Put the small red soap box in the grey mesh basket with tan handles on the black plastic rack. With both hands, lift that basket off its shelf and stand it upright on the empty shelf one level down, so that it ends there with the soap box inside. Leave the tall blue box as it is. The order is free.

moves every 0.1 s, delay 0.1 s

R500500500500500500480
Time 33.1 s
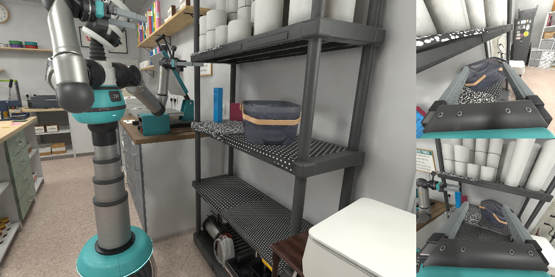C513 R442449460576507565565495424080e413507400 L486473563583506444444505418080e424536595

R503501500 L502503501501499500500
R507503500500501501500 L506508503504498500500
R513506501499503502500 L512516505507496501500
R518508501499504503500 L517523508510493502500
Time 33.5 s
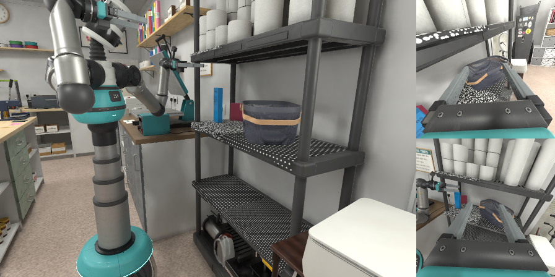C513 R445450460577508563564495423060e414508400 L489477565584510447446509416080e423537595

R524511501498505503500 L520528510513492502500
R529513502498506504500 L523531511515491503500
R532515503499507505500 L525533513515491503500
R534516502499508505500 L525533514515491504500
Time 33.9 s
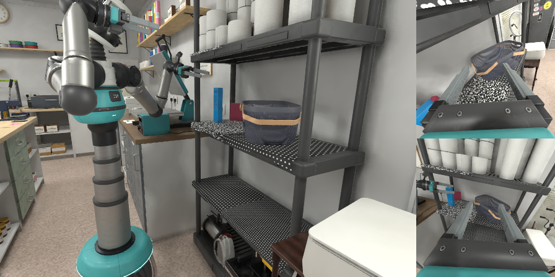C513 R457455461581515556557497418060e415509402 L498490569590523462457525413080e419539594

R534517502498508505500e509505508 L524532515515491504500
R533517503498508504500 L524531515515491505500
R533518504499508504500 L525531516515491506500
R532519504500509504500 L525530517515491506500
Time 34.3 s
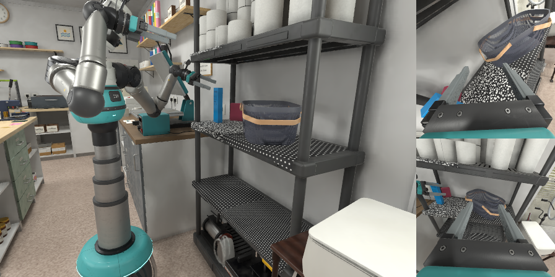C513 R472463462586522546547498412060e419511406 L509504576591536480465541416080e417537596

R531519504500509505500 L525529517514491506500
R531519504499509505500 L525527519514491506500
R531520504499509504500 L525525520513490507500
R530522505500509503500 L525524521513490507500
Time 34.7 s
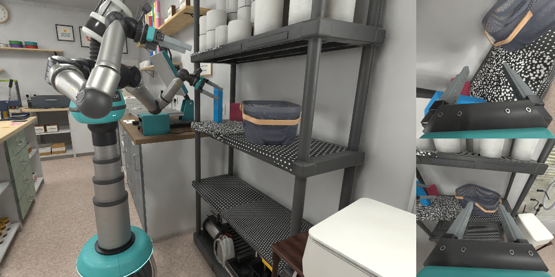C513 R486471464590528534535500406060e422512410 L520516584588547501472555421080e420532600

R530522506501510504500 L526522522513490507500
R530522506501510504500 L526521524513490508500
R529522506500510503500 L525519525512490508500
R528523506500510503500 L523516525511490508500
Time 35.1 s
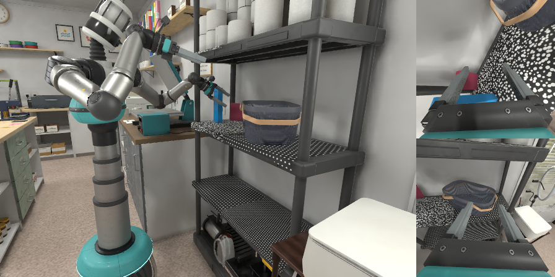C513 R499481466592533521521503402060e427515416 L532525594580555524476566429080e428523602

R528523506501510504500 L522514527511489509500
R528523506501510504500 L521512529511489509500e530487489
R528523506501510503500 L520510530510489509500e529492485
R527523507501510503500e509499515 L518508529509489510500e529490484
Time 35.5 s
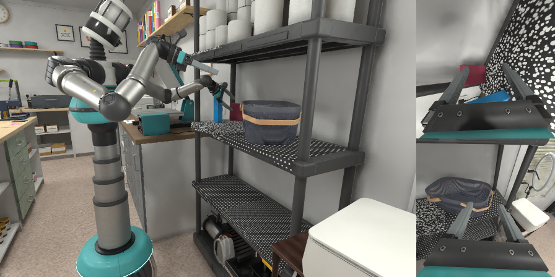C513 R511491469592538507506505400060e431517424 L541531607566559546477574437080e440517599

R527524508501510503500e509491509 L516506531509489510500e530487482
R527524507501510503500e510485507 L515505533509489510500e530485480
R526524507501510503500e510484509 L514505533507490509500e528483479
R527524507502510503500e511483512 L513504534506492508500e527480479
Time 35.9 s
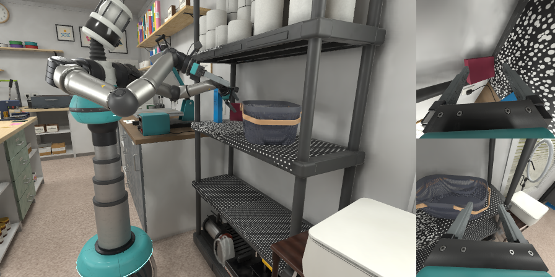C513 R523502472590542493490506401060e436511429 L547533622548561563476578443080e452510591

R526523507502509503500e512483515 L510503530504494507500e521481480
R525523506502509503500e512483518 L507502525502496505500e518484482
R522521506502509502500e511484519 L506502518501498503500e513487485
R518517506501507502500e509486519 L505502514e509490490
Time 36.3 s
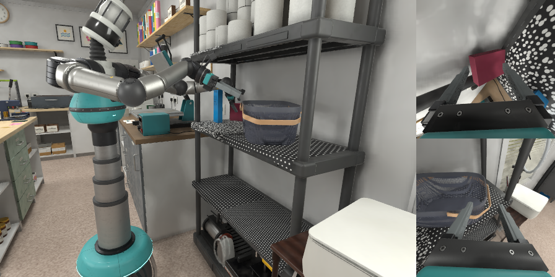C513 R534511475587546482476508403060e441504436 L550534634538562569474579444080e460503583

R514513505501505502500e507490517 L503501512
R510510503501504501500e504491511 L502501511
R505506502 L502501507
hold
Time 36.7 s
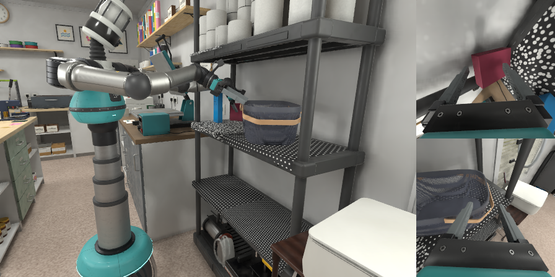C513 R539516476585547477469509405060e443500442 L551535639538562569474579444080e463500580

hold
R500500500 L500500500
hold
L500502503
L500504508501501499500
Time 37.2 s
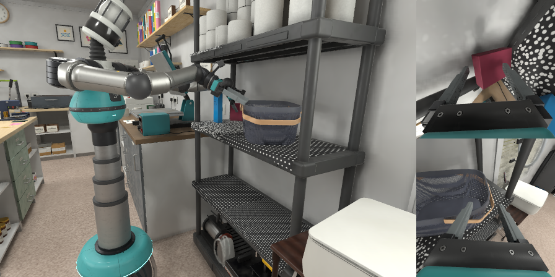C513 R539516476585547477470509405060e443501442 L551535639539561569474579444080e463500580

L500507511501502498500
L499509512500502498500
L499509509
L500508506501501499500
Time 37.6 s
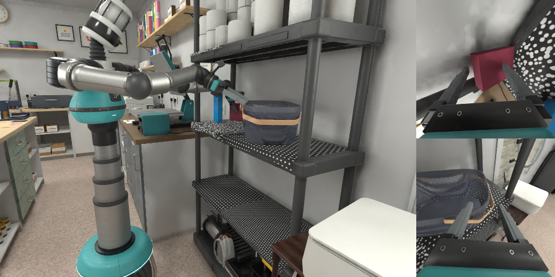C513 R539516476585547477470509405060e443501442 L551538644541560568474580445080e462501581

L501507503e499499501
L500506502
L500503501
L500503499
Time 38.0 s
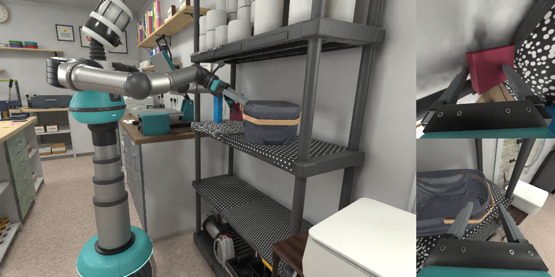C513 R539516476585547477470509405060e443501442 L551541645542559569475581446080e462501581

hold
L499502499
L498501497500499501500
L497500494500498501500e498497505
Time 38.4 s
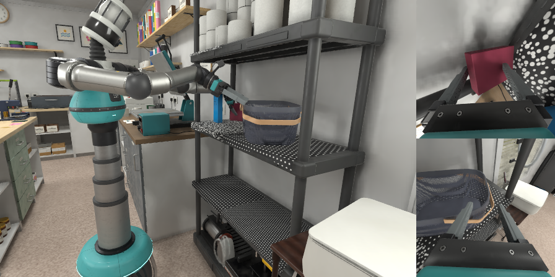C513 R539516476585547477470509405060e443501442 L551541645542559569475581447080e461501582

L496499493500498502500
L496499492501498502500
L496499491501497502500
L495500491501497502500
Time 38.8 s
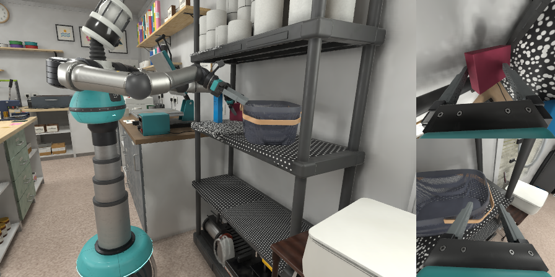C513 R539516476585547477470509405060e443501442 L549540641539559571475581447080e460501584

L495500491
L495500492500499501500e497497507
L495500492500499501500e498495506
L496499492
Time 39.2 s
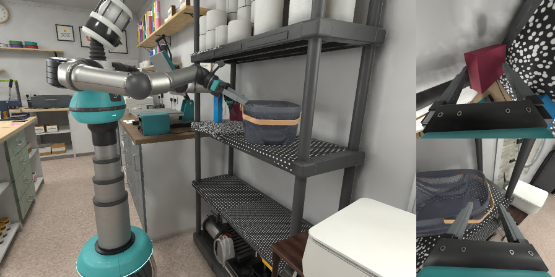C513 R539516476585547477470509405060e443501442 L547540638536559572475581446080e459500586

L497499493
L498498496
L499496497
L499495498
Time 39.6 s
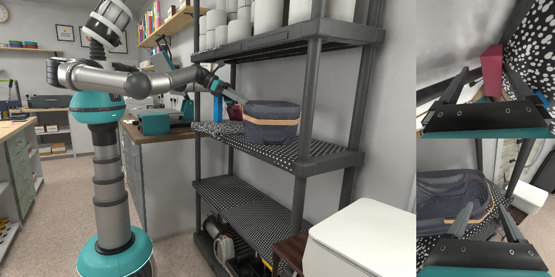C513 R539516476585547477470509405060e443501442 L546540635535559572474580447080e458499588

L499496499
hold
hold
R501500500
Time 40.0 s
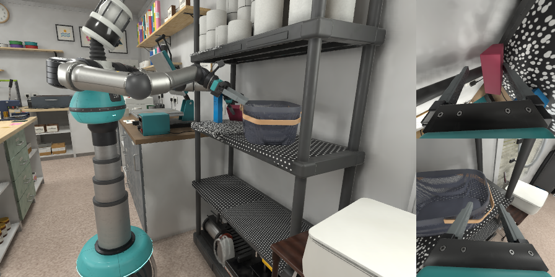C513 R539516476585547477470509405060e443501442 L546539635535559572474580446080e457499588

R504503498 L500502500498500501500
R509506496e501495501 L500505499495500502493
R515510494e502491503 L500507498493500503500
R519510493e502492506 L499507497493501503486
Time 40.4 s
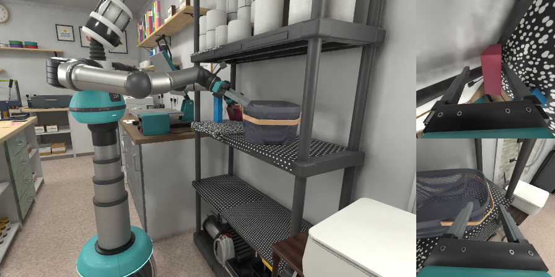C513 R543518475585547477470509405060e443499443 L546540634534565568472576441073e458499587

R519512493e504493510 L499507497493501503500
R518510494e503494511 L498507497493501503486
R515509496e503494511 L498507496494501503500
R512507496e503496510 L498506497495500502488
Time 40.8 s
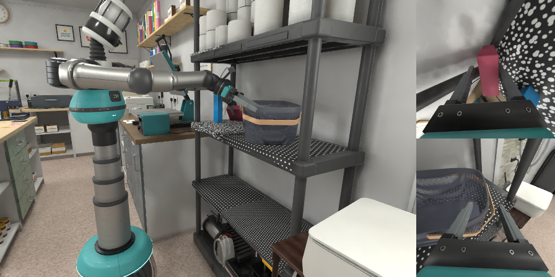C513 R550523472585547477470509405060e444496447 L545543633532572561468569435050e459498586

R510505497500500500500e502497510 L499505498496500501500
R508504497e502498509 L499503498497500501500
R504502499 L499502499
hold
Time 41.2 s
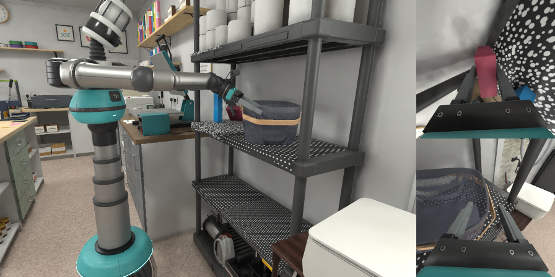C513 R554524471585547477469509405060e445495450 L545545632531576558467566432041e460498585

hold
R500500500500500500460 L500500501500500500460
R500500500500500500460
R500500500500500500460
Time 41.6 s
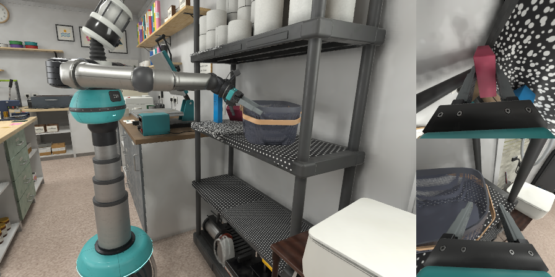C513 R554525471585547477470509405060e445495450 L545545632531575558467566432034e460498586

hold
hold
hold
R500500500500500500460
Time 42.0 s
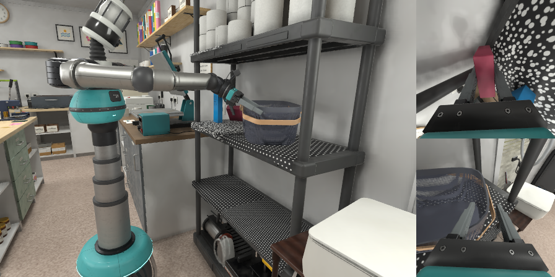C513 R554525471585547477470509405041e445495450 L545545632531575558467566432032e460498585

R500500500500500500460
hold
hold
hold
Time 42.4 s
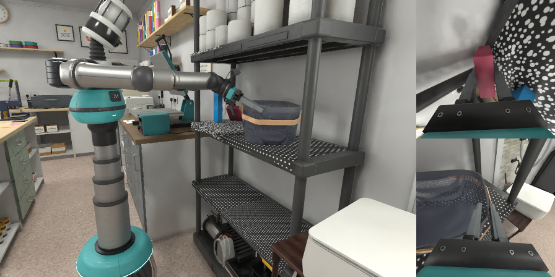C513 R554523471585547477469509405014e445495450 L544545632531576558467565432031e460498585

hold
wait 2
R498505503 L500494496501500499500
R496505504e500497497 L500488492502500498500
R492505506501498500500e500497491 L500482487504500496500
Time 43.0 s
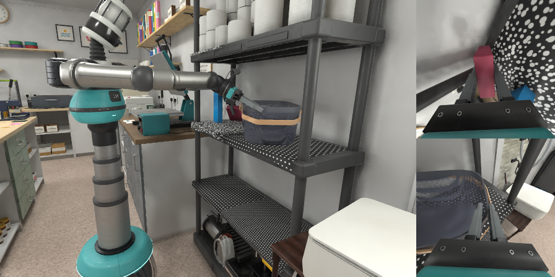C513 R554523471585547477469508405013e445494450 L544543631532575559468566432031e458498587

R489505507501497500500e498497485 L501477482505501494500
R487505507501496500500 L502470473505501491500
R485505507 L502465466506501488500
R484504508501497501500 L502462461506502485500
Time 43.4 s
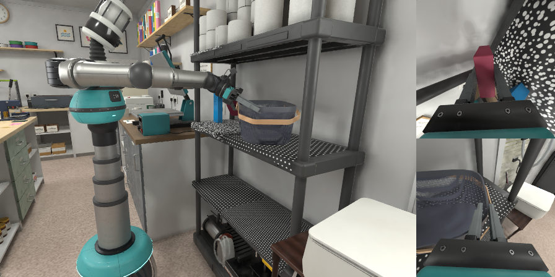C513 R549523473586547479472508404013e444492444 L545532622540566563475574438031e454496593

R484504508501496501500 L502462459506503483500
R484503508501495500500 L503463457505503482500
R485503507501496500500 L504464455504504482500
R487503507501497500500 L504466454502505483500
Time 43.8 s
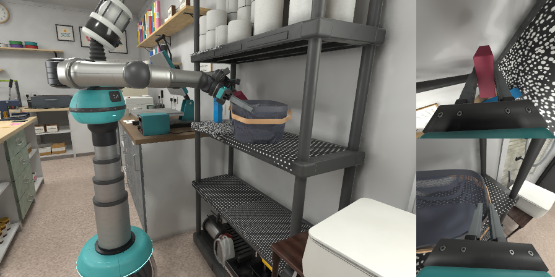C513 R543523476586547483477508403013e443492438 L546516604557549566492583445031e452495594

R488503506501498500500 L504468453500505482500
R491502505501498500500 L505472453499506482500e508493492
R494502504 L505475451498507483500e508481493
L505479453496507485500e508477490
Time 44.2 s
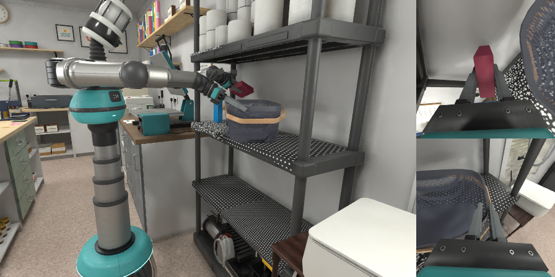C513 R539523478587547485479508403013e442492436 L548503583573531561510583445031e455492592

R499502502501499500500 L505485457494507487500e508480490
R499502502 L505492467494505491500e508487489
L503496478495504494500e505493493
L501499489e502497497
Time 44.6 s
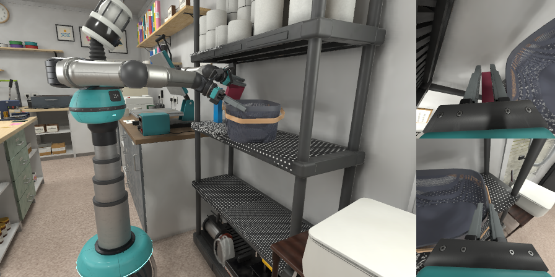C513 R538523478587547485479508402013e442492436 L550498567582522552519576438011e458486588

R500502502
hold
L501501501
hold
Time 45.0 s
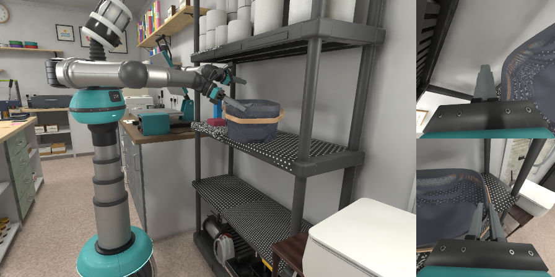C513 R538523478587547486480508402013e442492436 L550497565583522551519575437000e459485587

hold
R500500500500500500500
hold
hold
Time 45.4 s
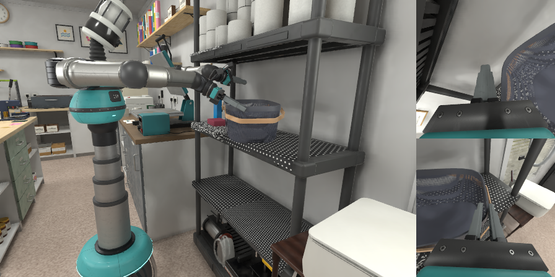C513 R538523478587548485480506402013e442492436 L550497565583522551519575437000e459485587

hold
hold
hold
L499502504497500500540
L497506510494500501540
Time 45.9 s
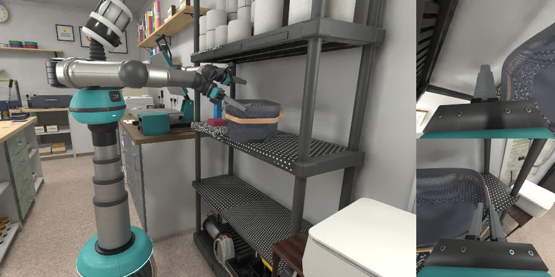C513 R538523478587548485480506402013e442492436 L550497565583522551519575436000e458485588

L495511517490500502540
L493514522487499502540
L491516526484499503533
L490518527483498504500
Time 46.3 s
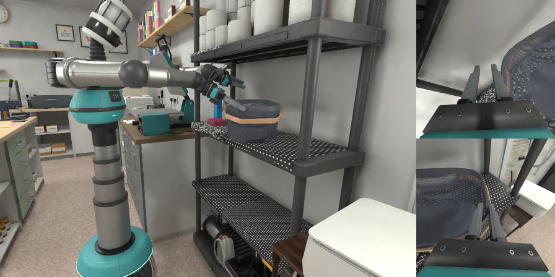C513 R538523478587548485480506402013e442492436 L547502573582532547518564425035e452487595

L490520527483498504500
L491521526483497505500
L490522526483496505500
L490523524483496506500
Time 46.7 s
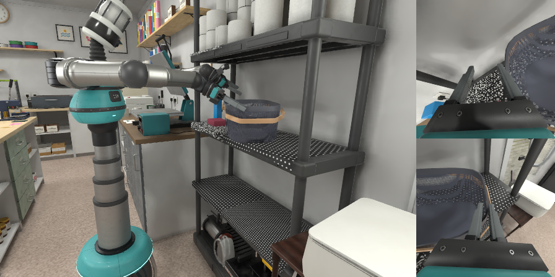C513 R538523478587548485480506402013e442492436 L543511584578549540518544412055e443488603

L489525523484496506500
L489526521484495507500
L489527520485494507500
L489529520485494508500
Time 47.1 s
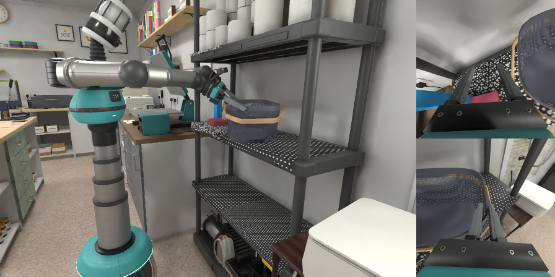C513 R538523478587548485480506402013e442492436 L539520593571562532521525405055e438489606

L489532520485493508500
L489533519486493508500
L490536518489494508500
L492536516491495506500
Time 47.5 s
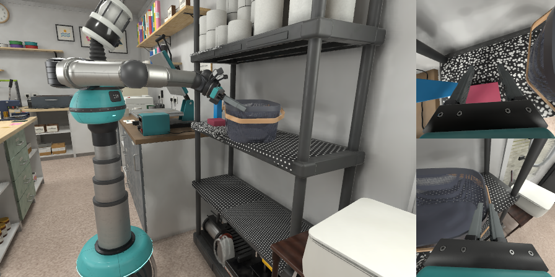C513 R538523478587548485480506402013e442492436 L534536602559577523530505405055e434490608

L495530511495496504500
L498522507498498502500
L500511502
hold
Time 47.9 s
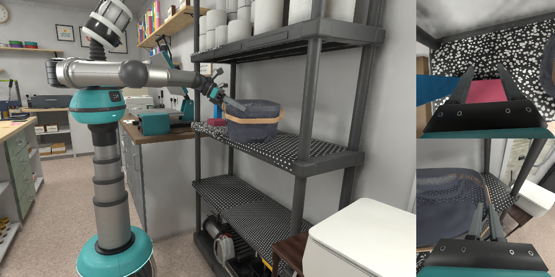C513 R538523478587548485480506402013e442492436 L532547607554582520534500406055e434491608

hold
L500500500
L501501500
L502505501
L502510501
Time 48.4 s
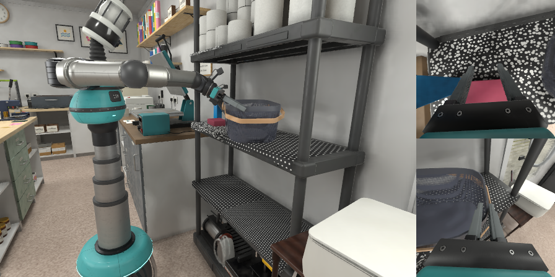C513 R538523478587548485480506402013e442492436 L532548607554582520534500406055e434491608

L503514501
L504516501
L501517500
L495516498
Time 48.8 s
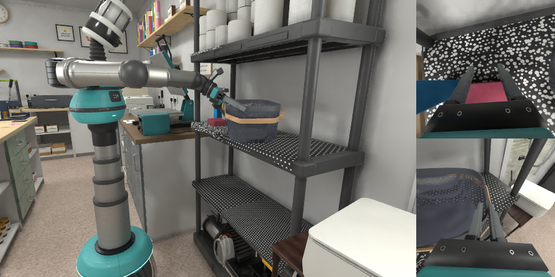C513 R538523478587548485480506402013e442492436 L533555607554582520534500406055e436493607

L488510497500497500500
L483504497500494500500
L481500497500490500500
L481499497500488500500
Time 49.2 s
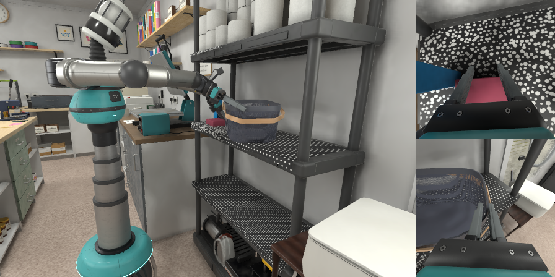C513 R538523478587548485480506402013e442492436 L527558606552582524542500409055e433492609

L482499497500487500500
L483500496500487500500
L483501495500487500500
L483501495500488500500
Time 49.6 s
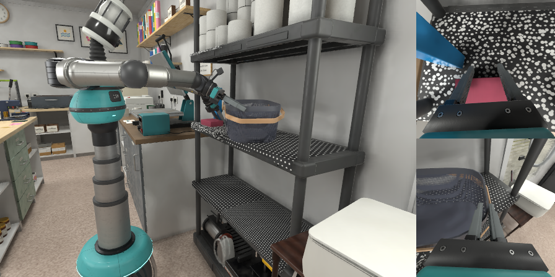C513 R538523478587548485480506402013e442492436 L519557604547582534558500419055e431492610

L483500494500488500500
L484500493500488500500
L487500494500490500500
L489499495499492500500
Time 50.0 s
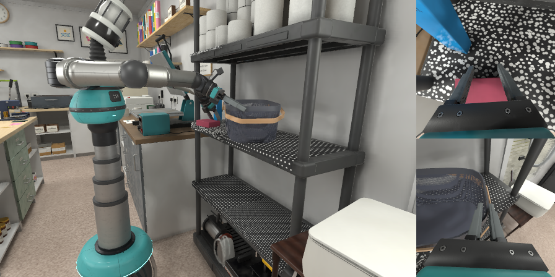C513 R538523478587548485480506402013e442492436 L512557601541582541571500430055e432492609

L494493498499495499500
L499484500499498497500
L500475501499500493500
L497470501497501489500
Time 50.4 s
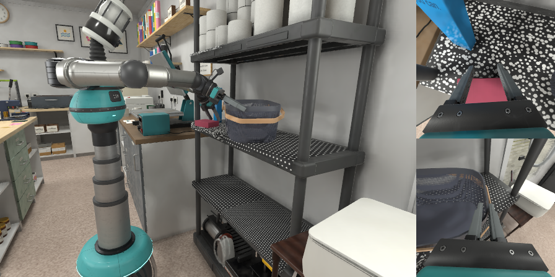C513 R538523478587548485480506402013e442492436 L511551601543580542574495433055e429491611

L494470500495501486500
L492474498494501484525
L490479496492501484500
L489482496491502485500
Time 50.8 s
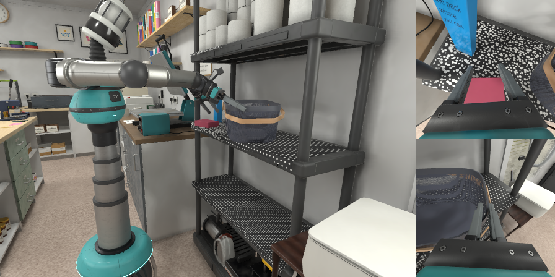C513 R538523478587548485480506402013e442492436 L507540600561571534570473434068e414488615

L488485496490503486500
L486487496489503487500
L484489496488503488500
L484490495487503489500
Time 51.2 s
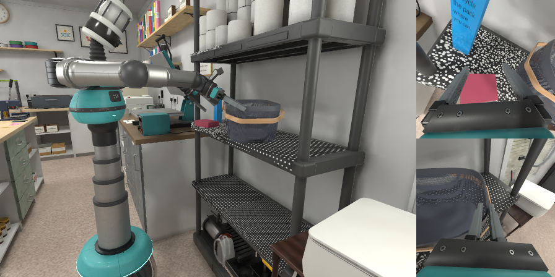C513 R538523478587548485480506402013e442492436 L501534598576562521559449437080e397486616

L482492495487504489500
L481493495486504489500
L480494495486504491500
L480496495485504492500
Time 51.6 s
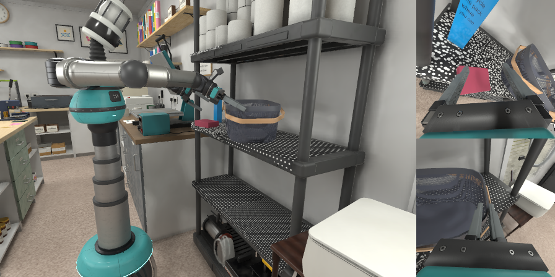C513 R538523478587548485480506402013e442492436 L493530596585552505546429447080e379488613

L480499495485505492500e463520485
L480500495485505492500e468510486
L480502495485505492500e479482489
L480506495484505493500
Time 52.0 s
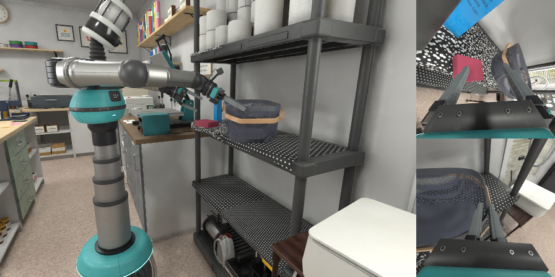C513 R538523478587548485480506402013e442492436 L484530594591540489533414462080e365488607

L482510496484505494500
L484515497484504494500
L487524497484504493500
L489532496485505493500
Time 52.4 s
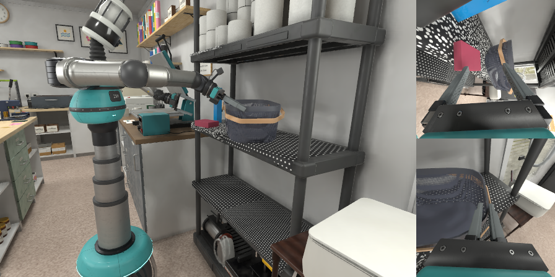C513 R538523478587548485480506402013e442492436 L477537593593526476523404482080e369478608

L493537496488504495500e518526511
L498538497492502497500
L501530498496501498500
L501521499
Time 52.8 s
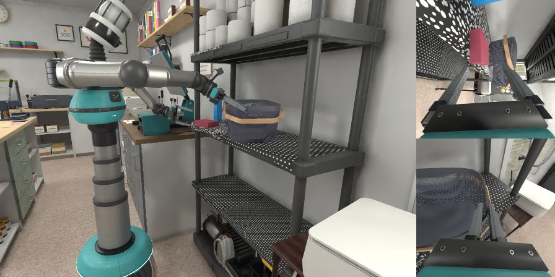C513 R538523478587548485480506402013e442492436 L476552592594517469516401494080e376490612

L501511499
L500504500
hold
hold
L506498500499500499500
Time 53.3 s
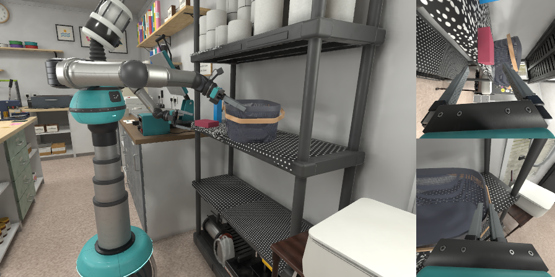C513 R538523478586548485480506402013e442492436 L476555592594517469516401494080e378492613

L512497499499500497500
L518497498499500496500e509512502
L521497497499500496500e510513502
L519497496499500497500e508512501
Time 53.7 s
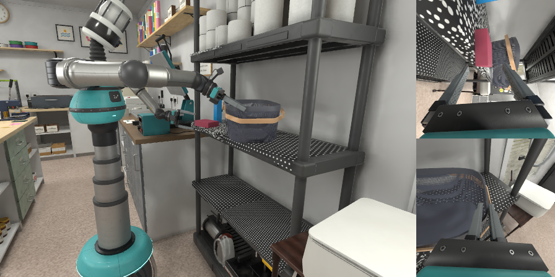C513 R538523478586548485480506402013e442492436 L481554591594512469512401496080e381496613

L515499497
L511500497
L509501497
L506500498
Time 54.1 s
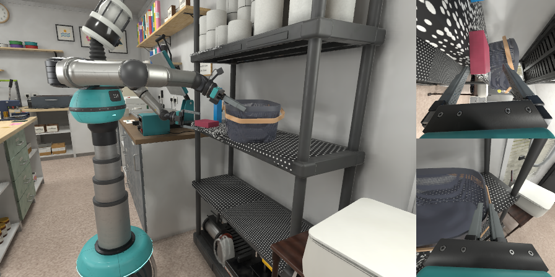C513 R538523478586548485480506402013e442491436 L488553590594510469510401496080e384499614

hold
hold
L500500500500500500460
L500500500500500500460
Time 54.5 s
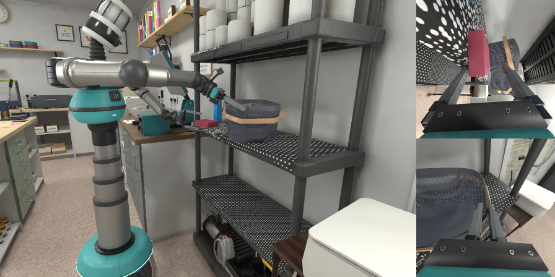C513 R538523478587548485480506402013e442491436 L489553590594510469510401496080e385499614

L500500500500500500460
L500500500500500500460
L500500500500500500460
L500500500500500500460
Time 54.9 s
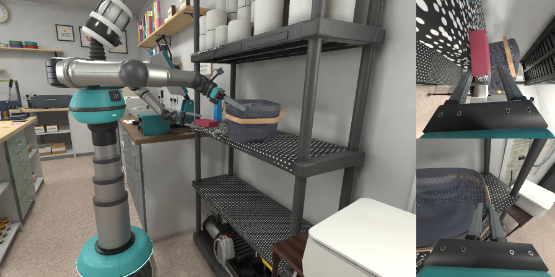C513 R538523478586548485480506402013e442491436 L489553590594510469510401496046e385499614

L500500500500500500460
hold
hold
hold
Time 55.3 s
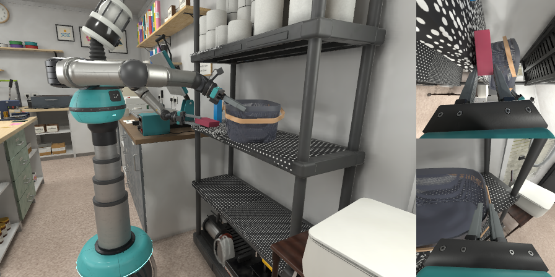C513 R538523478586548485480506402013e442491436 L489553590594511469510401496031e385499614

L500491500500500500504
L501481499
L503469497502500499500e487488498
L506459496504500498500e484486497
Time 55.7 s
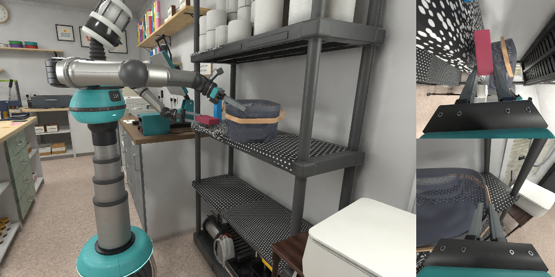C513 R538523478586548485480506402013e442492436 L489546589594511469510401495031e382495614

L508452494507501497500e485483497
L511448491508501497500e487486497
L514447489510501496500
L516449487511500496500
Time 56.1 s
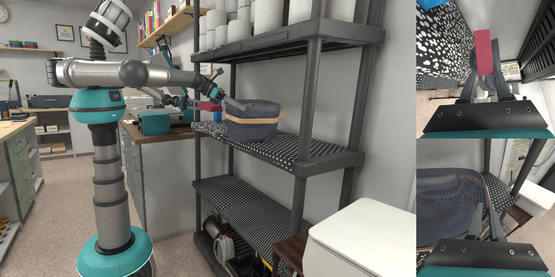C513 R538523478587548485480506402013e442491436 L494524586594512469507402483031e376489612

L519450485513500497500
L522453483514501497500
L525460479517502498500e527521506
L528468478518501499500e539515508
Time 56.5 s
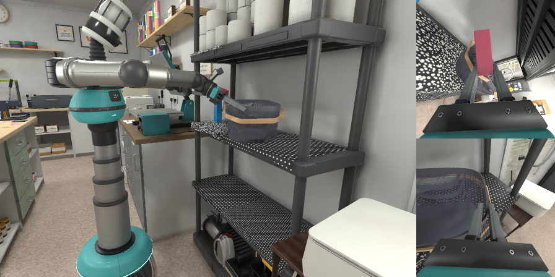C513 R538523478587548485480506402013e442491436 L503505578594516470503408461031e381495613

L529479477518501500500
L529489476518501500500
L527498477517502502500
L524505479516502503500
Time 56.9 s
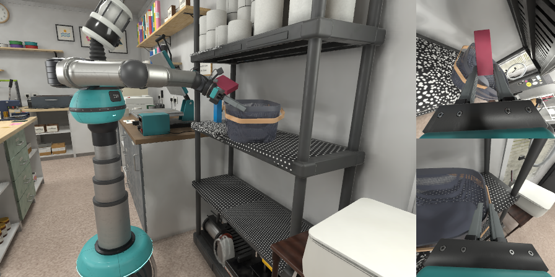C513 R538523478586548485480506402013e442492436 L514499569593523473503419441031e396496616

L518508484512501503500
L511506489508501502500
L505504495
hold
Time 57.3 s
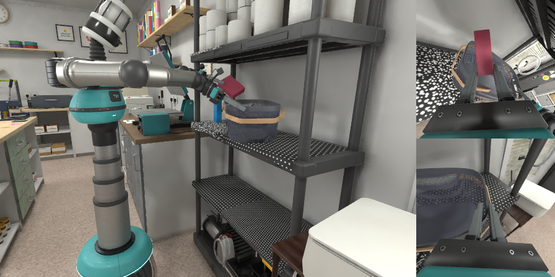C513 R538523478586548485480506402013e442492436 L521502563592532476505430428031e411493615

L500500500
hold
L501500499501500500500
L504503496503500500500
L508506493505501501500
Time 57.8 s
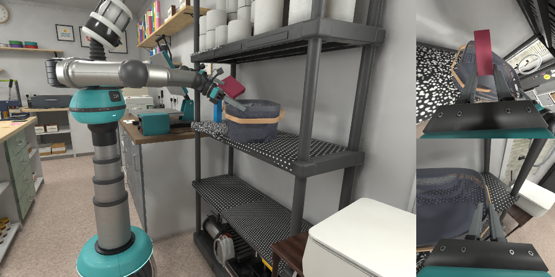C513 R538523478586548485480506402013e442492436 L522502562592532476505432427031e413492615

L513510488509502504500
L517515484513503505500
L519519480515504506500
L519521480516505507500
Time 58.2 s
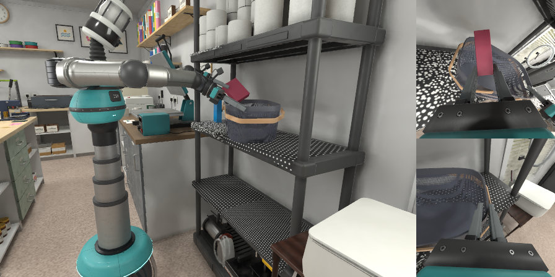C513 R538523478586548485480506402013e442492436 L528509556588543479506445416031e425490612

L518521480516505508500
L516522481515505509500
L514521482514506509500
L513520483514507510500
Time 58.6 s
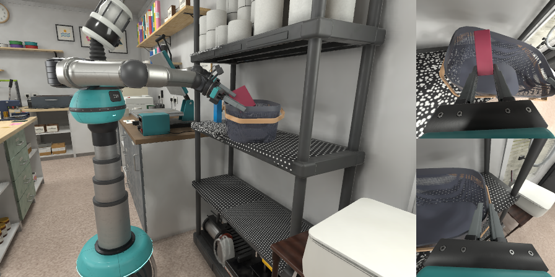C513 R538523478586548485480506402013e442492436 L536518547579559483505467406031e440488605

L512519484513507510500
L512517484512507510500
L510515486511507509500
L508513488510506509500
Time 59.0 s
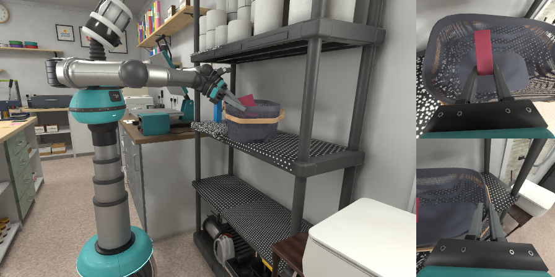C513 R538523478586548485480506402013e442492436 L541526541568573487498485401031e452486595

L507512489508506508500
L507511490507506508500
L506511492506505507500
L505510493505504506500
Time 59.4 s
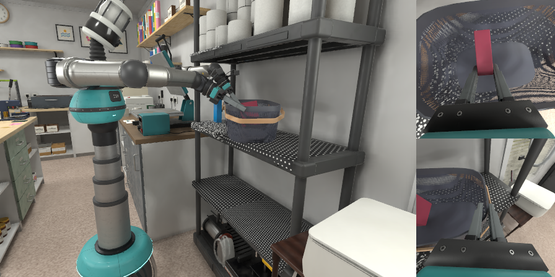C513 R538523478586548485480506402013e442492436 L544531536557582490491495401031e459485587

L504509494504503506500
L503508495503503506500
L503507496503503505500
L502506497502502504500
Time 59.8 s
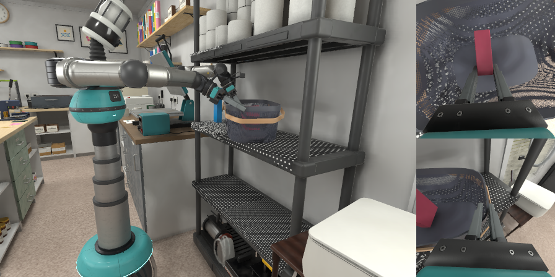C513 R538523478586548485480506402013e442492436 L545535534549587492486499401031e463485581

L501507498502501504500
L501507499501501503529
L501504499500500502500
Le501497498
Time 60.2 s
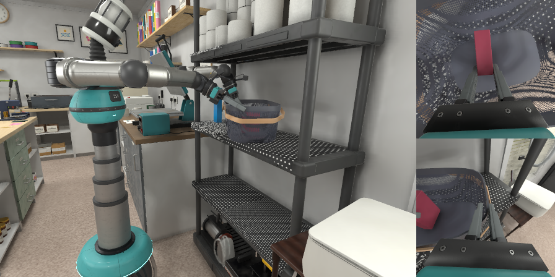C513 R538523478586548485480506402013e442492436 L546537534545589493485500401041e465486578

hold
L500500500
hold
hold
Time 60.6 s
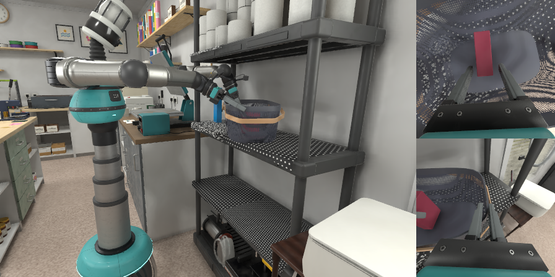C513 R538523478586548485480506402013e442491436 L546537534545589493485500401060e465485578

hold
L496493501500500499500
L493486501500500498500
L492484501499499493500
L492487501497497488500
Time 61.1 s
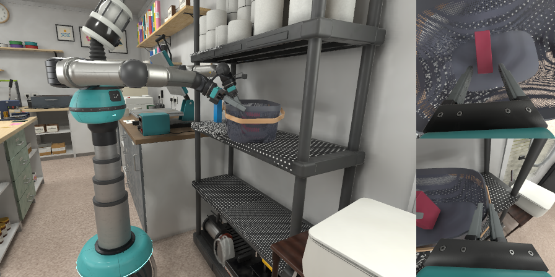C513 R538523478586548485480506402013e442491436 L544533534547588493485500401060e463484582

L493492501496497485500
L497497501496497484500
L499499501496497483500
L500495504496497483500
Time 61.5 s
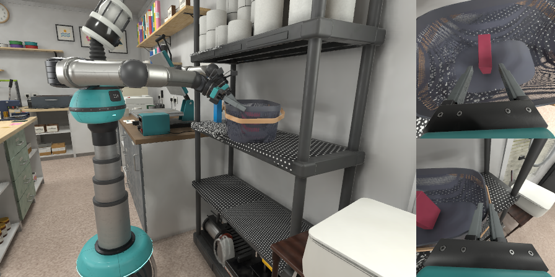C513 R538523478586548485480506402013e442491436 L541530534566575491490498401060e456487590

L501484511496497483500
L502472518496497484500
L502467529497498488500
L502467537498498493500
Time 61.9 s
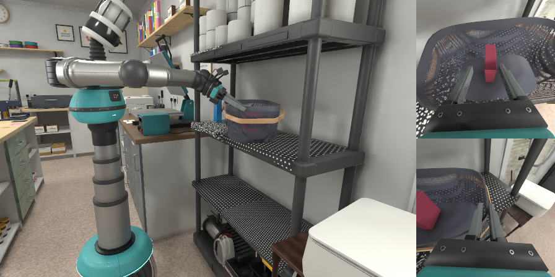C513 R538523478586548485480506402013e442491436 L542522540582556491493494400060e448488599

L501474544499498497500
L501483547500498499500
L501496548500498503500
L500505543499498506500
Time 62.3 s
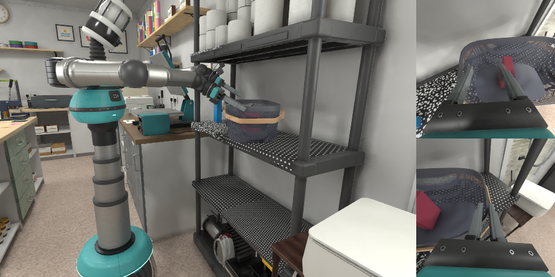C513 R538523478586548485480506402013e442491436 L542512559585552493496493400060e438488606

L499510531499498506500
L499511520499498506500
L500508509
hold
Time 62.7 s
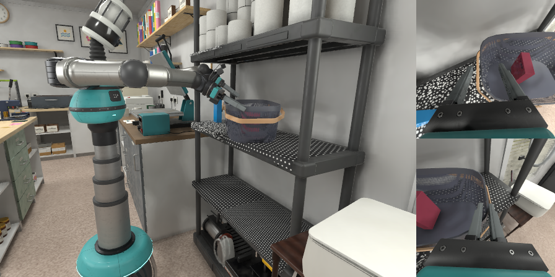C513 R538523478586548485480506402013e442491436 L542516571580559494499491400060e435488608

hold
L500500500
L501500500
L506503501
L512507501500501500500
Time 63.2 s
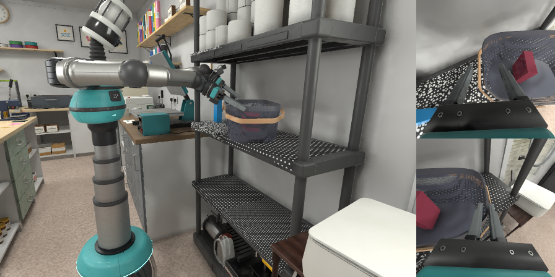C513 R538523478586548485480506402013e442491436 L542517572580560494499491400060e436488607

L519512500
L523515500
L522516500
Re501502499 L518513499e513498491
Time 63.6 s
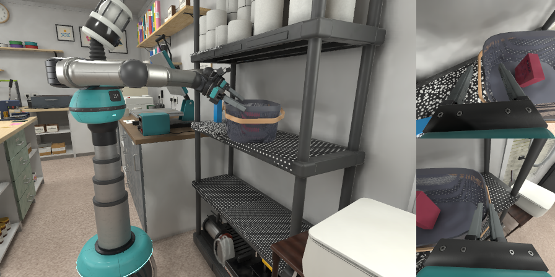C513 R538523478586548485480506402013e442491436 L551522572580560493499491400060e442489603

L513510499
L510506499
L505505499
L502501500
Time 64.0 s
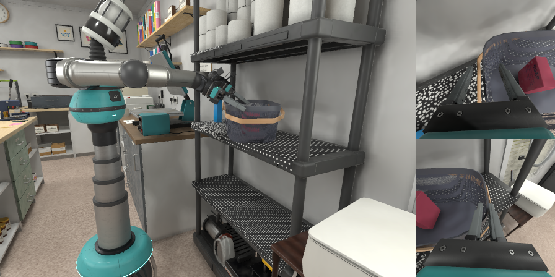C513 R538523478586548485480506402013e442492436 L556526572580560493498491400060e446489601

hold
L500499500500501500492
hold
L500500500500500500492
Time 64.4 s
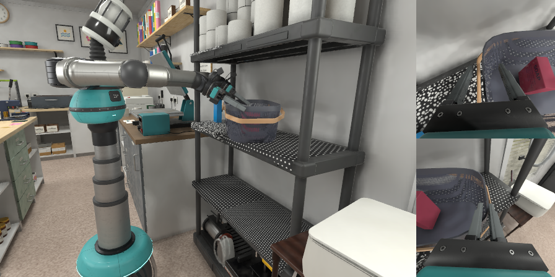C513 R538523478586548485480506402013e442492436 L556526572580560493498491400055e445489601

L500500500500500500492
hold
L500500500500500500492
hold
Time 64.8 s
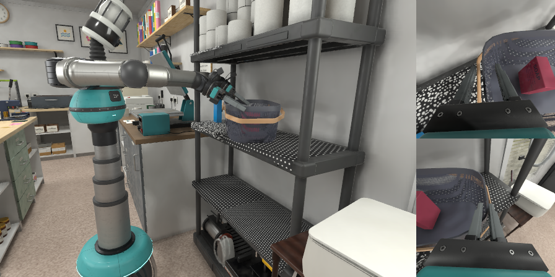C513 R538523478586548485480506402013e442492436 L556526572580560493498491400040e445489601

L500500500500500500492
hold
L500500500500500500492
hold
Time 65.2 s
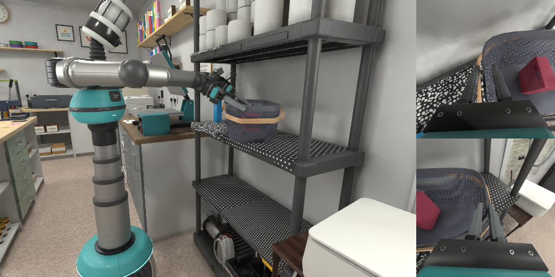C513 R538523478586548485480506402013e442492436 L556526572580560493498491400023e445489601

L500500500500500500492
hold
L500500500500500500493
L500500500
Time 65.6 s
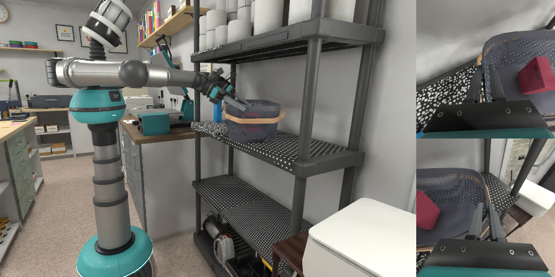C513 R538523478586548485480506402013e442492436 L556526572580560494498492400015e446488601

L500500500
hold
hold
R500494499 L499494499
R498488498 L497487498
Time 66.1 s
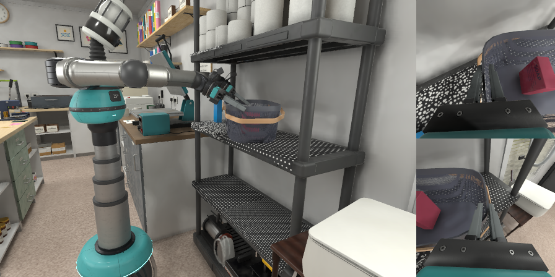C513 R538523478586548485480506402013e442491436 L556526572580560495499493400014e446488601

R493481492501499499500 L490481493498500500500
R488481486501498499500 L480482487498498501500
R486486477502496499500 L470486480498496501500
R487491471502494500500 L464492474497495502500
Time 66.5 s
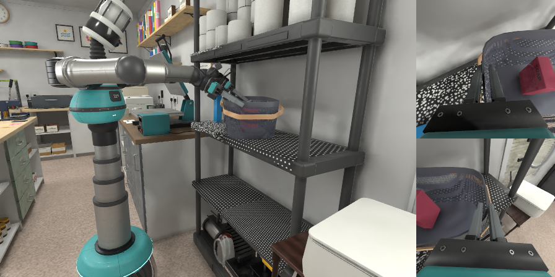C513 R534517474586549488483506402013e439488427 L550520568580560498502494400014e443487603

R490493467501493501500 L462495470497493502500
R494493466501492501500 L462496468497492502500
R496494466501491501500 L463496468497492502500
R497495467501491502500 L463496467497492502500
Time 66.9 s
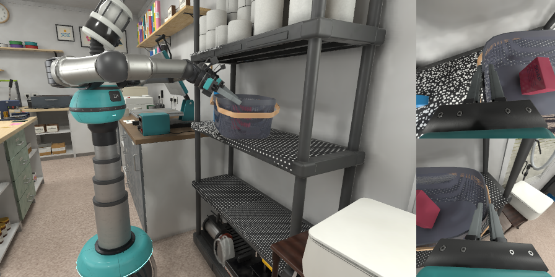C513 R530515460586551499495506400013e430487413 L534518556577563507515493401014e445487601

R498495467501491502500e480493478 L463497466497491502500e516492486
R499496469501491502500 L464497465497491502500e519489483
R499496470501491502500 L465497466497492502500e521490478
R499496471501491502500 L464498465496492502500e523490472
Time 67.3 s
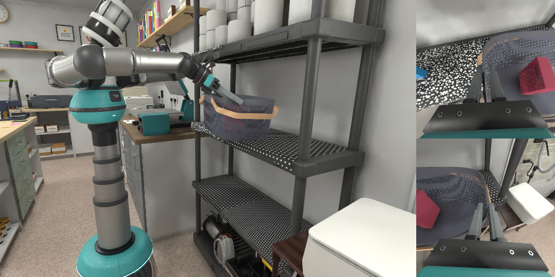C513 R529514446583555511510505401013e421484404 L519517542573566519530494405014e454482592

R498496472501492501500 L465498464496492501500e524491467
R497498473501492501500 L465499464497493501500e522486464
R494500474501492502500 L465501464497493501500e518476462
R491501475501493501500 L466501466497494500500e513471460
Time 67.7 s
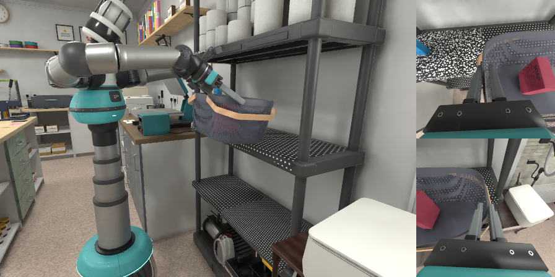C513 R528513434579557522524504403013e416485400 L503517527567569528544494410014e465475575

R488503479501495501500 L469503471497496500500e507472464
R486504483501497501500 L473504476497498500500e503476471
R488504488 L480504483e499481479
R490504492 L486503489e497484487
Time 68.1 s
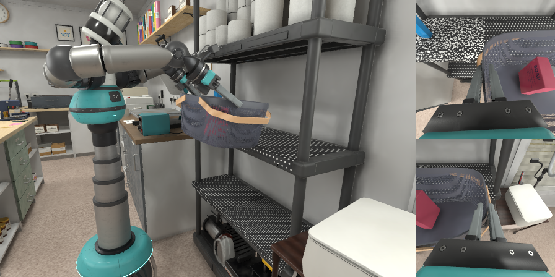C513 R523514425576558528532504405013e411487396 L491519516563570532551494414014e467465560

R494503497 L493501494e498492496
Le499498502
hold
L500499499
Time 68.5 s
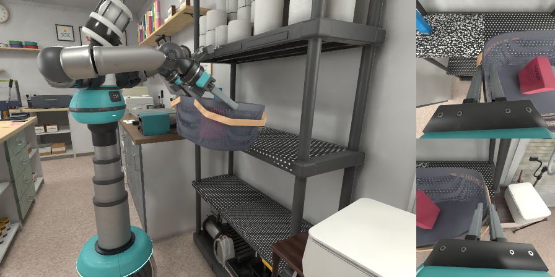C513 R521515423576558528532504405013e409488395 L489520514563570532551494414014e467463558

R500500501
R500502501 L499501498
R500506501e500506500 L499505498e499505503
R500511501e500512500 L500510498e498510503
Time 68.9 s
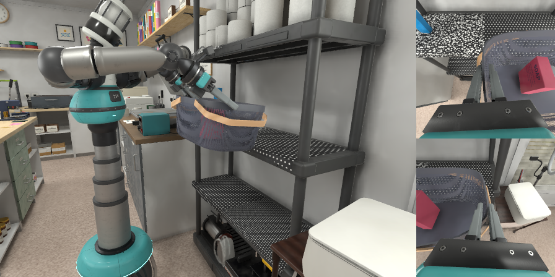C513 R521517423576558528532504405013e409489395 L489521514563570533551494414014e467463558

R500515501e500516500 L500514499e498515504
R500518501e500519500 L500518499e499519504
R500523501e500522500 L499522499e500522503
R500525501e500523500 L499524498e501523502
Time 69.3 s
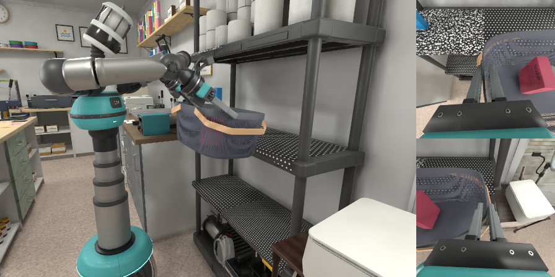C513 R521525423576558528532504405013e409497395 L489530514563570532551494414014e467471558

R500522500e500521500 L500521498e500521502
R500519501e500519500 L500518498e499519503
R500517501e500518500 L499516499e499519504
R500516501e500518500 L500515498e499518504
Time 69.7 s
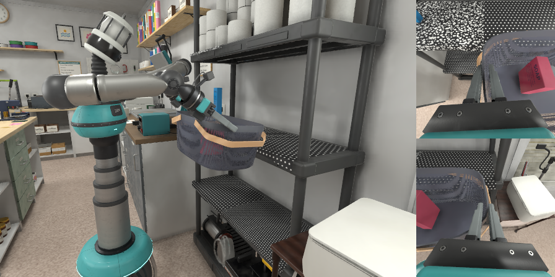C513 R521535423576558528532504405013e409506395 L489539514563570533551494414014e467480558

R500517500e500519500 L500518498e499518503
R500518501e500519500 L500518498e499518503
R500518501e500519500 L499517499e499519503
R500518501e500518500 L499517499e499519503
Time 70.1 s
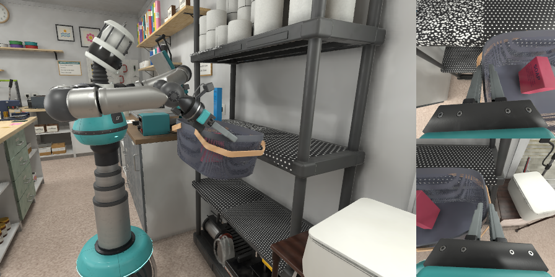C513 R521543423576558528532504405013e409514395 L489547514563570532551494414014e467488558

R500518501e500519500 L500517498e499519503
R500518500e500519500 L500517498e499519503
R500518501e500519500 L500517498e499518503
R500518501e500519500 L499517499e499518503
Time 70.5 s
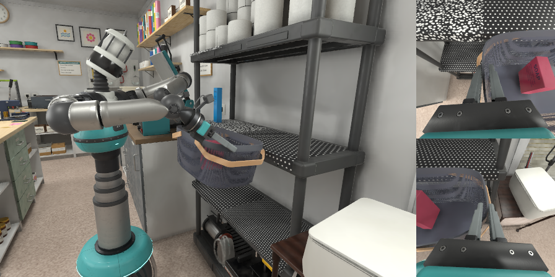C513 R521551423576558528532504405013e409522395 L489555514563570532551494414014e467497558

R500516501e501518500 L500516499e499517503
R500516501e500517500 L500515498e499517503
R500517501e500518500 L500516498e499518503
R500518501e500518500 L499516498e499518503
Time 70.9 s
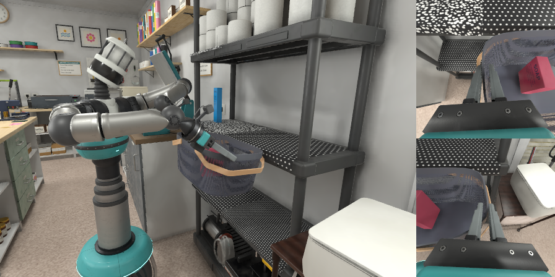C513 R521559423576558528532504405013e409530395 L489563514563570532551494414014e467504558

R500519501e500519500 L499518499e499519503
R500517501e500519500 L500517499e499518503
R500516500e500518500 L500516498e499517503
R500516500e500517500 L500515498e499517503
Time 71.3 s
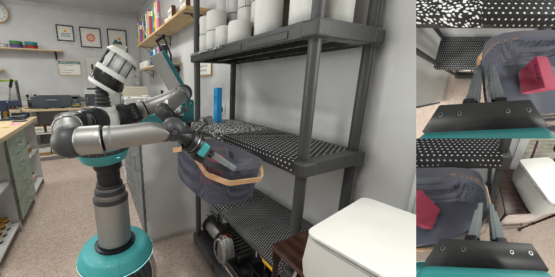C513 R521566423576558528532504405013e409538395 L489571514563570532551494414014e467512558

R500517501e500518500 L499516498e499518503
R500518501e500519500 L500517499e499519503
R500518501e501518500 L500517499e499518503
R500518501e500518500 L500517499e499518503
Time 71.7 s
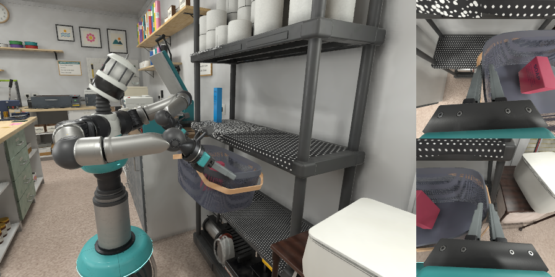C513 R521575423576558528532504405013e409546395 L489579514563570532551494414014e467520558

R500517501e500518500 L499516498e499518503
R500514501e501517500 L499513498e498517503
R500510500e501514501 L500509498e497513504
R500504501e501508501 L500504498e498508504
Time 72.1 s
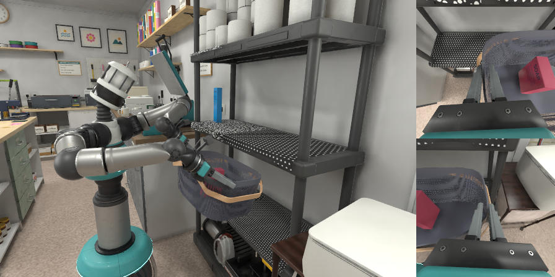C513 R521581423576559528532504405013e409553395 L489585514563570532551494414014e467527558

Le499503504
hold
R500500501
L500499499
hold
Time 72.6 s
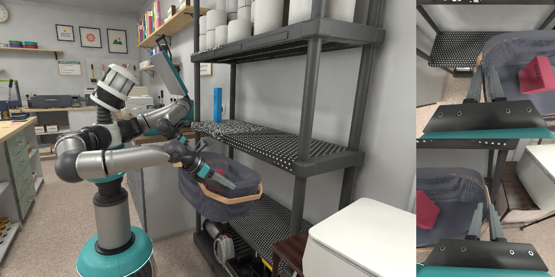C513 R521581423576559528532504405013e409554395 L489586514563570532551494414014e467528558

R500503501 L500502499
R500509502 L500508500e498496501
R500517505 L501516502e497493500
R500525509 L502524507498502498500e499500503
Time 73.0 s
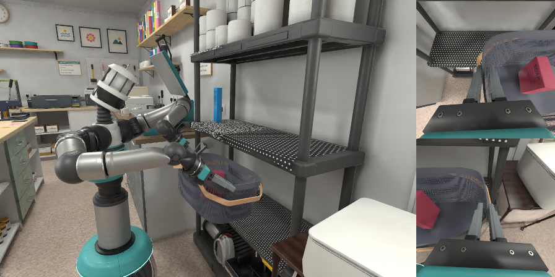C513 R521585424576558528532504405013e409555395 L489589515563570532551494414014e466527558

R500533514502502499500 L504531512498502498500e503513509
R502540519502504499500 L506537518498503498500e504522515
R503542523502505498500 L508540522499503497500e504524519
R504542527502505498500 L509539526499504497500e501524524
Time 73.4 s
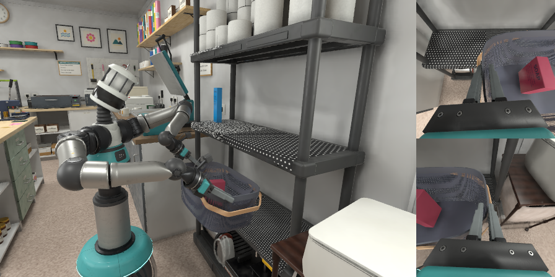C513 R521601431577557529531505405011e410561396 L492605523566568531548493413014e468534562

R504538530501506498500 L511535528499504498500e496527532
R506533534501506498500 L513531532498504498500e489535544
R508528537502506497500 L516526535498504497500e481538552
R510522540502506497500 L518520538499505497500e472534554
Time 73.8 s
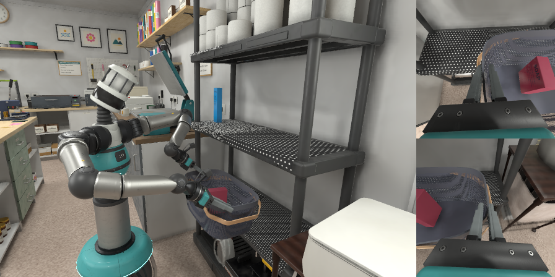C513 R523616445580554526527506404010e415571401 L498619537569566529544493410014e464548579

R511517541502507497500 L520515540499505497500e465525552
R513512543502507497500 L522511541499505497500e462517547
R512508539501507497500 L521507538499504497500e464509537
R511504533501506498500 L517503531499503498500e471504527
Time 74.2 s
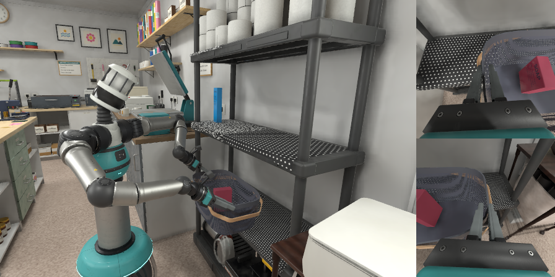C513 R527622462583551523523506403010e422582411 L507625555573563526539493408014e450556597

R510502527501506498500 L514501524498503498500e478500519
R510501525 L514500522498503498500e484490512
R513502531501506498500 L519500528498503499500e481494512
R516502537501506498500 L523499535499503500500e474505517
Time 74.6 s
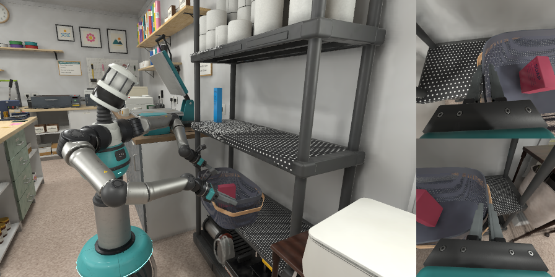C513 R532623473585549521520507402010e427587421 L515626568575562524536493407014e442553603

R515501538501506499500e524492534 L520501534498503500500
R514500530e529467527 L517500527498503499500
R513499524500505499500e525467527 L515500521498502498500
R514499525500506499500e518485534 L517501523498502498500
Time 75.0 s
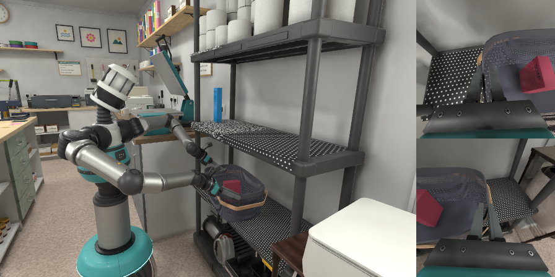C513 R537624486586548519517508402010e437578432 L524626581576561522533493406014e435556608

R517500530500506499500e514498543 L521501528498503498500
R520501531 L523501529499503499500e495505501
R520501528500506499500 L522501526499503499500
R518504522 L518504519
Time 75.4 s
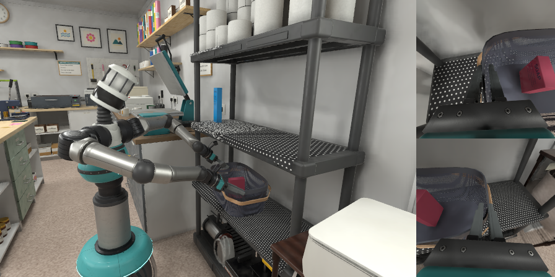C513 R545624499586547517515508401010e442578449 L533628594577560520530493405014e435557608

R514509514 L513508511
R509512508 L508512504
R505512504 L503512500
R502508502e497504517 L500509498e496514502
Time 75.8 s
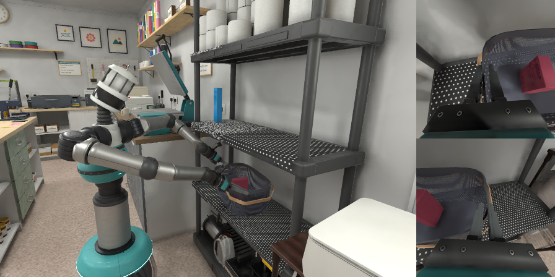C513 R549629503587547517515508401010e441580461 L538632599578560520530493405014e440557605

R501503500e498501514
hold
hold
R501501501
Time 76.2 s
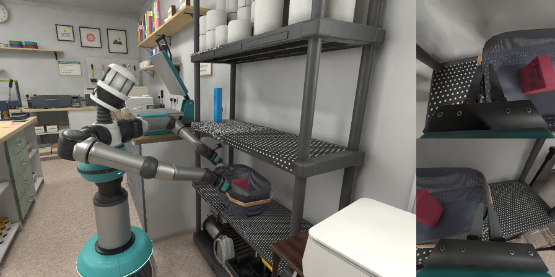C513 R549630503586548516514507401010e441580462 L538633598578560520530493405014e439559605

R501501501500504499540
R501501501500504499540
R501501500500504499540
R501501498500503500538
hold
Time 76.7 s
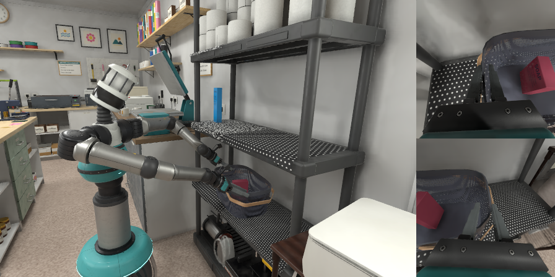C513 R549630504587547514512508401036e441580464 L538633598577560520530493405014e439559605

L499499500498501499500
L500499500497501498500
L500498500
R497498499
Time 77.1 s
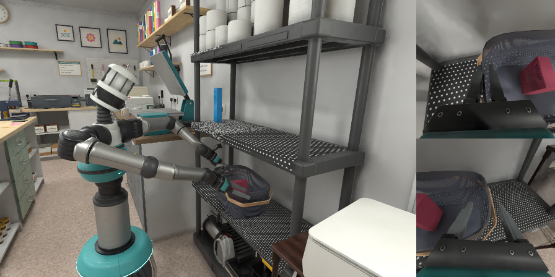C513 R549630504587547513511508401060e441580465 L538634598578560518529492404014e438560606

R491494498
R482487497e504491465
R473484496e504480459
R465484494500500500520e505470462
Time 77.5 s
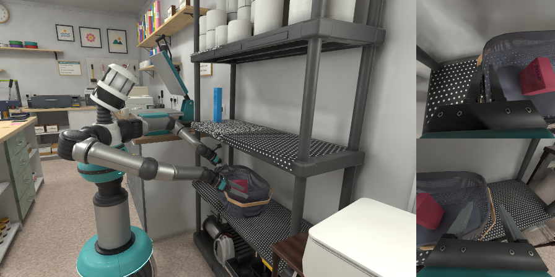C513 R544626503587547513511508401060e442576452 L538633598578560518529492404014e438561606

R457486493e504459467
R452489493e504447479 L499498499497500499500
R454494493e503440497 L498498500497498499500
R460498492e502439516 L497498499498497499500
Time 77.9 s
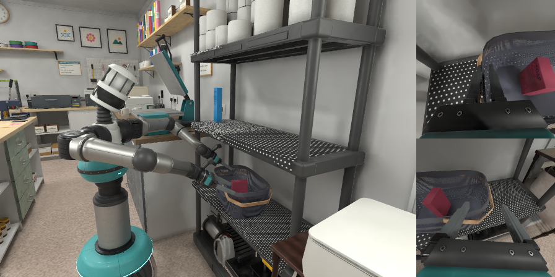C513 R525620501588546514511508401080e444556443 L537633598578560519529492405014e437561606

R470501493e500447529 L495498499498495499500
R482501494499501501500e498461529 L494498500498493499500
R493501496e498480517 L495498499498492499500
R498501498 L495499498498493499500
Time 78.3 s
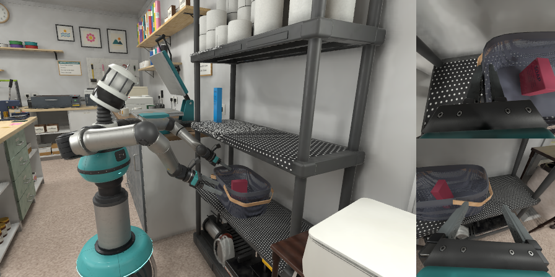C513 R514620498588546513511508401080e443540452 L535633598576560525537492407014e438561606

L496499499498495499500
L497499500498496499500
hold
hold
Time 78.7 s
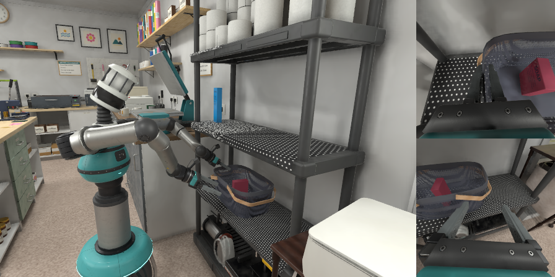C513 R514620498587547513511508401080e443540453 L534633598574560530543492410014e439561605

hold
L500499499500500500540
L500499499500500500540
L500499499499500500540
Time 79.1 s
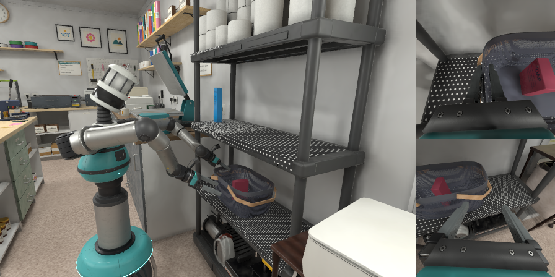C513 R514620498587547513511508401080e443540453 L534633597574560530543492410024e439561605

L499501501499500500536
hold
hold
hold
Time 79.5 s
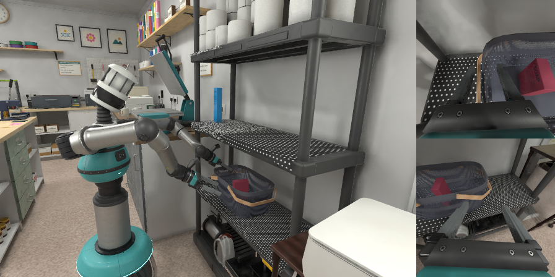C513 R514620498587547513511508401080e443540453 L534633597574560530543491410060e439561605

hold
L498499499
L492494497500501500500
L484488493500503500500
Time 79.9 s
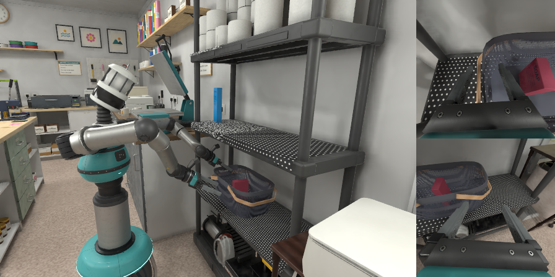C513 R514620498587547513511508401080e443540453 L532632597574560529543491410060e437561606

L474482489501505500500
L467480485501508501500
L459483481500512503500
L454489477500514504520e453499514
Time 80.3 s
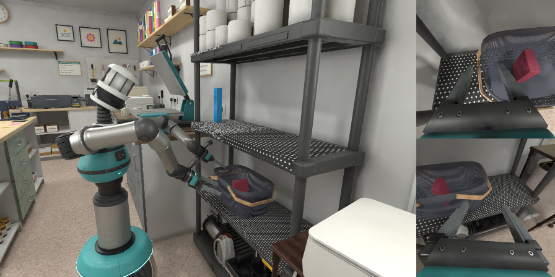C513 R514620498587547513511508401080e443540453 L518624590576561521532493405060e423558613

L452495475501515505500e456501511
L454499474501514505500e461498508
L455501476501512505500e467497504
L462501479500510504500
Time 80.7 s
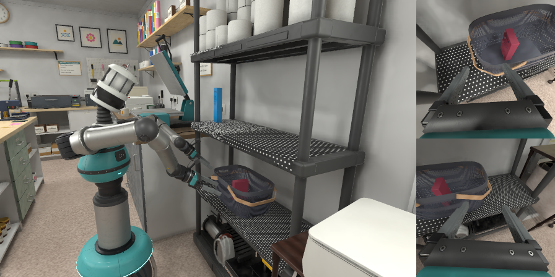C513 R514620498587547513511508401080e443540453 L499623580575566507513496401080e406558616

L472502485500507503500
L483501491500504502500
L492501495500502501500
hold
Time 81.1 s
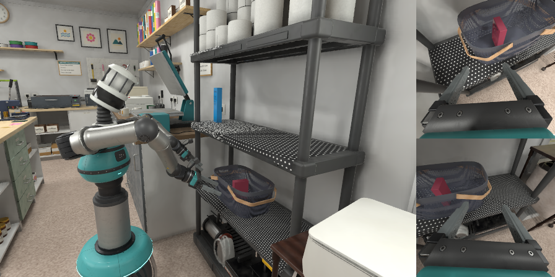C513 R514620498587547513511508401080e443540453 L490623575574568502506496400080e400557616

L500501500
hold
hold
hold
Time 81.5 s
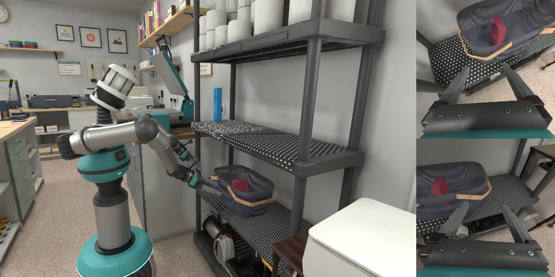C513 R514620498587547513511508401080e443540453 L490623575573568501506496400080e400557616

hold
hold
hold
hold
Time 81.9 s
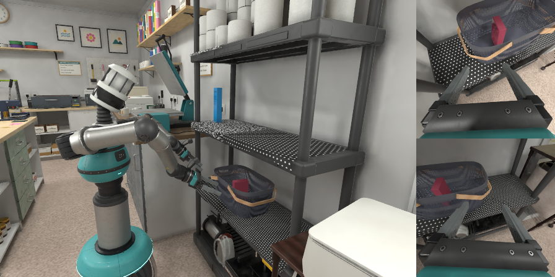C513 R514620498587547513511508401080e443540453 L490623575573568501506496400080e400557616

done
